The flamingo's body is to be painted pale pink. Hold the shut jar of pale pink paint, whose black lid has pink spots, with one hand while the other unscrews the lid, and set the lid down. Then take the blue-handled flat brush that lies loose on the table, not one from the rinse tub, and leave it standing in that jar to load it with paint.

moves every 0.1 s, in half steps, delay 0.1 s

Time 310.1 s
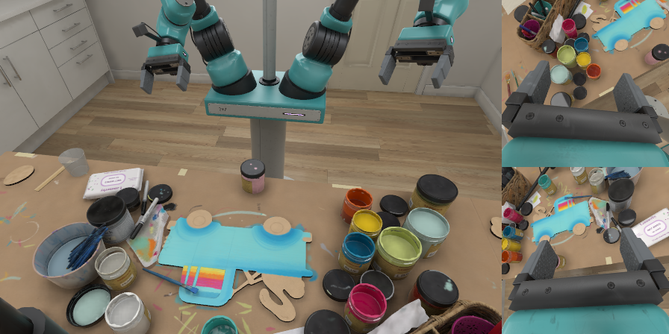C543 R438590423491555417404516521094 L578574391457561434432526569094

hold
R514506495502504498500 L488510509502504500500
R535516486504512494500 L471526522506510502500
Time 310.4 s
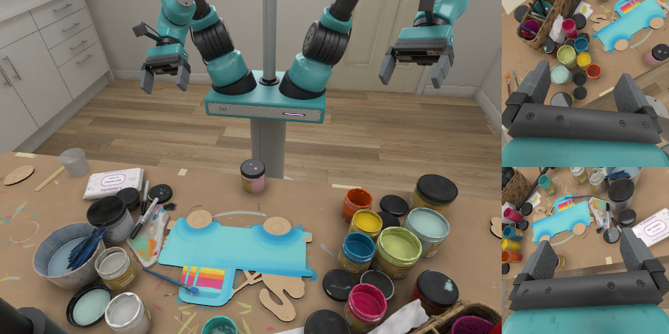C543 R440590423491555417404517522094 L577575392456562435433526570094

R553524481507528484500 L454544537510518507500
R561528479513544475500 L438554547513528513500
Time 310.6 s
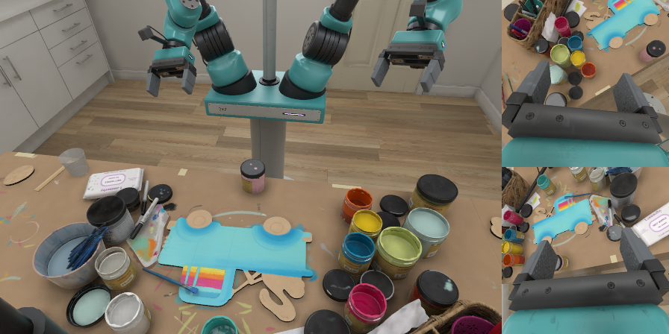C543 R445593420486558420408522532094 L572579396450563440437521575094

R563532479516552469500 L431560550511534519500
R565536478516556465500 L429564550507534526500
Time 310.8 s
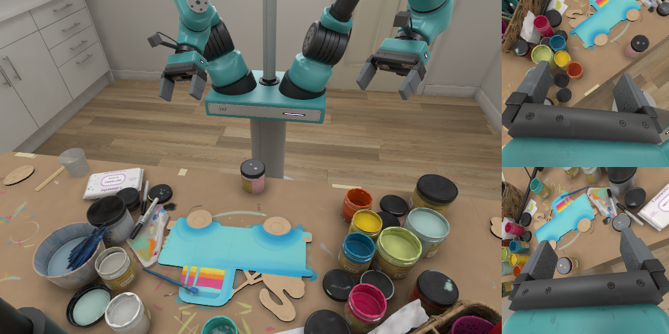C543 R452596418477565427419529552094 L564586402439562450446514583094

R563536481516558467500 L429560550504530534500
R563536481518560467500 L428562548502526540500
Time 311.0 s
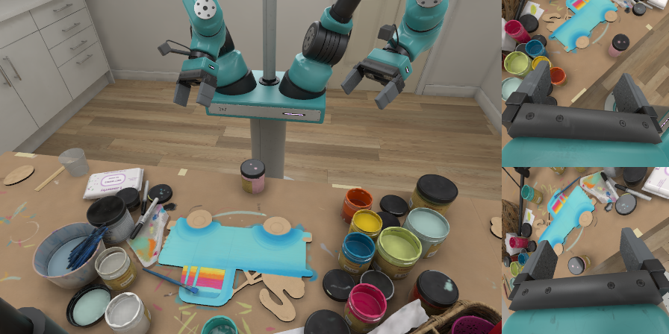C543 R459600416470572437437535570094 L556593407427554459454506589094

R563538483518558465500 L430560544500520542500
R563540483518558465500 L430560540498512544500
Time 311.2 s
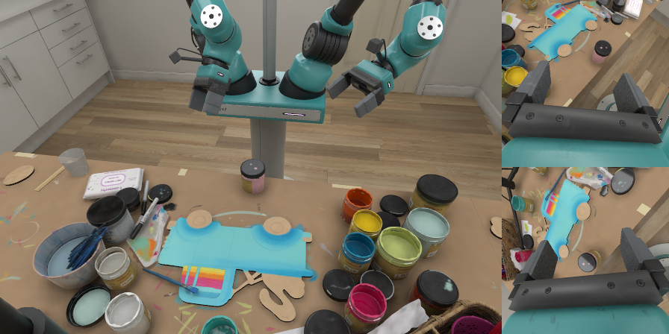C543 R466604414467580450459536584094 L548599412416542465461499592094

R563542485516558465500 L432562538498502546500
R565546484516558465500 L432564534498494546500
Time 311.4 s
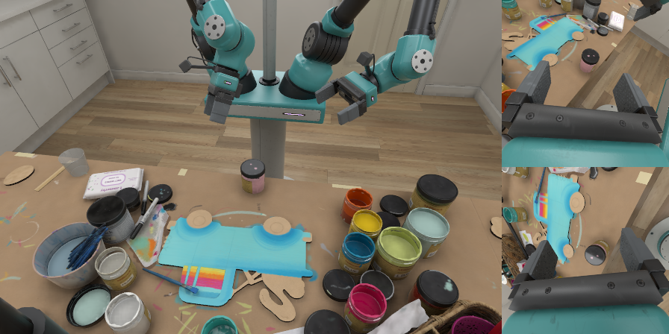C543 R473609412468587462484534593094 L541606417410527466463493593094

R561546485516556465500 L437564527498486540500
R555546485516554467500 L441566523500480532500
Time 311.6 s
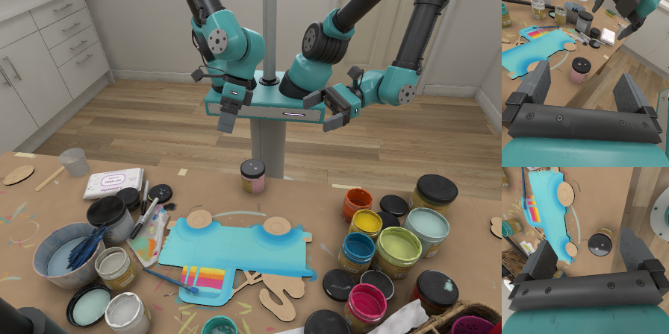C543 R480614410473593474509529595094 L533613420409513461460488591094

R551548485516554467486 L443568519499476524500
R547552487514552469500 L445568513499472514500
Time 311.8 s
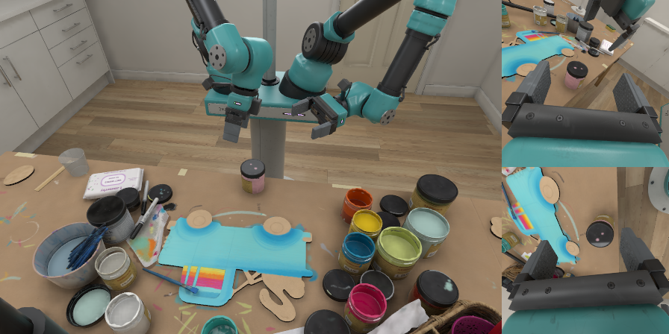C543 R486619409480597485532520593092 L527620422412504453453484587094

R543556488514552469500 L444572509496470504500
R536558490512546471500 L444578503492468492500
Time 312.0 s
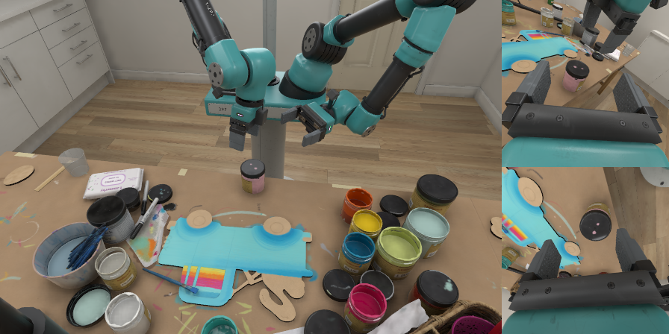C543 R492625407489599494552511585080 L521628423418502443444483581094

R526556493509536477500 L446580495489470485500
R514548497505522486500 L453572490489478483500
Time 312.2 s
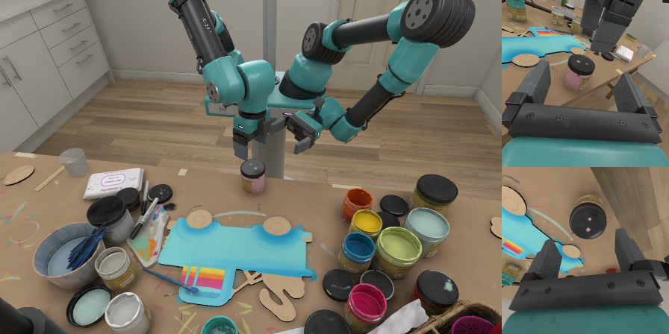C543 R495631406497600499564503577080 L515637422425504434434490574094

R506536500502510494500 L463558486489486485500
R502520500 L473544483491492490500
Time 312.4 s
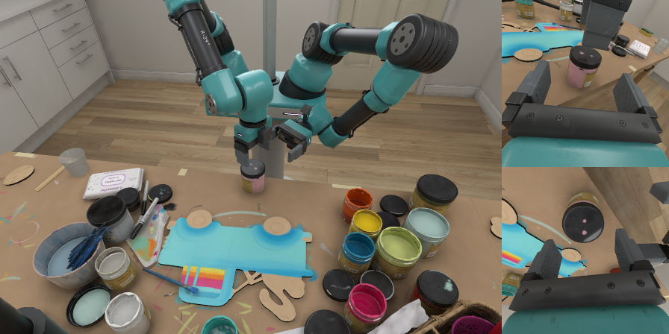C543 R496636406500600500567500574080 L510643421430505429429497570094

L483530487496498496500
hold
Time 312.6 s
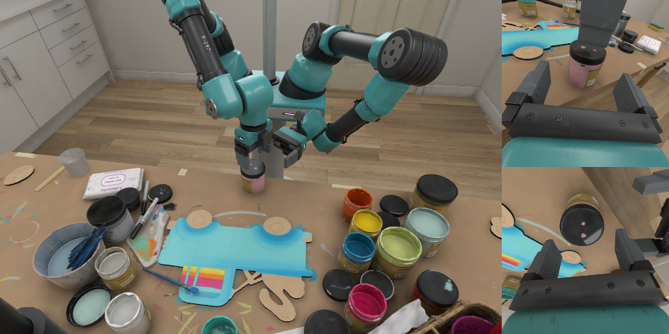C543 R496636406500600500567500574080 L508647419430505428428500570094

L498502500
hold
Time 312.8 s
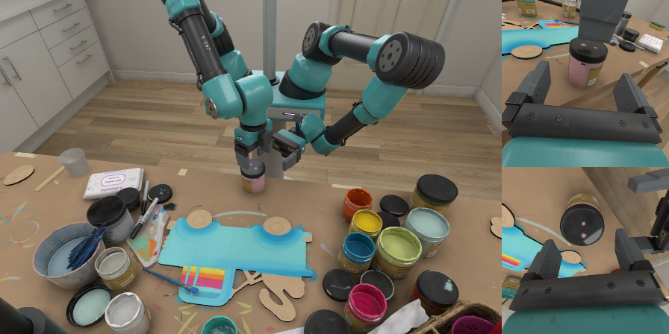C543 R496636406500600500567500574080 L508647419430505428428500570094

hold
R494504500 L491506490
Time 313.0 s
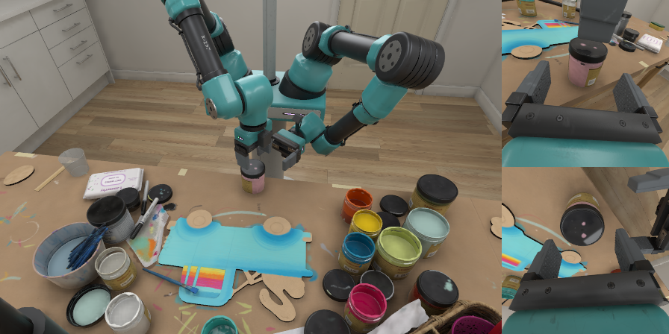C543 R496636406500600500567500574080 L508647419430505429428500570094

R490510501 L481512483
R492518498 L471518476
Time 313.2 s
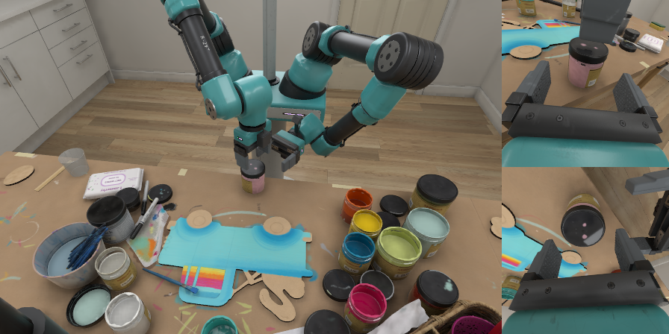C543 R494637406500600500567500574080 L506648417430505429429500570094

R498524498 L466520470
R498528500 L462518468
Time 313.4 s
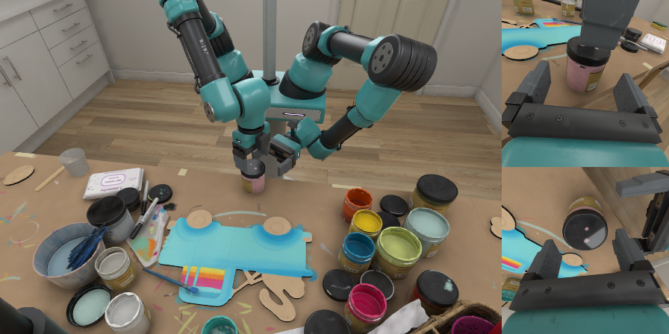C543 R494640406500600500567500574080 L502651414430505429429500570094

R498528500 L464516468
R500524500 L468512470
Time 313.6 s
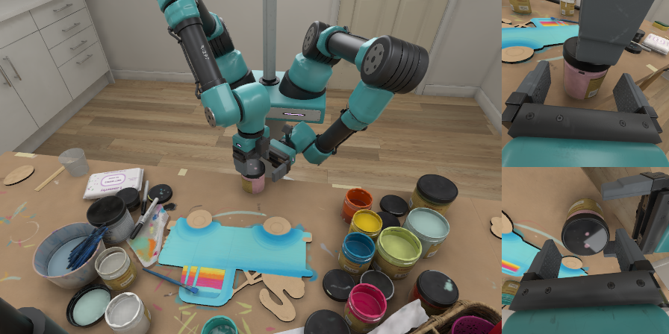C543 R494643406500600500567500574080 L498652410430505429429500570094

R502522500 L473508473500500500492
R500516500 L479504481
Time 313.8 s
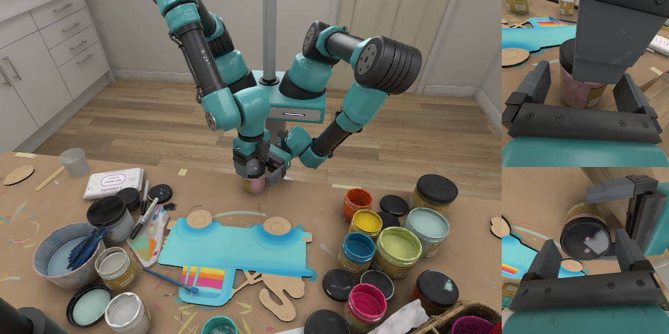C543 R494646406500600500567500574080 L495653407430505429429500570088

R498510500 L487500487
R500506500 L494498492
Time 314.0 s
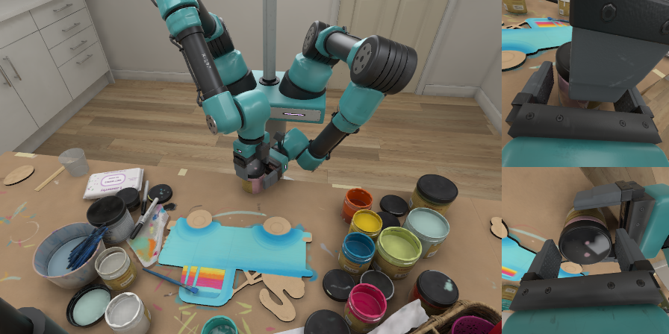C543 R494647406500600500567500574080 L494654406430505429429500570086

hold
L498500498
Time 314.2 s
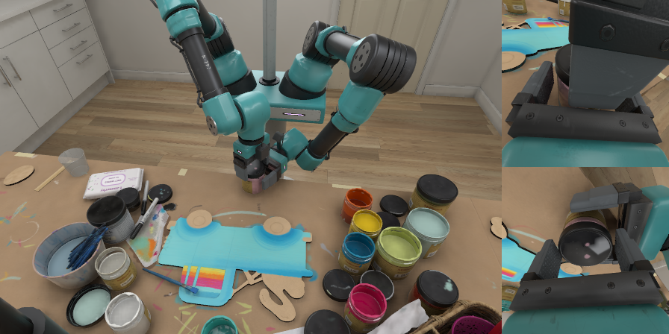C543 R494647406500600500567500574080 L493653405430505429428500570086

R500500500500500500475 L500500500500500500469
hold
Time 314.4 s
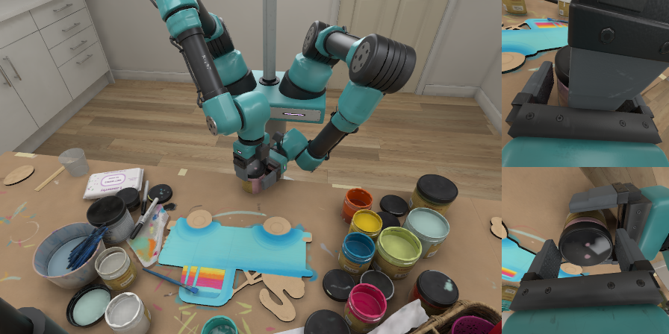C543 R494647406500600500567500574077 L493654405430505429428500570086

hold
hold
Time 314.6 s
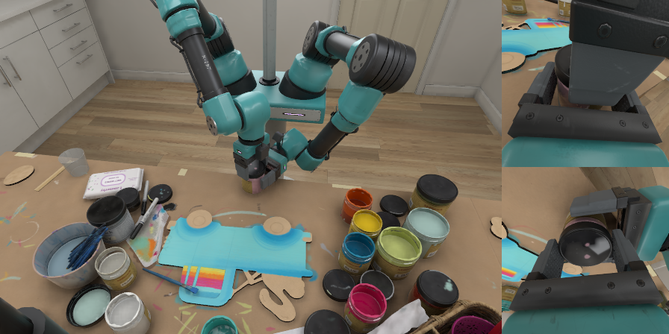C543 R494647406500600500567500574071 L493653405430505428428500570069

hold
hold
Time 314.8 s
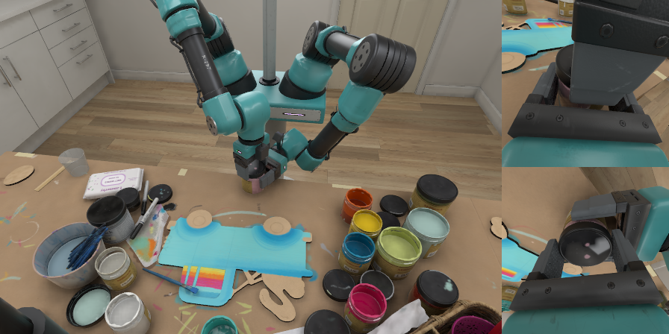C543 R494647406500600500567500574071 L493653405430505428428500570069

hold
hold
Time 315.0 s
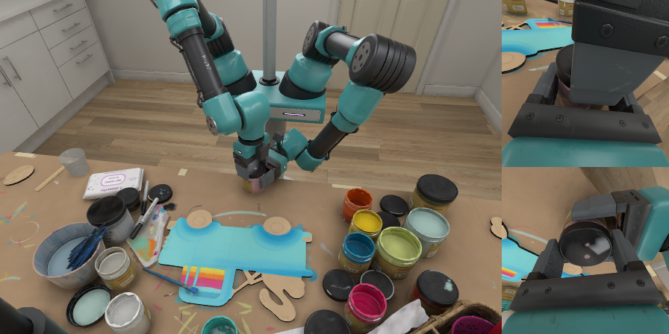C543 R494647406500600500567500574071 L493653405430505428428500570069

R500498500500482500500 L498502502
R500498500500458500500 L498504502
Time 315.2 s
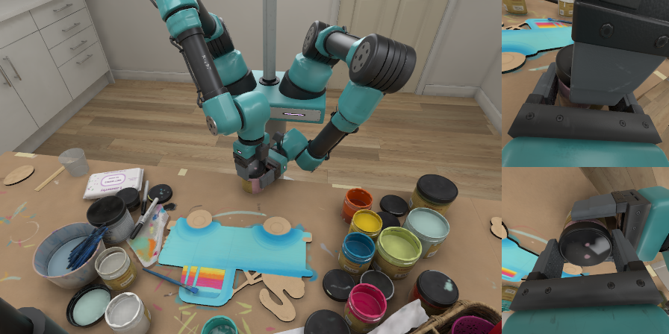C543 R494647406500600500565500576071 L493653405432505427427500568069

R500498500502426500500 L498504502
R500498500502400500500
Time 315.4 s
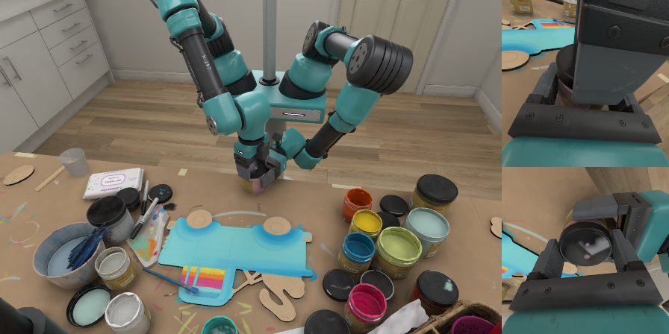C543 R494647406500600500548500588071 L493653405434505425425500566069

R500498500500390500500
R500498500500392500500
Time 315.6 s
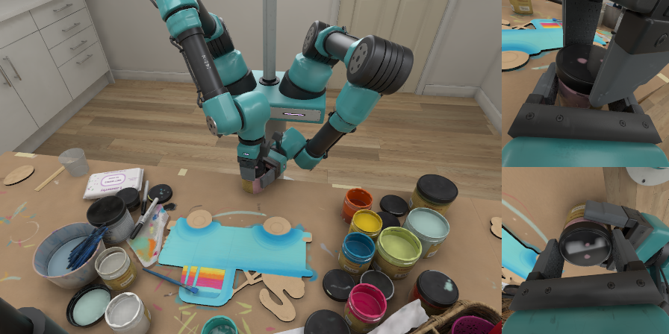C543 R494647406500600500509500600071 L493653405432505427427500568069

R500498500502400500500
R500498500500402500500
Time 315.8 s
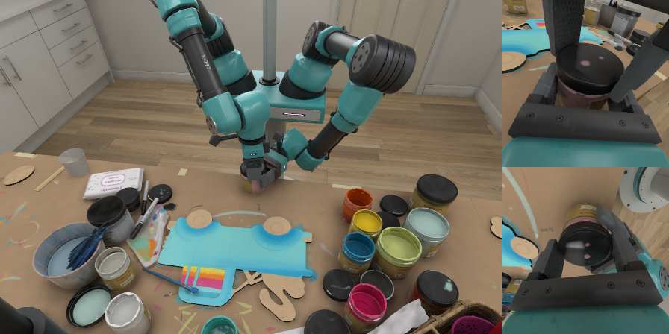C543 R494647406500600500471500596071 L493653405431505428428500570069

R500498500500404500500
R500498500502402500500
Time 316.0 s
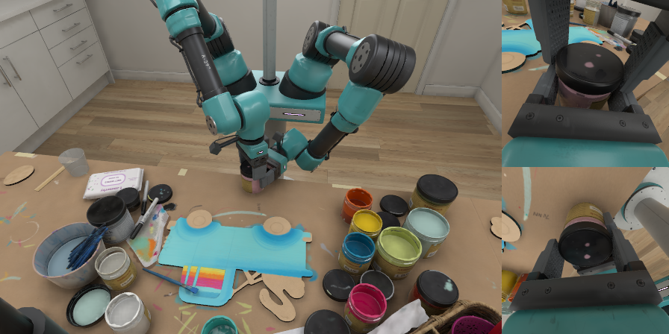C543 R494647406500600500439500579071 L493653405430505428428500570069

R500498500500402500500
R500498500500404500500
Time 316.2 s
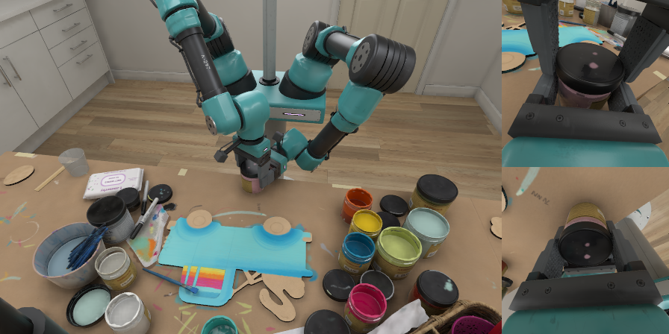C543 R494647406500600500414500551071 L493653405430505428428500570069

R500498500500402500500
R500498500500402500500
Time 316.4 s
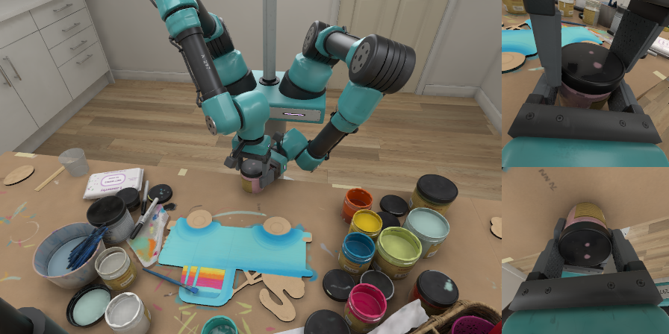C543 R494647406500600500401500516071 L493653405430505428428500570069

R500498500500404500500
R500500500500404500500
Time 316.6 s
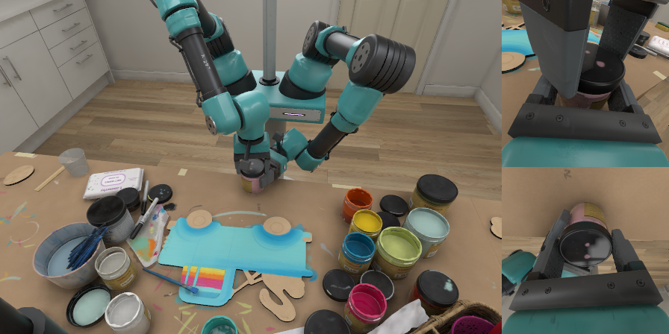C543 R494647406500600500402500479071 L493653405430505428428500570069

R500500500500402500500
R500500500500404500500
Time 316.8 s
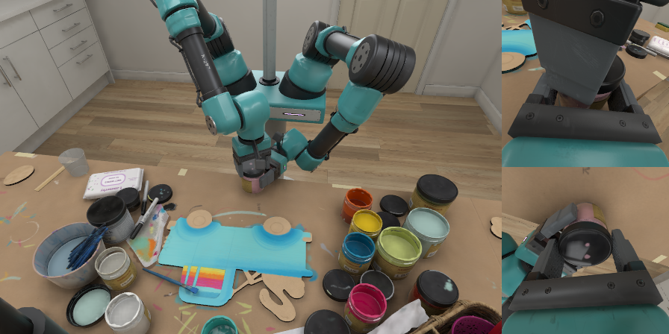C543 R494647406500600500417500445071 L493653405430505428428500570069

R500500500500420500500
R500500500500438500510
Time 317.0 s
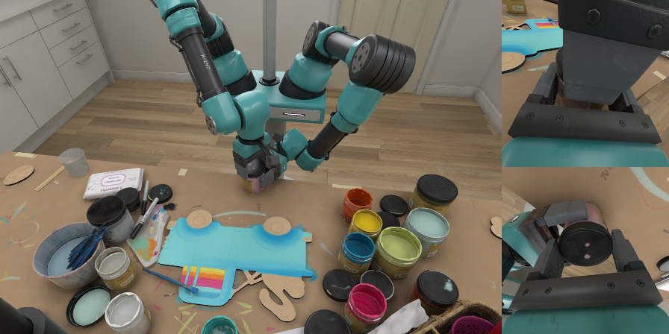C543 R494647406500600500438500422071 L493653405430504428428500570069

R500500500500464500500
R500500500500488500500
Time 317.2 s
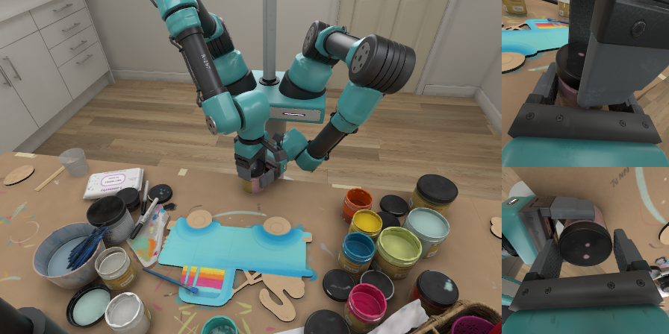C543 R494646406500600500450500413080 L493653405431504428428500570069

hold
R500500504500506500500
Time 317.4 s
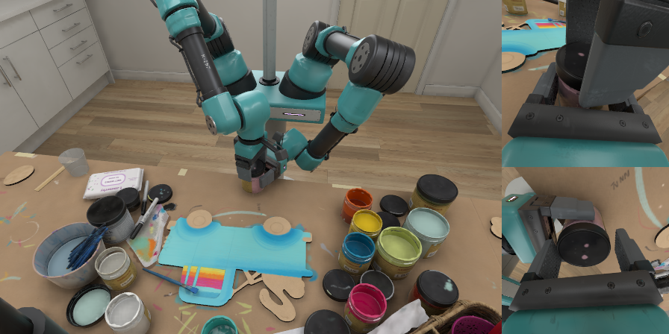C543 R494646406500600500451500413080 L493653405431504428428500569069

R500500504502544500500
R500500502502584500500
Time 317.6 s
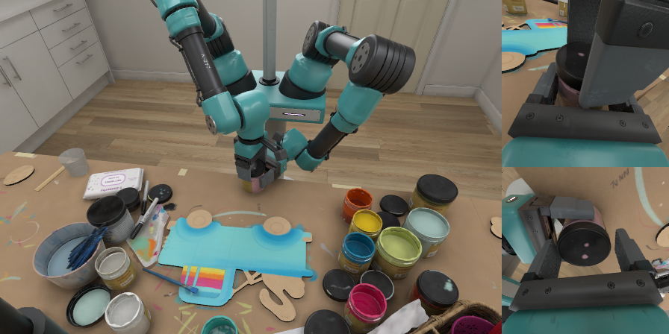C543 R494646406500600500440500420081 L493653405430504429429500570069

R502500500500604500500
R500502500500606500500
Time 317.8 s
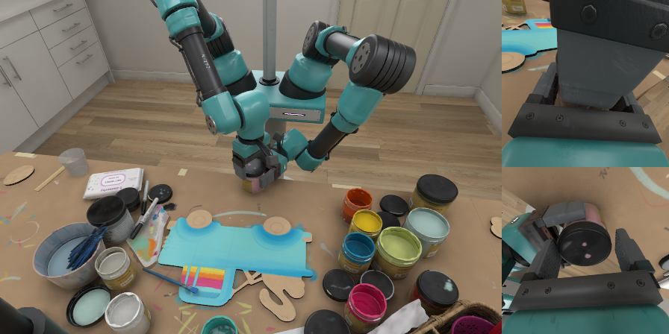C543 R494646406500600500414500449080 L493653406430504429429500570069

R502500500500606500500
R504500500500608500500
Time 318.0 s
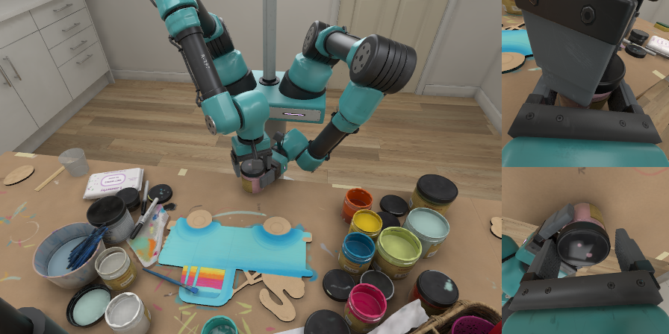C543 R494646406500600500401500487081 L493653405430504429429500570069

R502500500500606500500
R500502500500606500500
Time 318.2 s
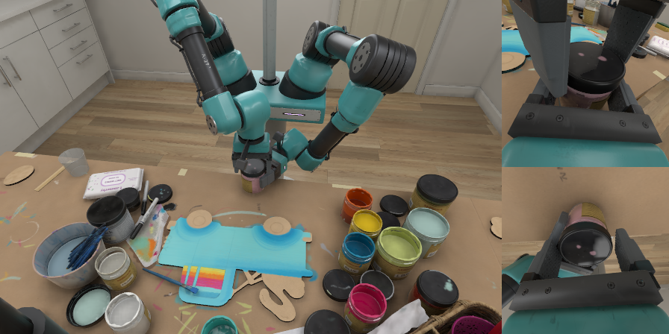C543 R494646406500600500404500527081 L493653405430505429428500570069

R498500500500606500500
R498500500500604500500
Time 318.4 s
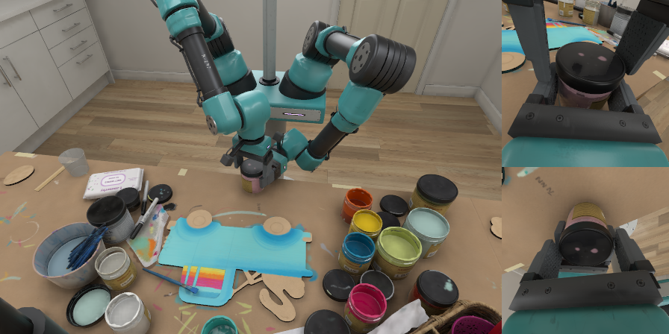C543 R494647406500600500422500563081 L493653405430505429428500570069

R500500500500604500500
R500500500500600500500
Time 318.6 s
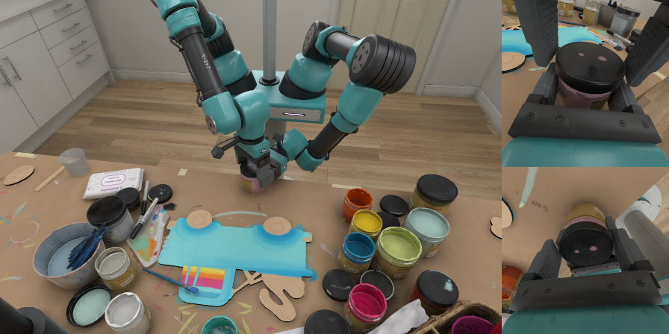C543 R494647406500600500452500588081 L493653405430504429428500570069

R500500500500588500500
R500500500500566500500
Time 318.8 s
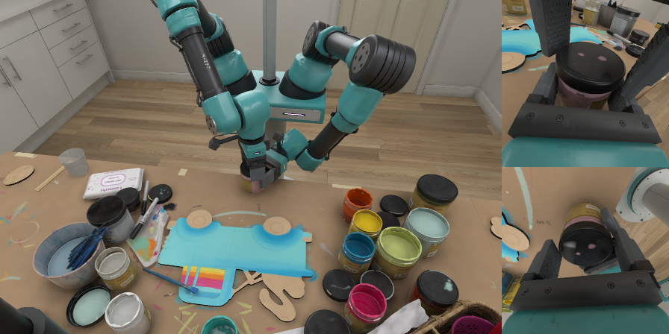C543 R494646406500600500485500599081 L493653405430505429428500570069

R500500500500538500500
hold
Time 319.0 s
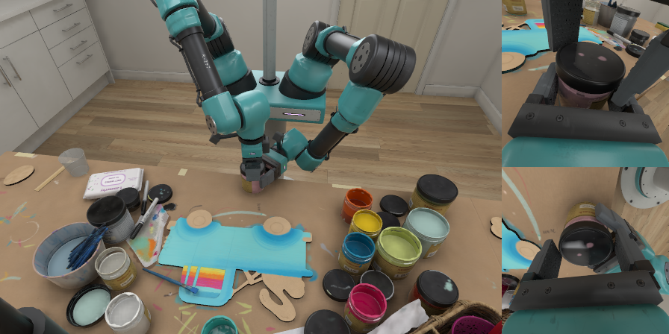C543 R494647406500600500502500600081 L493653405430505429428500570069

hold
R500500500500500500475
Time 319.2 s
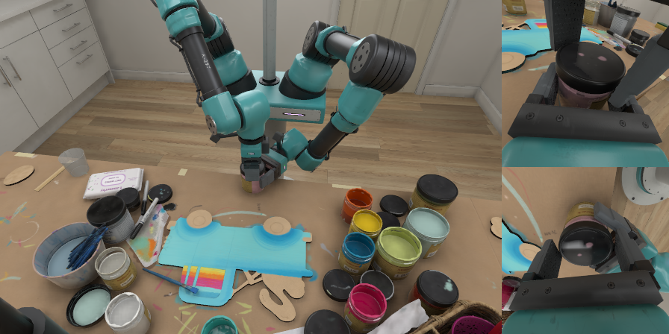C543 R494646406500600500502500600081 L493653405430505429428500570069

hold
hold
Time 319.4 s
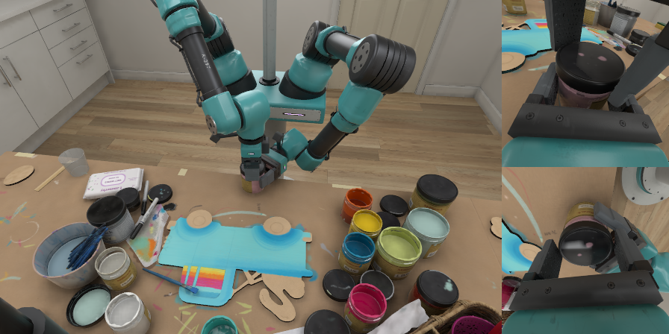C543 R494646406500600500502500600072 L493653405430505429428500570069

hold
hold
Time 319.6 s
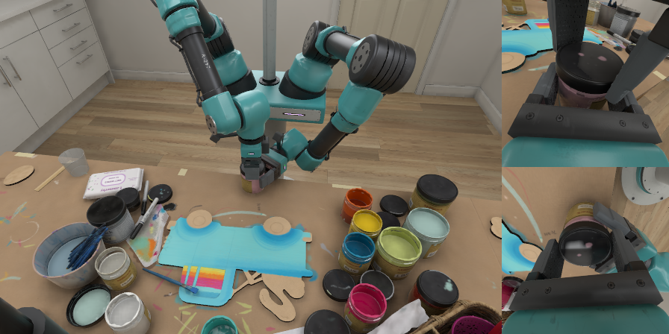C543 R494646406500600500502500600071 L493653405430504429428500570069

hold
R500500498500466500500
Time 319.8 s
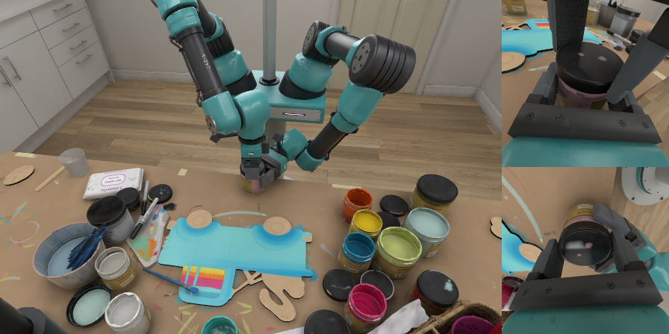C543 R494646406500600500502500600071 L493653405430505428428500570069

R500500498500432500500
R500500498500414500500
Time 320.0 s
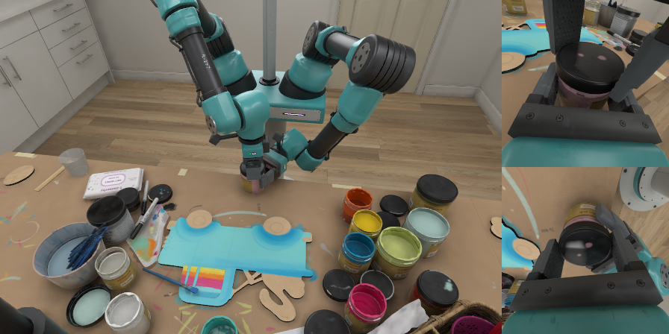C543 R494646406500600500478500597071 L493653405430504428428500570069

R500500500500404500500
R500500500500402500500
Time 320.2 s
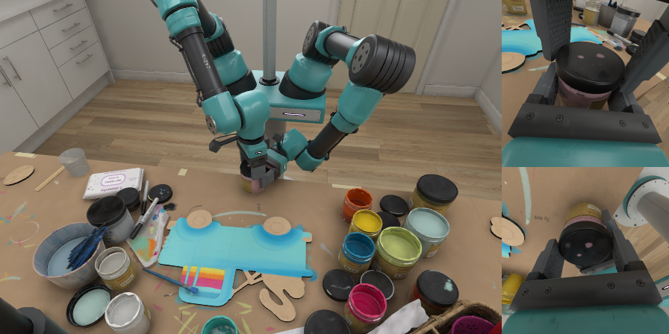C543 R494646406500600500444500583071 L493653405430504428428500570069

R500500500500402500500
R500500500500400500500
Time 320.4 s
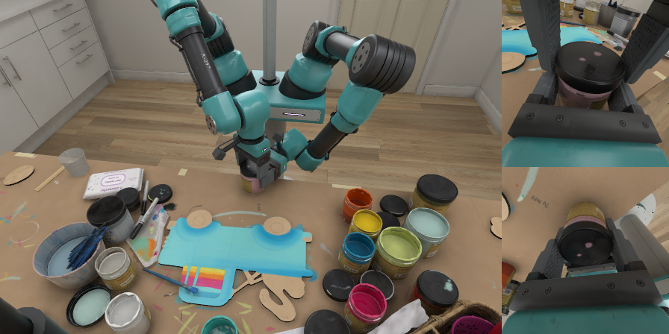C543 R494646406500600500418500557071 L493653405430504428428500570069

R500500500500402500500
R500498500500404500500
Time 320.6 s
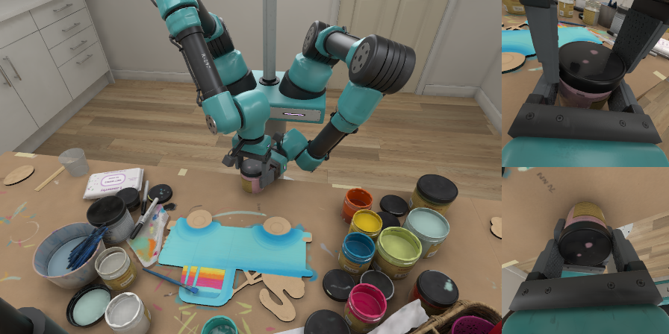C543 R494646406500600500403500524071 L493653405430504428428500570069

R500498500500400500500
R500496500500400500500
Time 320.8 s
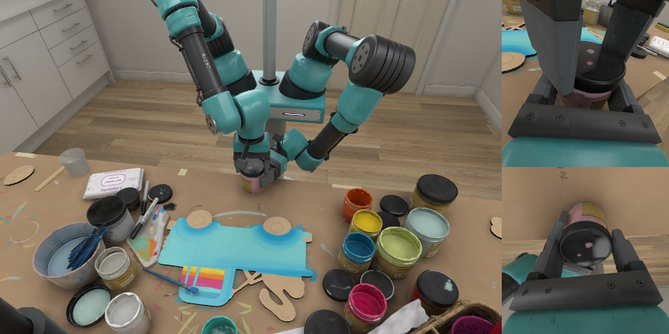C543 R494646406500600500401500486071 L493653405430504428428500570069

R500496500500402500500
R500494500500404500500
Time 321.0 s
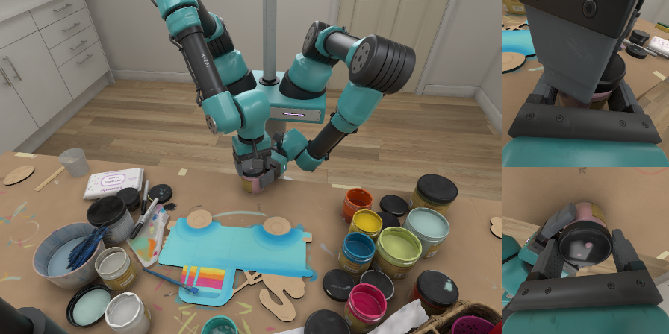C543 R494646406500600500413500451071 L493653405430504428428500570069

R500494500500402500500
R500492500500402500500
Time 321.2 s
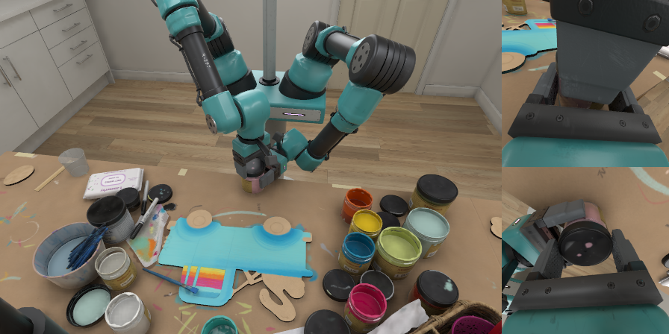C543 R494646406500600500437500423071 L493653405430504428428500570069

R500492500500406500500
R500490498500426500500
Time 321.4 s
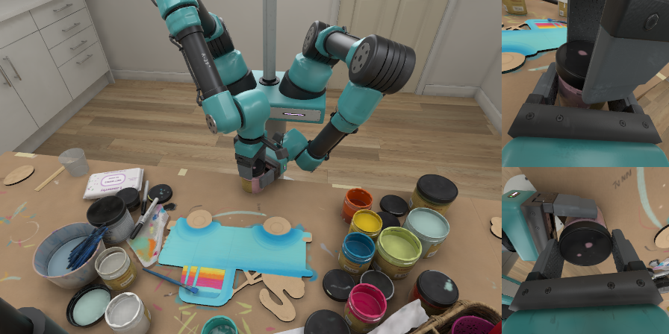C543 R494646406500600500469500405071 L493653405430504428428500570069

R500488498500450500500
R500486500500460500500
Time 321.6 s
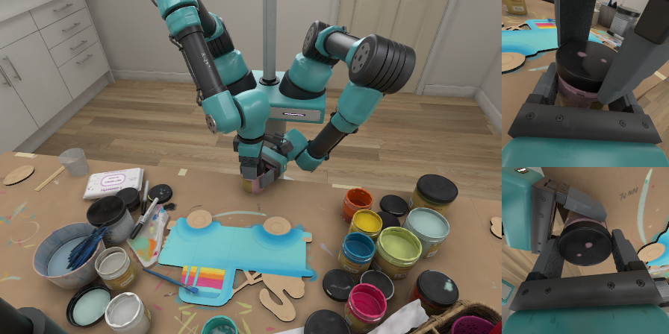C543 R494646406500600500488500401071 L493653405430505428428500570069

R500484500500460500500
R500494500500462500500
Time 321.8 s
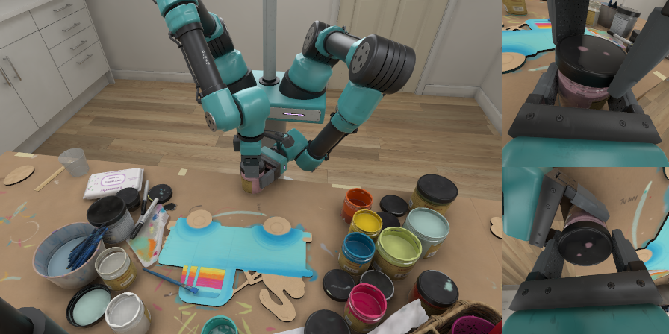C543 R494644406500600500504500400071 L493653405430504428428500570069

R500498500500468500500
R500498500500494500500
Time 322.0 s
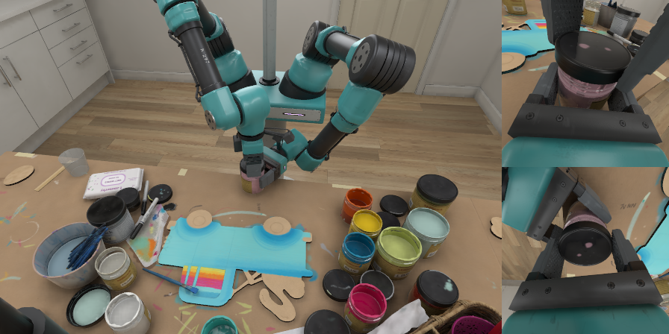C543 R494643406500600500516500401071 L493653405430504428428500570069

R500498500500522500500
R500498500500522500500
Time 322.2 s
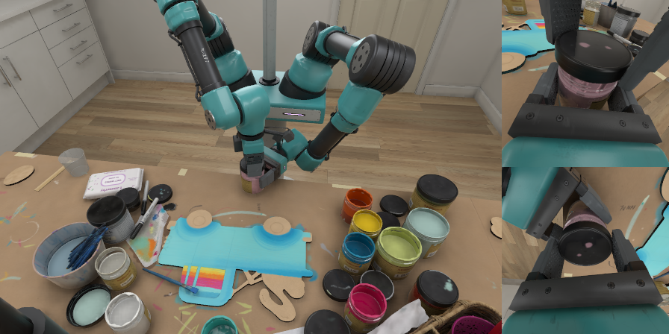C543 R494643406500600500509500400072 L493653405430504428428500570069

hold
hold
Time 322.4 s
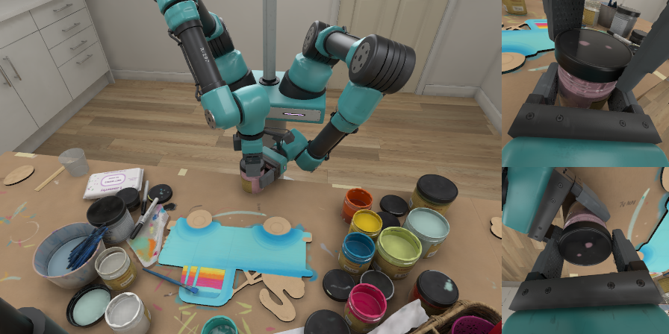C543 R494643406500600500505500400072 L493653405430505428428500570069

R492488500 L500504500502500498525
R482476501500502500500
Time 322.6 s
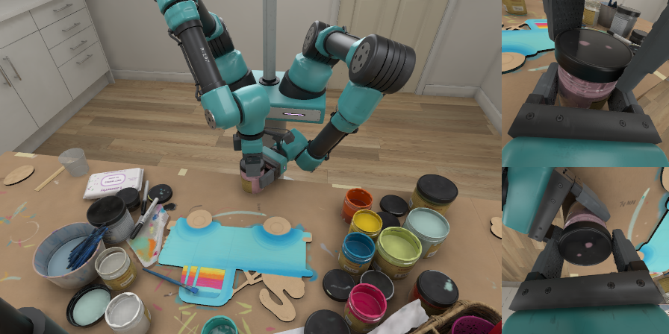C543 R493642406500600500506500400073 L493654405430505428428500570072

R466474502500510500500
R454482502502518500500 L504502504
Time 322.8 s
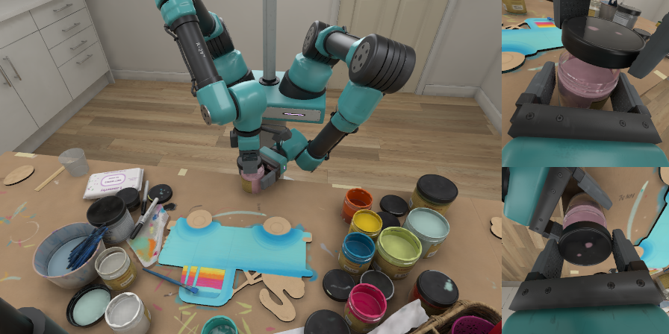C543 R490639406500600500502500400073 L493654405430506429428500570090

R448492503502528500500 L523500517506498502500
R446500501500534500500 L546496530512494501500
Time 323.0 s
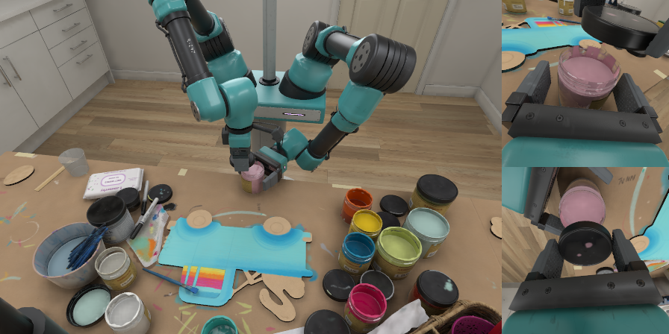C543 R484638407500600500492500400071 L495654407431507428428498569094

R448506501500534500500 L570486532518492497500
R448510501500536502500 L588476527520490493500
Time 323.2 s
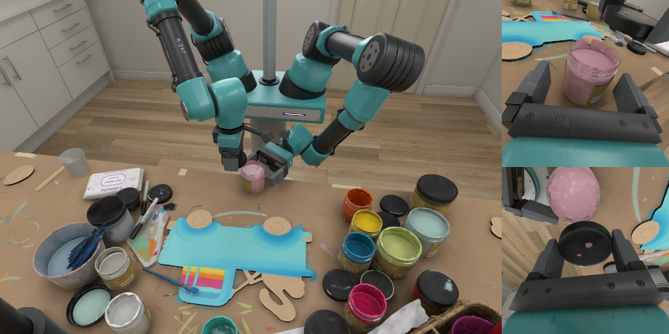C543 R478638407501600500479500402071 L502652410433512427426495567094

R450516503500536502500 L595468517519492487500
R450522503500536500500 L595464509519496479500
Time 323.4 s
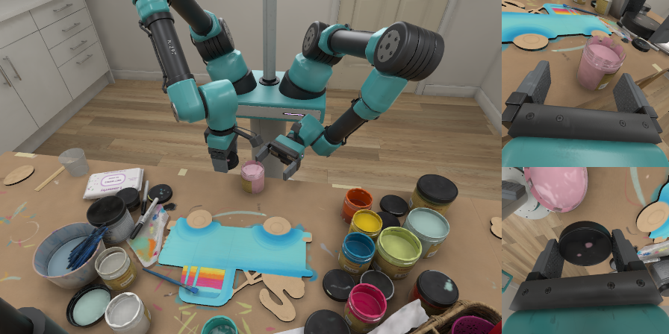C543 R473640407500600500465500406071 L513649413436521426423493564094

R452526503500536500500 L596458499517496475500
R458532502500536500500 L594454493513496473500
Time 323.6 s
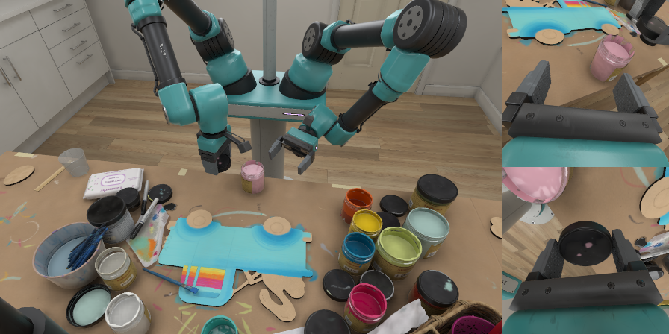C543 R467643407500600500452500412071 L523645413440531427422497563094

R462538500500536500500 L591450487509496474500
R466542500500536500500 L589446483506494472500
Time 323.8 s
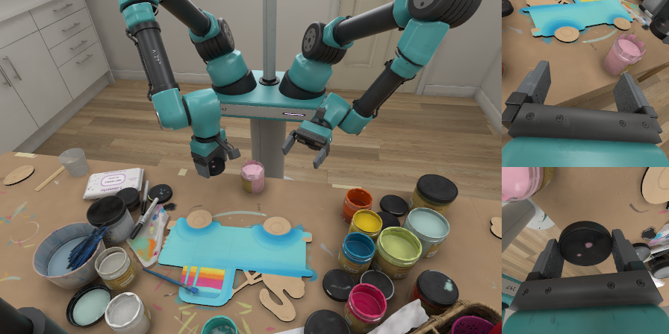C543 R463647408501600500441501420071 L533639412444540427421503562094

R472544502500536502500 L587444479504494472500
R478548501500536502500 L583442478502494472500
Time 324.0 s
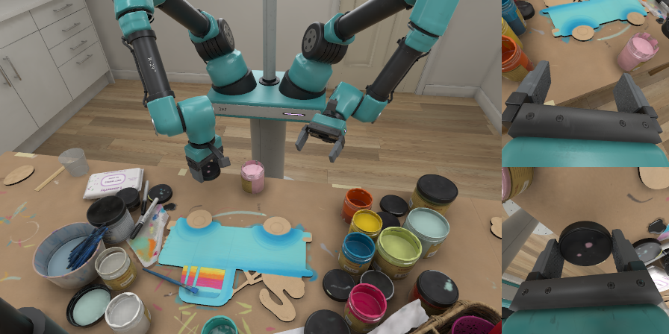C543 R460652408500600500430501429071 L543633409451547427421510560094

R484546499500530500500 L573444478501494476500
R490542499498522500500 L555450483499494480500
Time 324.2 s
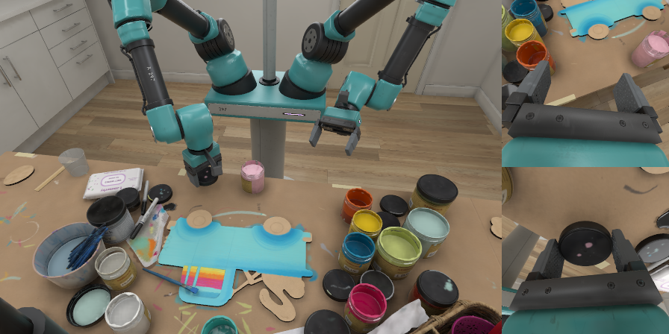C543 R458657408500600501422501438071 L551627407457551426421518558094

R496538500498512500500 L537460486497494486500
R498532502 L524466491496496492500
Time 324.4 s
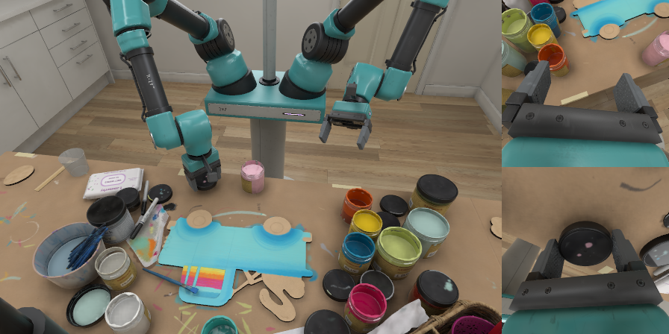C543 R457662408500600500418500442071 L556622405462553424421523556094

R498522500 L510482495
R500512500 L502494498
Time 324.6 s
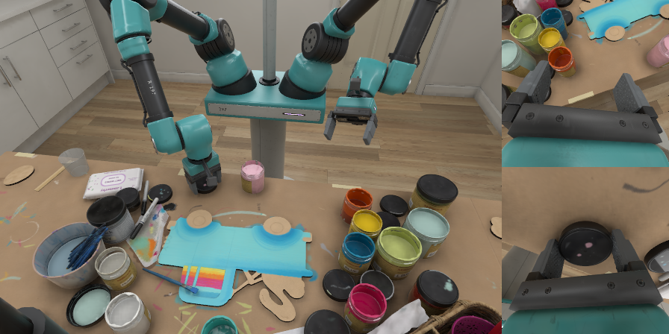C543 R457664408500600500418500442071 L557620405463552423421525555094

R500506500
R500504500502500500500 L500500500
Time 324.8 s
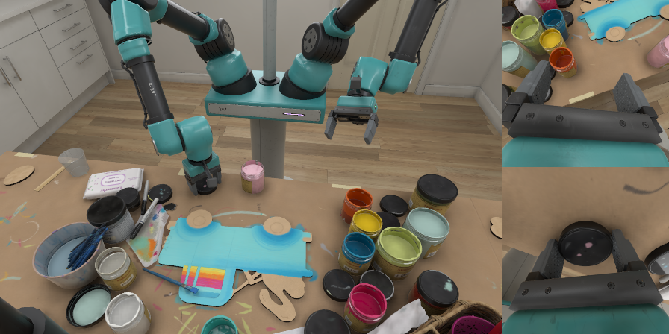C543 R457665408500600500418500442071 L557620405463552423421525555094

hold
hold
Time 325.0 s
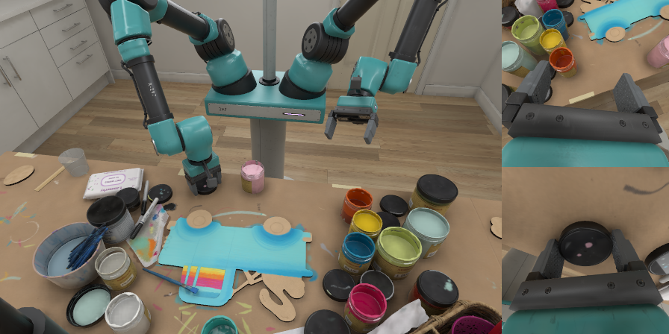C543 R457665408500600500418500442071 L557620405463552423421525555094

R500504500500500500513
hold
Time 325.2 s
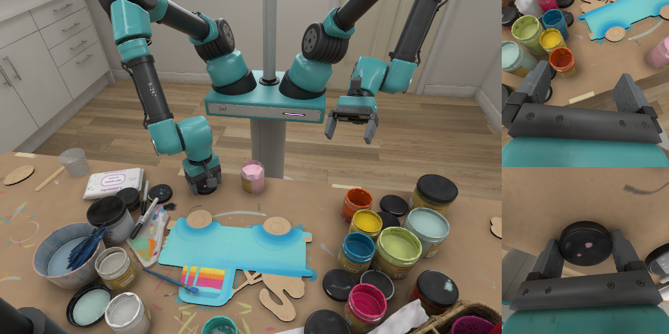C543 R457665408500600499418500442073 L557620405463552423421525555094

hold
hold
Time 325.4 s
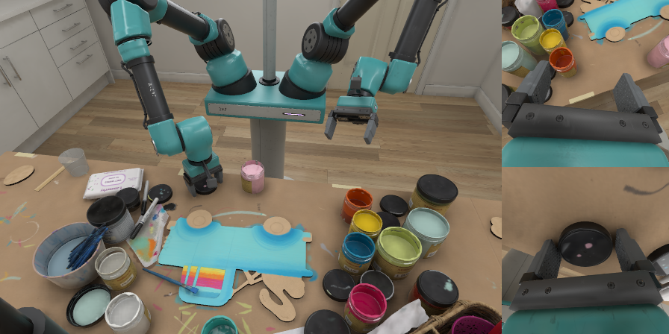C543 R457665408500600500418500442084 L557620405463552423421525555094

R500498500
R500482500500502500500
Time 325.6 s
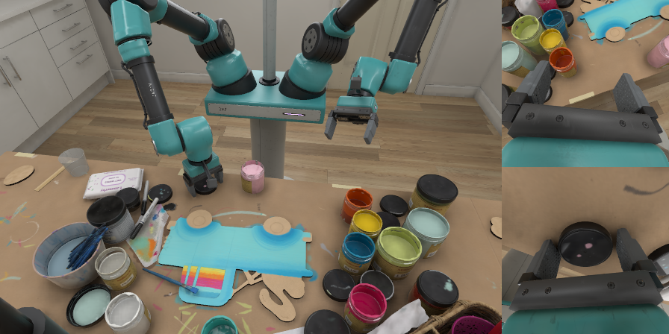C543 R457665408500600500418500442084 L557620405463552423421525555094

R500458498500508500500
R497436484496532494500
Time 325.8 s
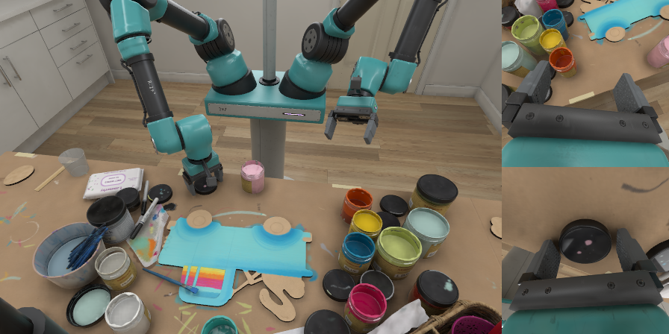C543 R457660407500600500417500444084 L557620405463552423421525555094

R492426468491560490460
R485442449491576488460
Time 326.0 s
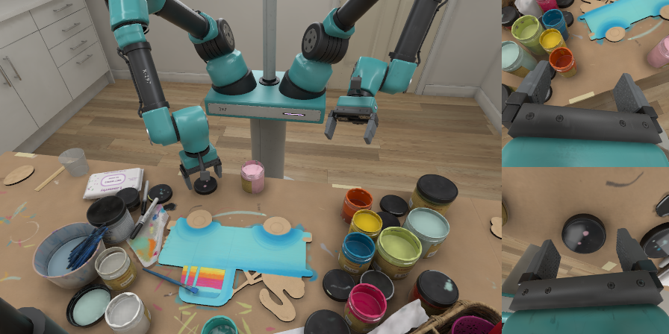C543 R456652404503600496407502464082 L557620405463552423421525555094

R480462431489584487460
R478480421489588487460
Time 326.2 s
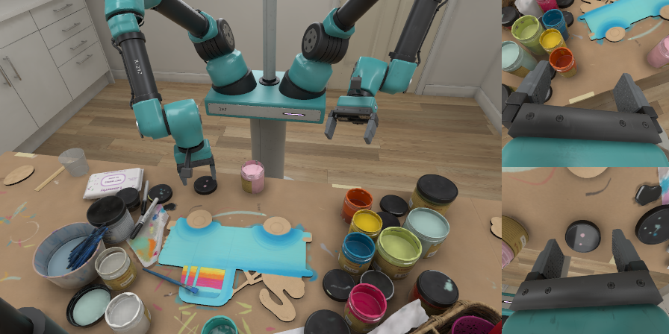C543 R454648397506599491400506496064 L557620405463552423421525555094

R478488419489586487461
R476496417487588487500
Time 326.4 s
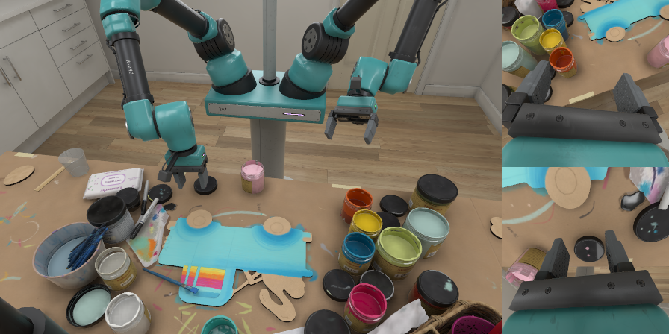C543 R452646388507599485405511528046 L557620405463552423421525555094

R474498419487588487500
R474500419487588487500
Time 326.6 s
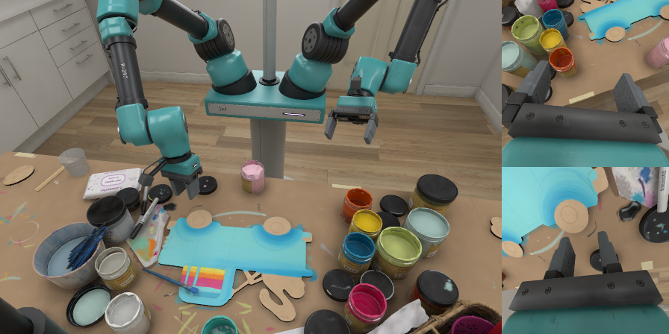C543 R449646379506597478420518558028 L557620405463552423421525555094

R474502419487586487500
R474506419489588487500
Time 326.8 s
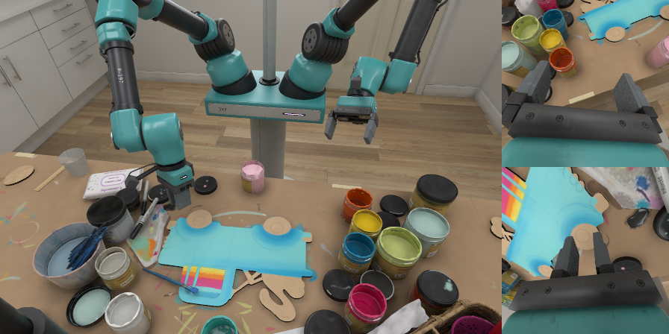C543 R446646370503596472444525579025 L557620405463552423421525555094

R472508419489588487500
R474510421487588489500
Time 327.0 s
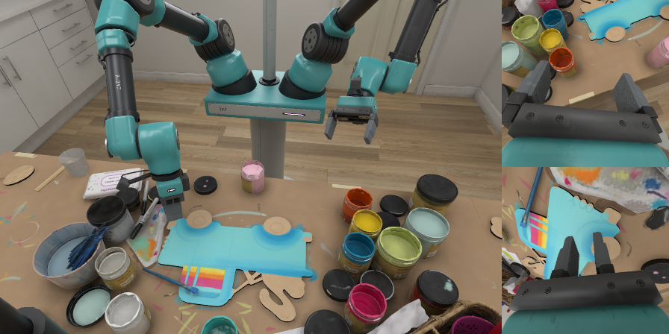C543 R442647361498595468475530592025 L557620405463552423420525555094

R474510423489586489500
R476512427489574489500
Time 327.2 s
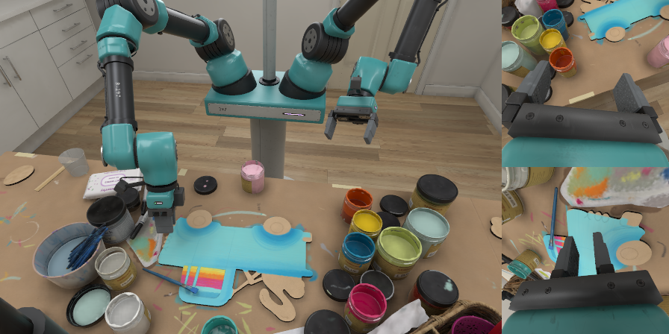C543 R440648352491594466508534594025 L557620405463552423420525555094

R477514437492560492500
R483516451496538496500
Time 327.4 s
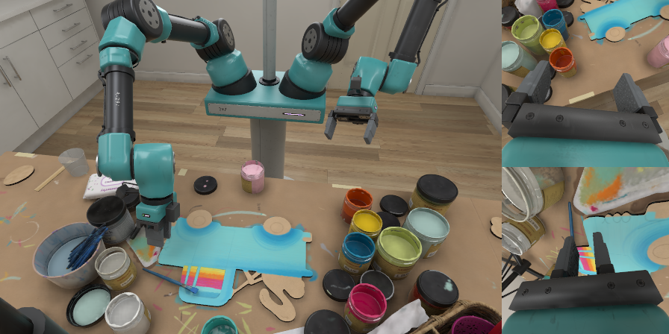C543 R437650345487593466530536588025 L557620405463552423420525555094

R490514464498518498500
R495508480
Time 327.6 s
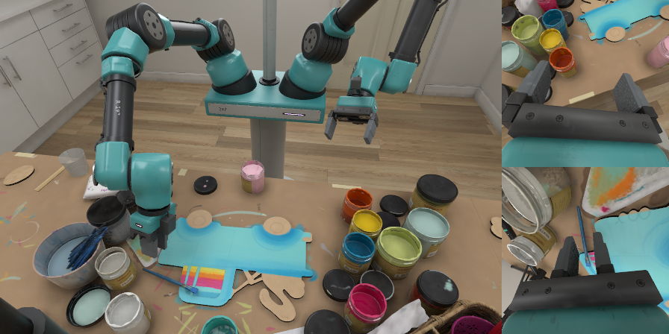C543 R436651341485593467538537585025 L557620405463552423421525555094

R498502494498500500500
hold
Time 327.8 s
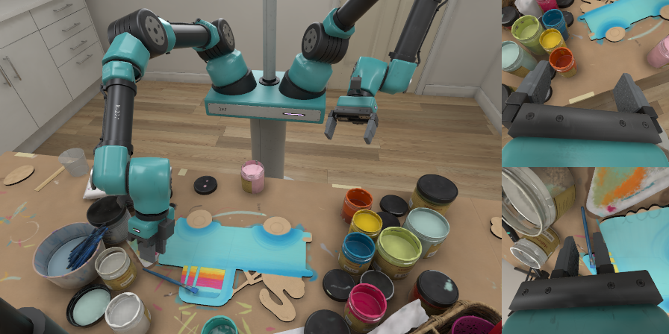C543 R435652340485593466538537585025 L557620405463552423421525555094

hold
R508512492500500500494
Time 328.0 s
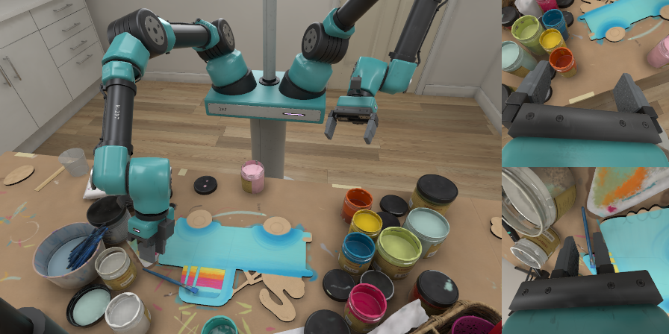C543 R435652340485593466538537585025 L557620405463552423421525555094

R513524483
R513538479
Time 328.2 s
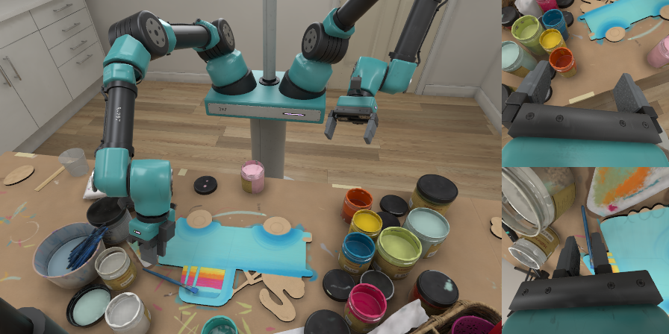C543 R437654338485593466538537585019 L557620405463552423420525555094

R511540477
R507538482
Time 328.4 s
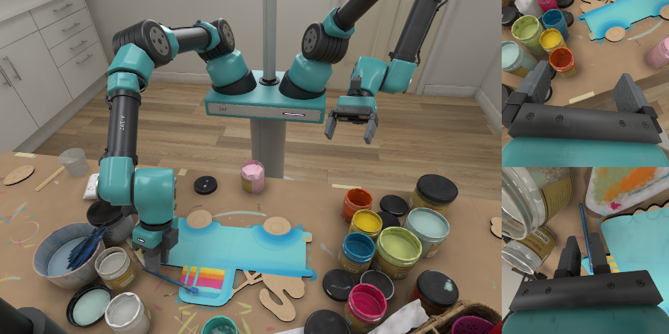C543 R438659336485593466538537585019 L557620405463552423421525555094

R501530486
R497522490
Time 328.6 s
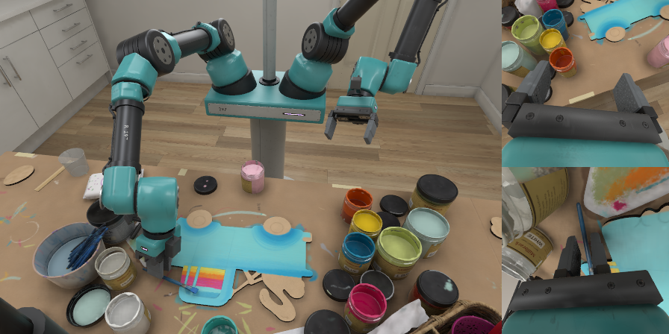C543 R438662334485593466538537585019 L557620405463552423421525555094

R500514494
R500508498
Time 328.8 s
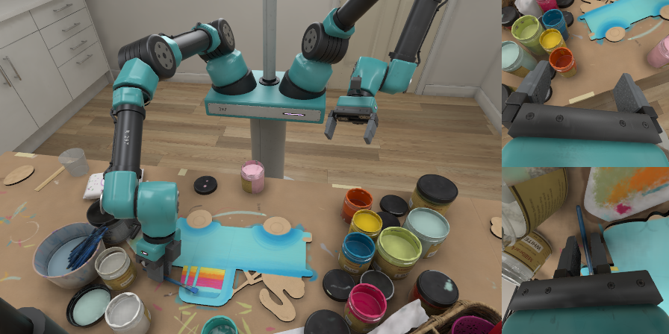C543 R438663334485593466538537585019 L557620405463552423421525555094

hold
hold
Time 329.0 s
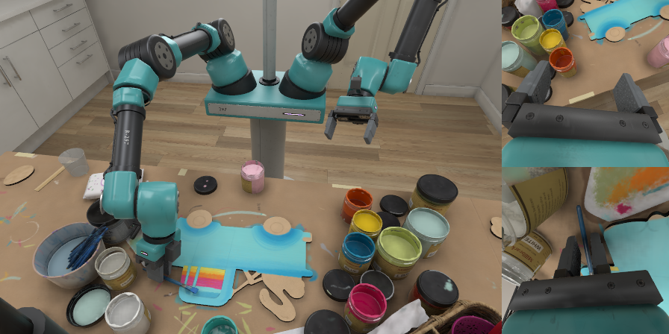C543 R438663334485593466538537585019 L557620405463552423421525555094

R500508498500500500497
hold
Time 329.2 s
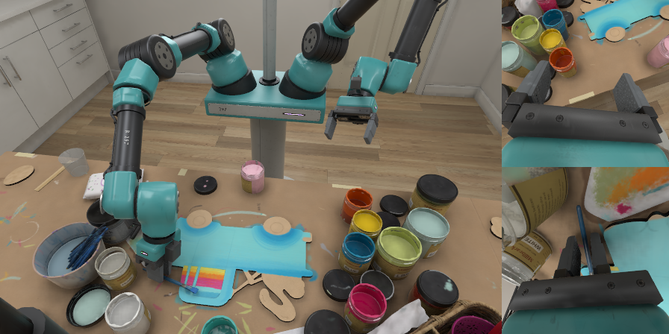C543 R438663334485593466538537585016 L557620405463552423421525555094

R500508498500500500497
hold
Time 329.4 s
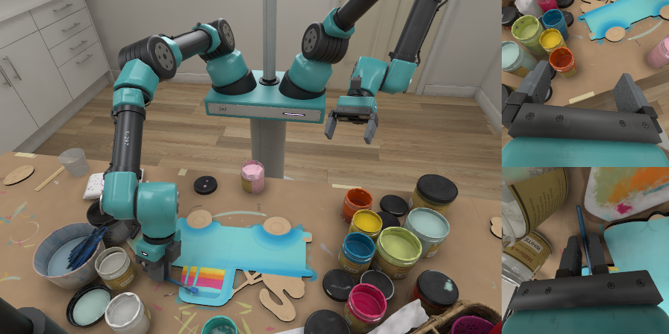C543 R438664334485593467538537585013 L557620405463552423421525555094

R498506500498500500497
hold
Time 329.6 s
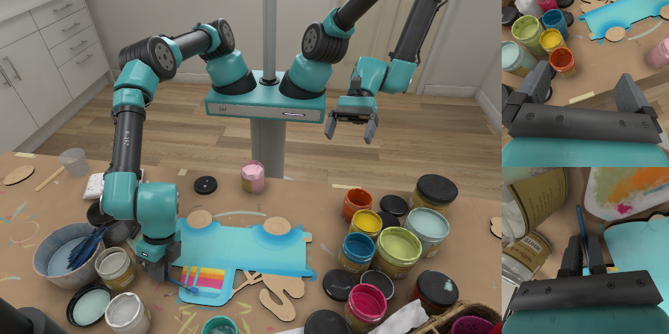C543 R438664334485593466538537585009 L557620405463552423421525555094

R498504500500500500497
hold
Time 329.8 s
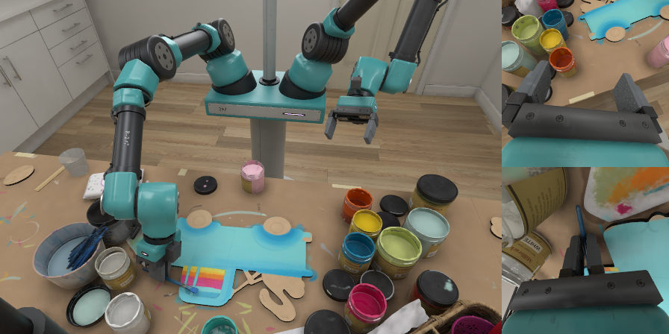C543 R438664334485593466538537585005 L557620405463552423421525555094

R500504500
hold
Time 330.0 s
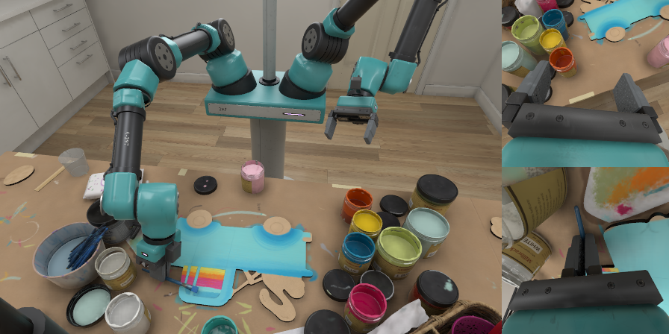C543 R438664334485593466538537585005 L557620405463552423421525555094

hold
hold
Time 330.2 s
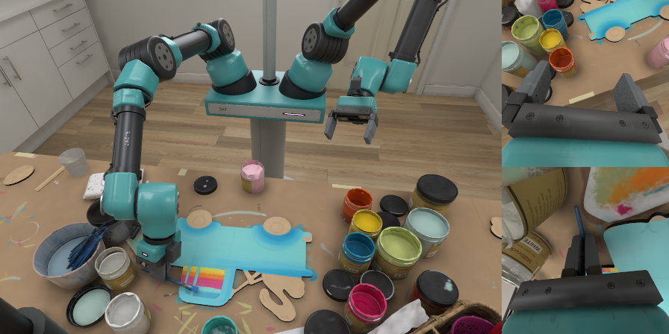C543 R438664334485593466538537585005 L557620405463552423421525555094

hold
R504488508
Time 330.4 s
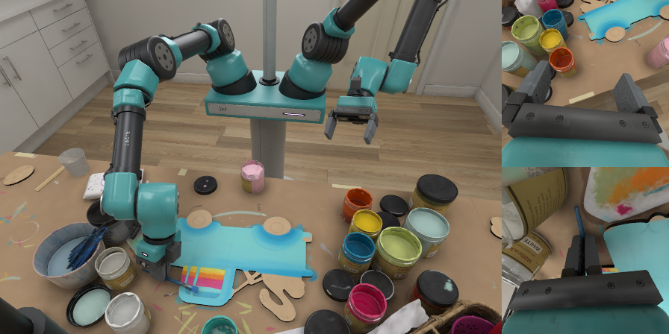C543 R438664334485593466538537585005 L557620405463552423421525555094

R509470518500500502500
R520450531496494506500
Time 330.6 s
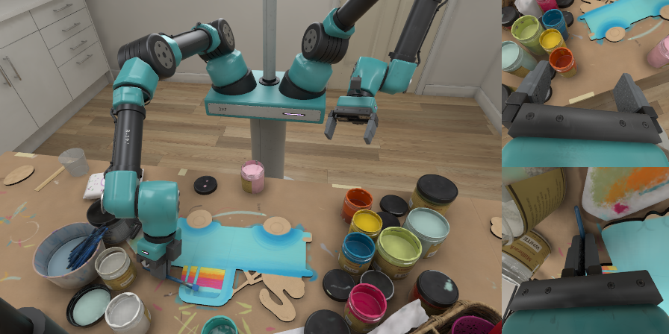C543 R439661336484593466538537585005 L557620405463552423421525555094

R530440542495486512500
R539434552491470526500
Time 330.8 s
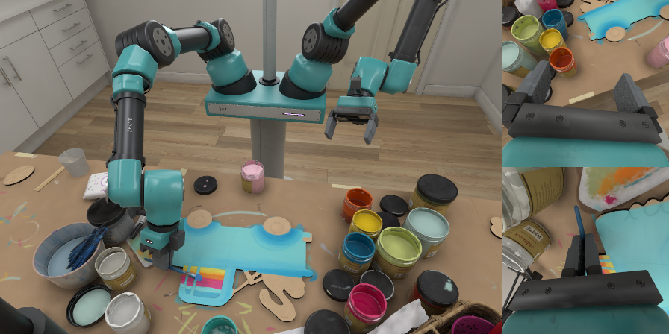C543 R442654340482591463532541585005 L557620405463552423421525555094

R543436558488458539500
R545438558486454543500
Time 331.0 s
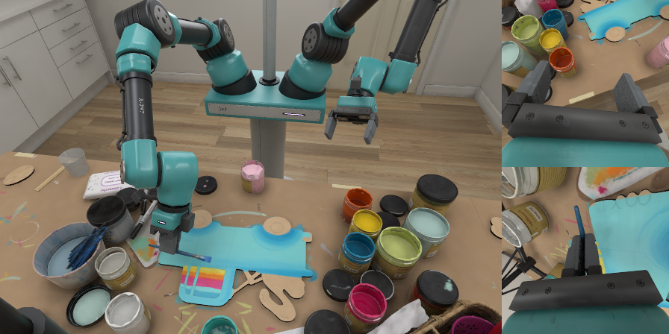C543 R447647346476586455511548587005 L557620405463552423421525555094

R545444556484454543500
R547448556484454543500
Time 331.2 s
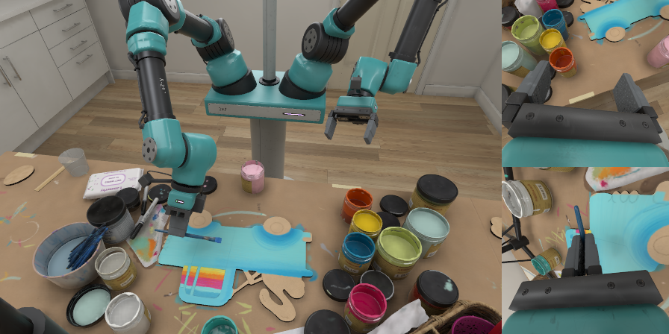C543 R452641353472579445488554584005 L557620405463552423421525555094

R551448557486454543500
R553448559486454543500
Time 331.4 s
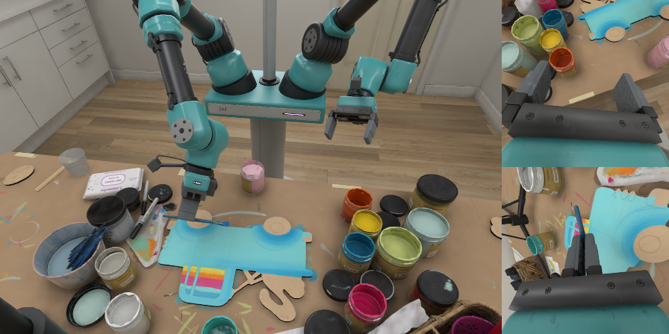C543 R458636359471571436464554576005 L557620405463552423421525555094

R557450563484450545500
R562450567482448547500
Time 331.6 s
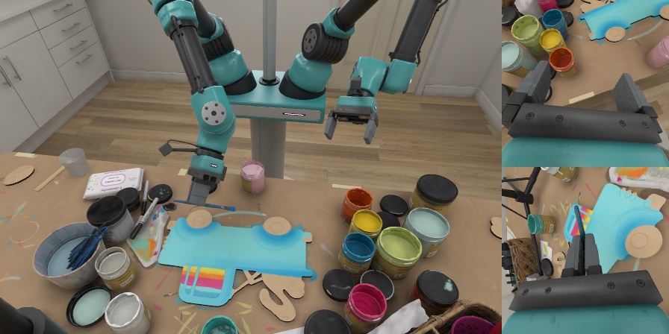C543 R464630366473562427442550564005 L557620405463552423421525555094

R564450569481448547500
R566452569481448547500
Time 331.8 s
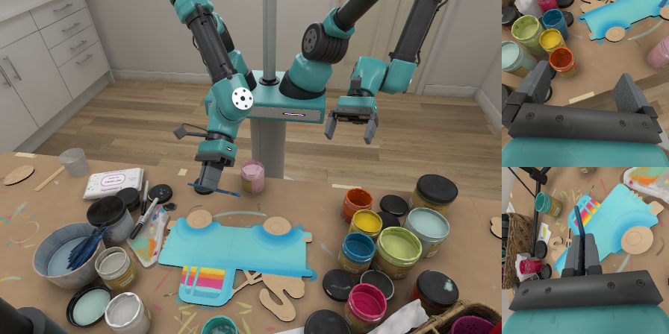C543 R471624373478552418423542547005 L557620405463552423421525555094

R566458571482448547500
R568462572482448547500
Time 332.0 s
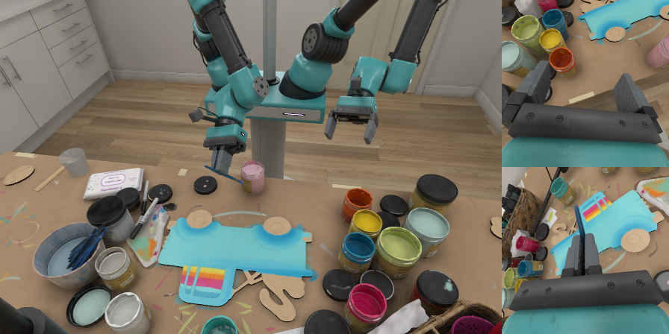C543 R478620381487544411409529528005 L557620405463552423421525555094

R568466572482450545500
R564476567486460537500
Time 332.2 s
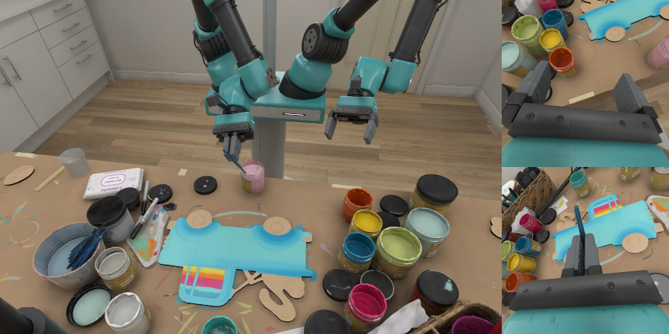C543 R486616390498536407401513508005 L557620405463552423421525555094

R551486555489472525500
R536500540495482514500
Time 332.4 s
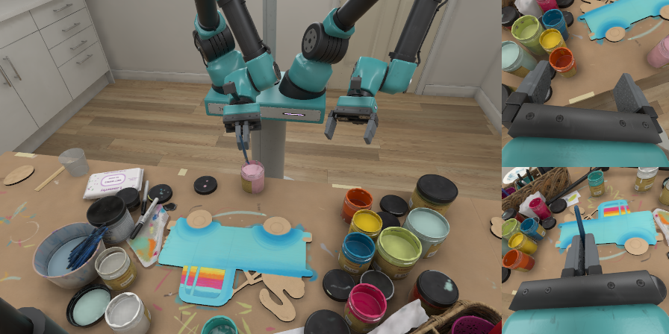C543 R492614396505532405400503496005 L557620405463552423421525555094

R521512525498492506500
R511512511
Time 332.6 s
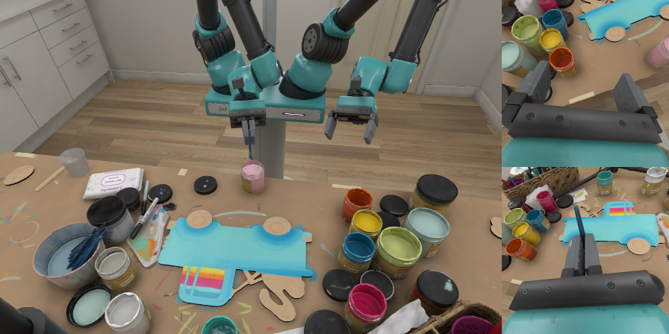C543 R495615399507532405400501492005 L557620405463552423421525555094

R504506504500500502500
R500502500
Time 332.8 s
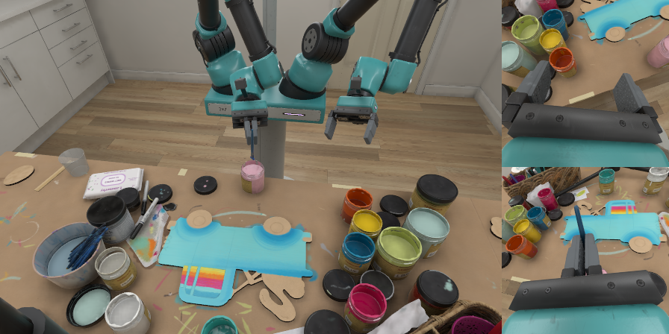C543 R495616399507532405400500492005 L557620405463552423421525555094

R500500500500500500500
R500502500
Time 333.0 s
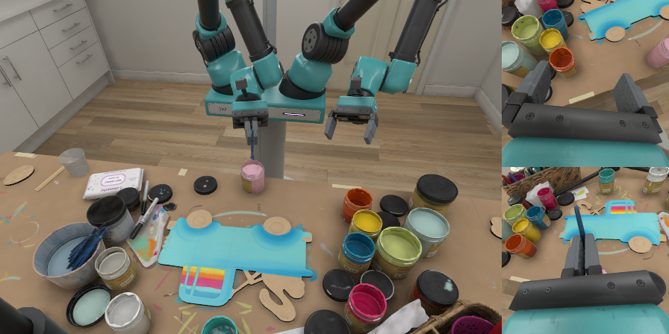C543 R495616399507532405400500492005 L557620405463552423421525555094

R500516498
R500532498
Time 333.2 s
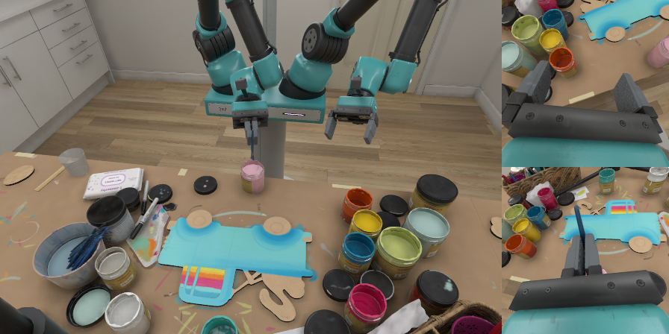C543 R495617399507532405400500492005 L557620405463552423421525555094

R500548498
R500556500
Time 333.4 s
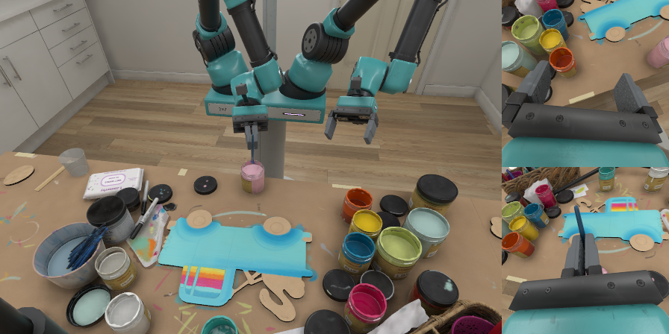C543 R495622399507532405400500492005 L557620405463552423421525555094

R500562500
R500560500
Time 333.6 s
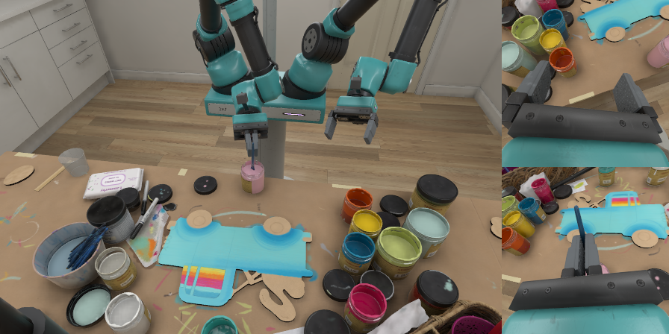C543 R495629399507532405400500492005 L557620405463552423421525555094

R500550500
R500538500
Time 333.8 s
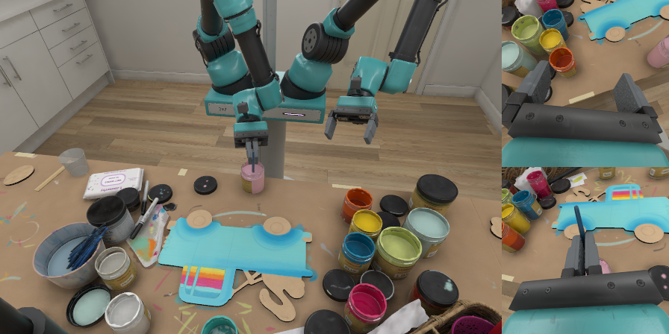C543 R495635399507532405400500492005 L557620405463552423421525555094

R500528500
R500518500
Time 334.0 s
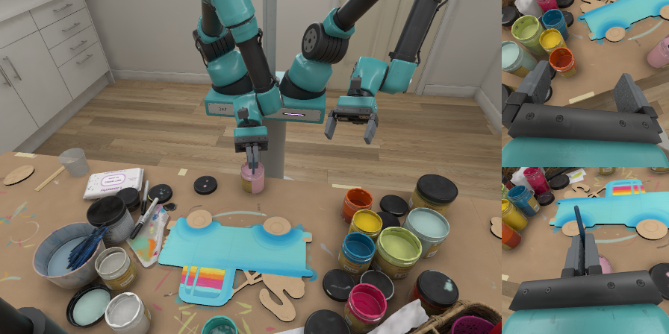C543 R495638399507532405400500492005 L557620405463552423421525555094

R500508500
hold
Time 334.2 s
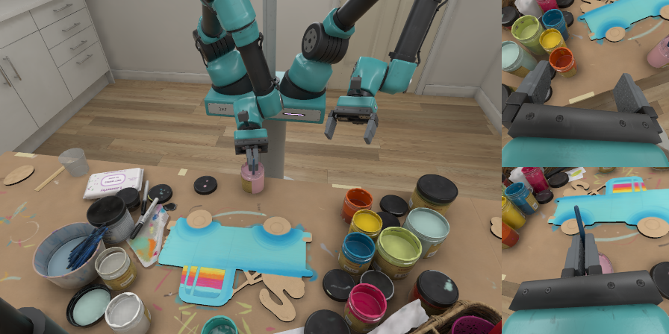C543 R495639399507532405400500492005 L557620405463552423421525555094

hold
R500502500500500500521
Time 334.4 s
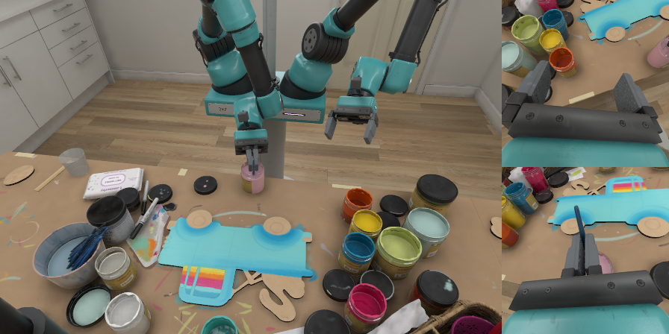C543 R495639399507532405400500492005 L557620405463552423421525555094

hold
hold
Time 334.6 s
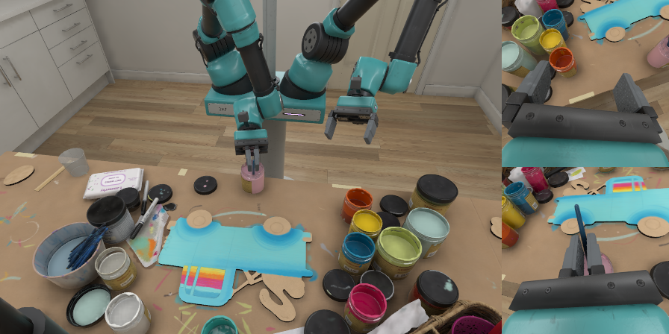C543 R495640399507532405400500492018 L557620405463552423421525555094

hold
hold
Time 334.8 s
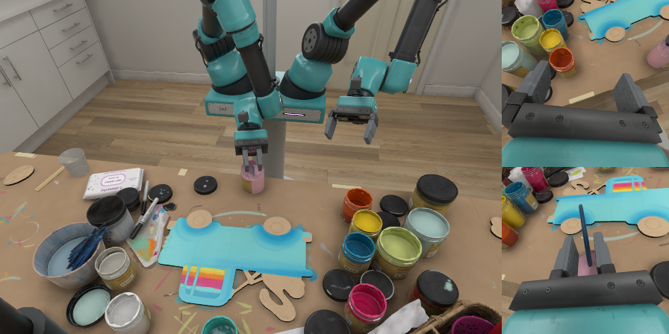C543 R495640399507532405400500492026 L557620405463552423421525555094

hold
R500496506
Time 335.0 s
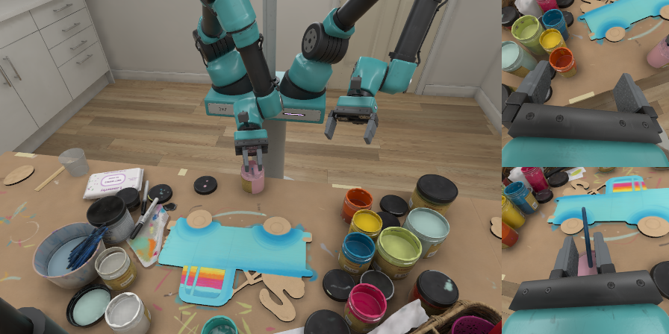C543 R495640399507532405400500492026 L557620405463552423421525555094

R497484526
R495468550500500500540
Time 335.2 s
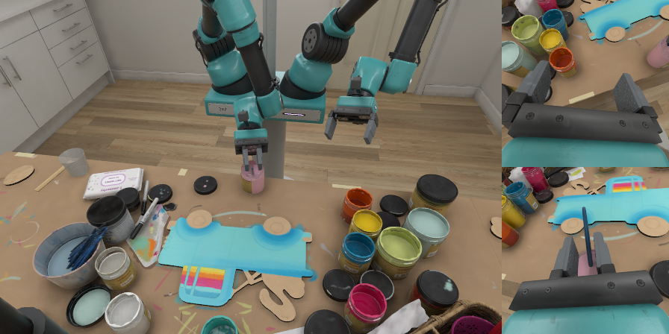C543 R495638402507532405400500492026 L557620405463552423421525555094

R494454570500500500540
R494446574500500500540
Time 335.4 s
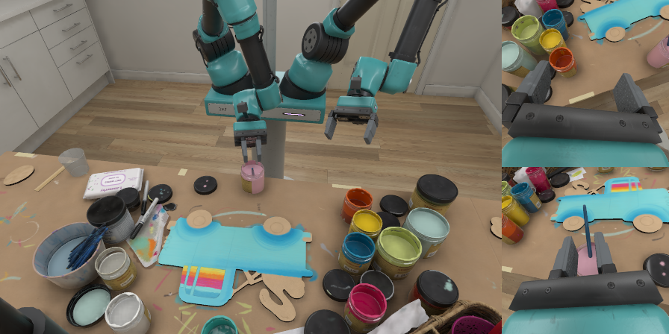C543 R494633409507532405400500492037 L557620405463552423421525555094

R496444566500500500540
R495450552500500500540
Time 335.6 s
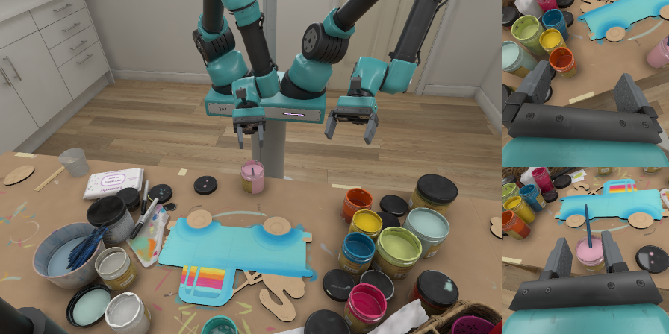C543 R494627417507532405400500492055 L557620405463552423421525555094

R496462536500500500540
R497474524
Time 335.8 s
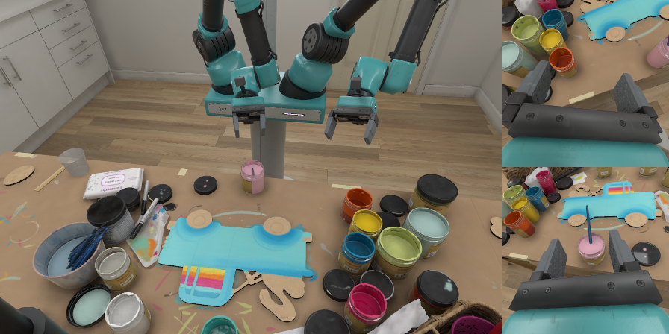C543 R493622421507532405400500492073 L557620405463552423421525555094

R501488512
R500496502
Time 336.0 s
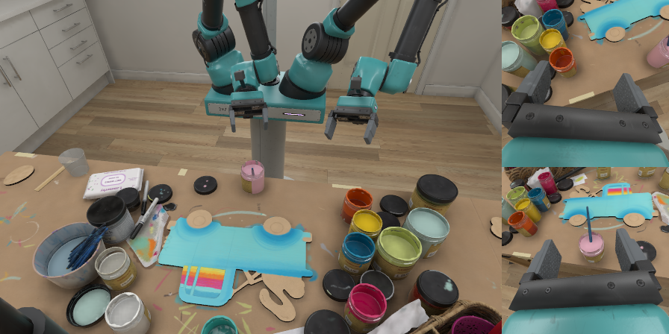C543 R493621423507532405400500492091 L557620405463552423421525555094

hold
hold
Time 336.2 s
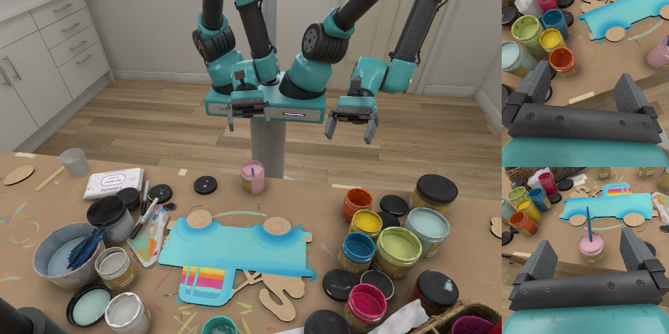C543 R493621423507532406400500492094 L557620405463552423421525555094

hold
hold
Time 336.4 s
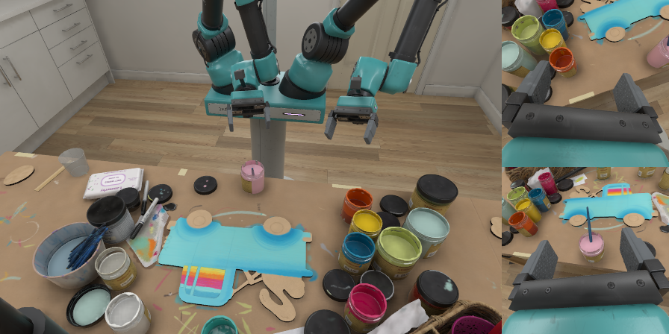C543 R493621423507532405400500492094 L557620405463552423421525555094

hold
hold
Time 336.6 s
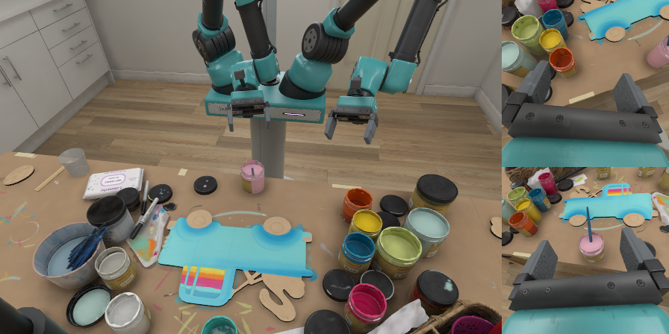C543 R493621423507532405400500492094 L557620405463552423421525555094

hold
hold
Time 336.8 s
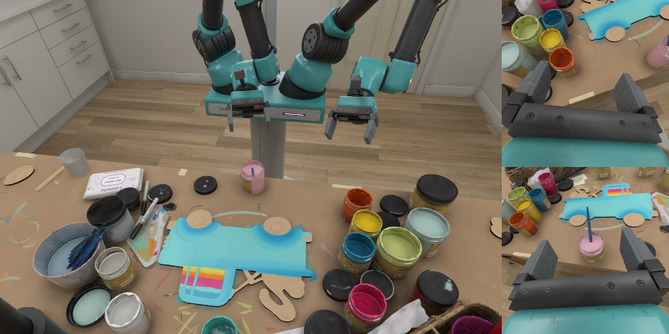C543 R493621423507532405400500492094 L557620405463552423421525555094

hold
hold
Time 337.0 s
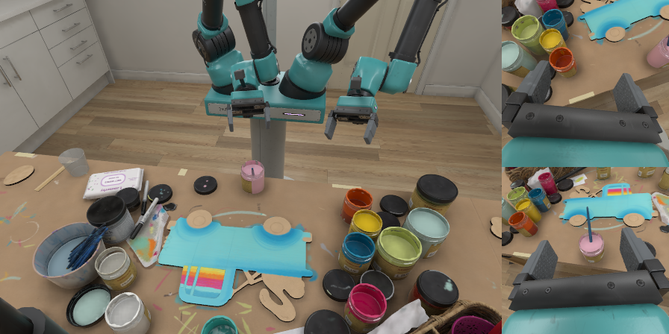C543 R493621423507532405400500492094 L557620405463552423421525555094

hold
hold
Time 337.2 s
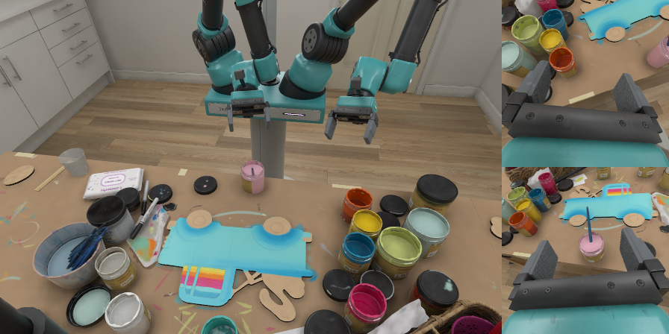C543 R493621423507532405400500492094 L557620405463552423421525555094

hold
hold
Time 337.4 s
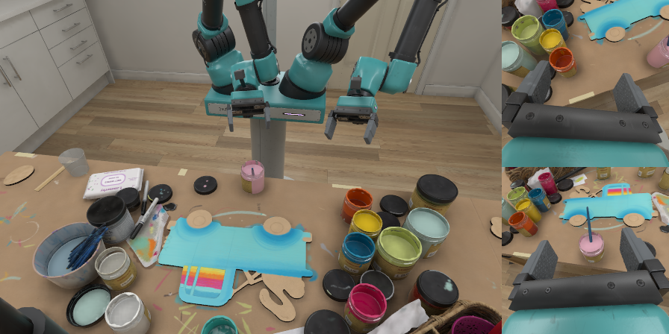C543 R493621423507532405400500492094 L557620405463552423421525555094

done
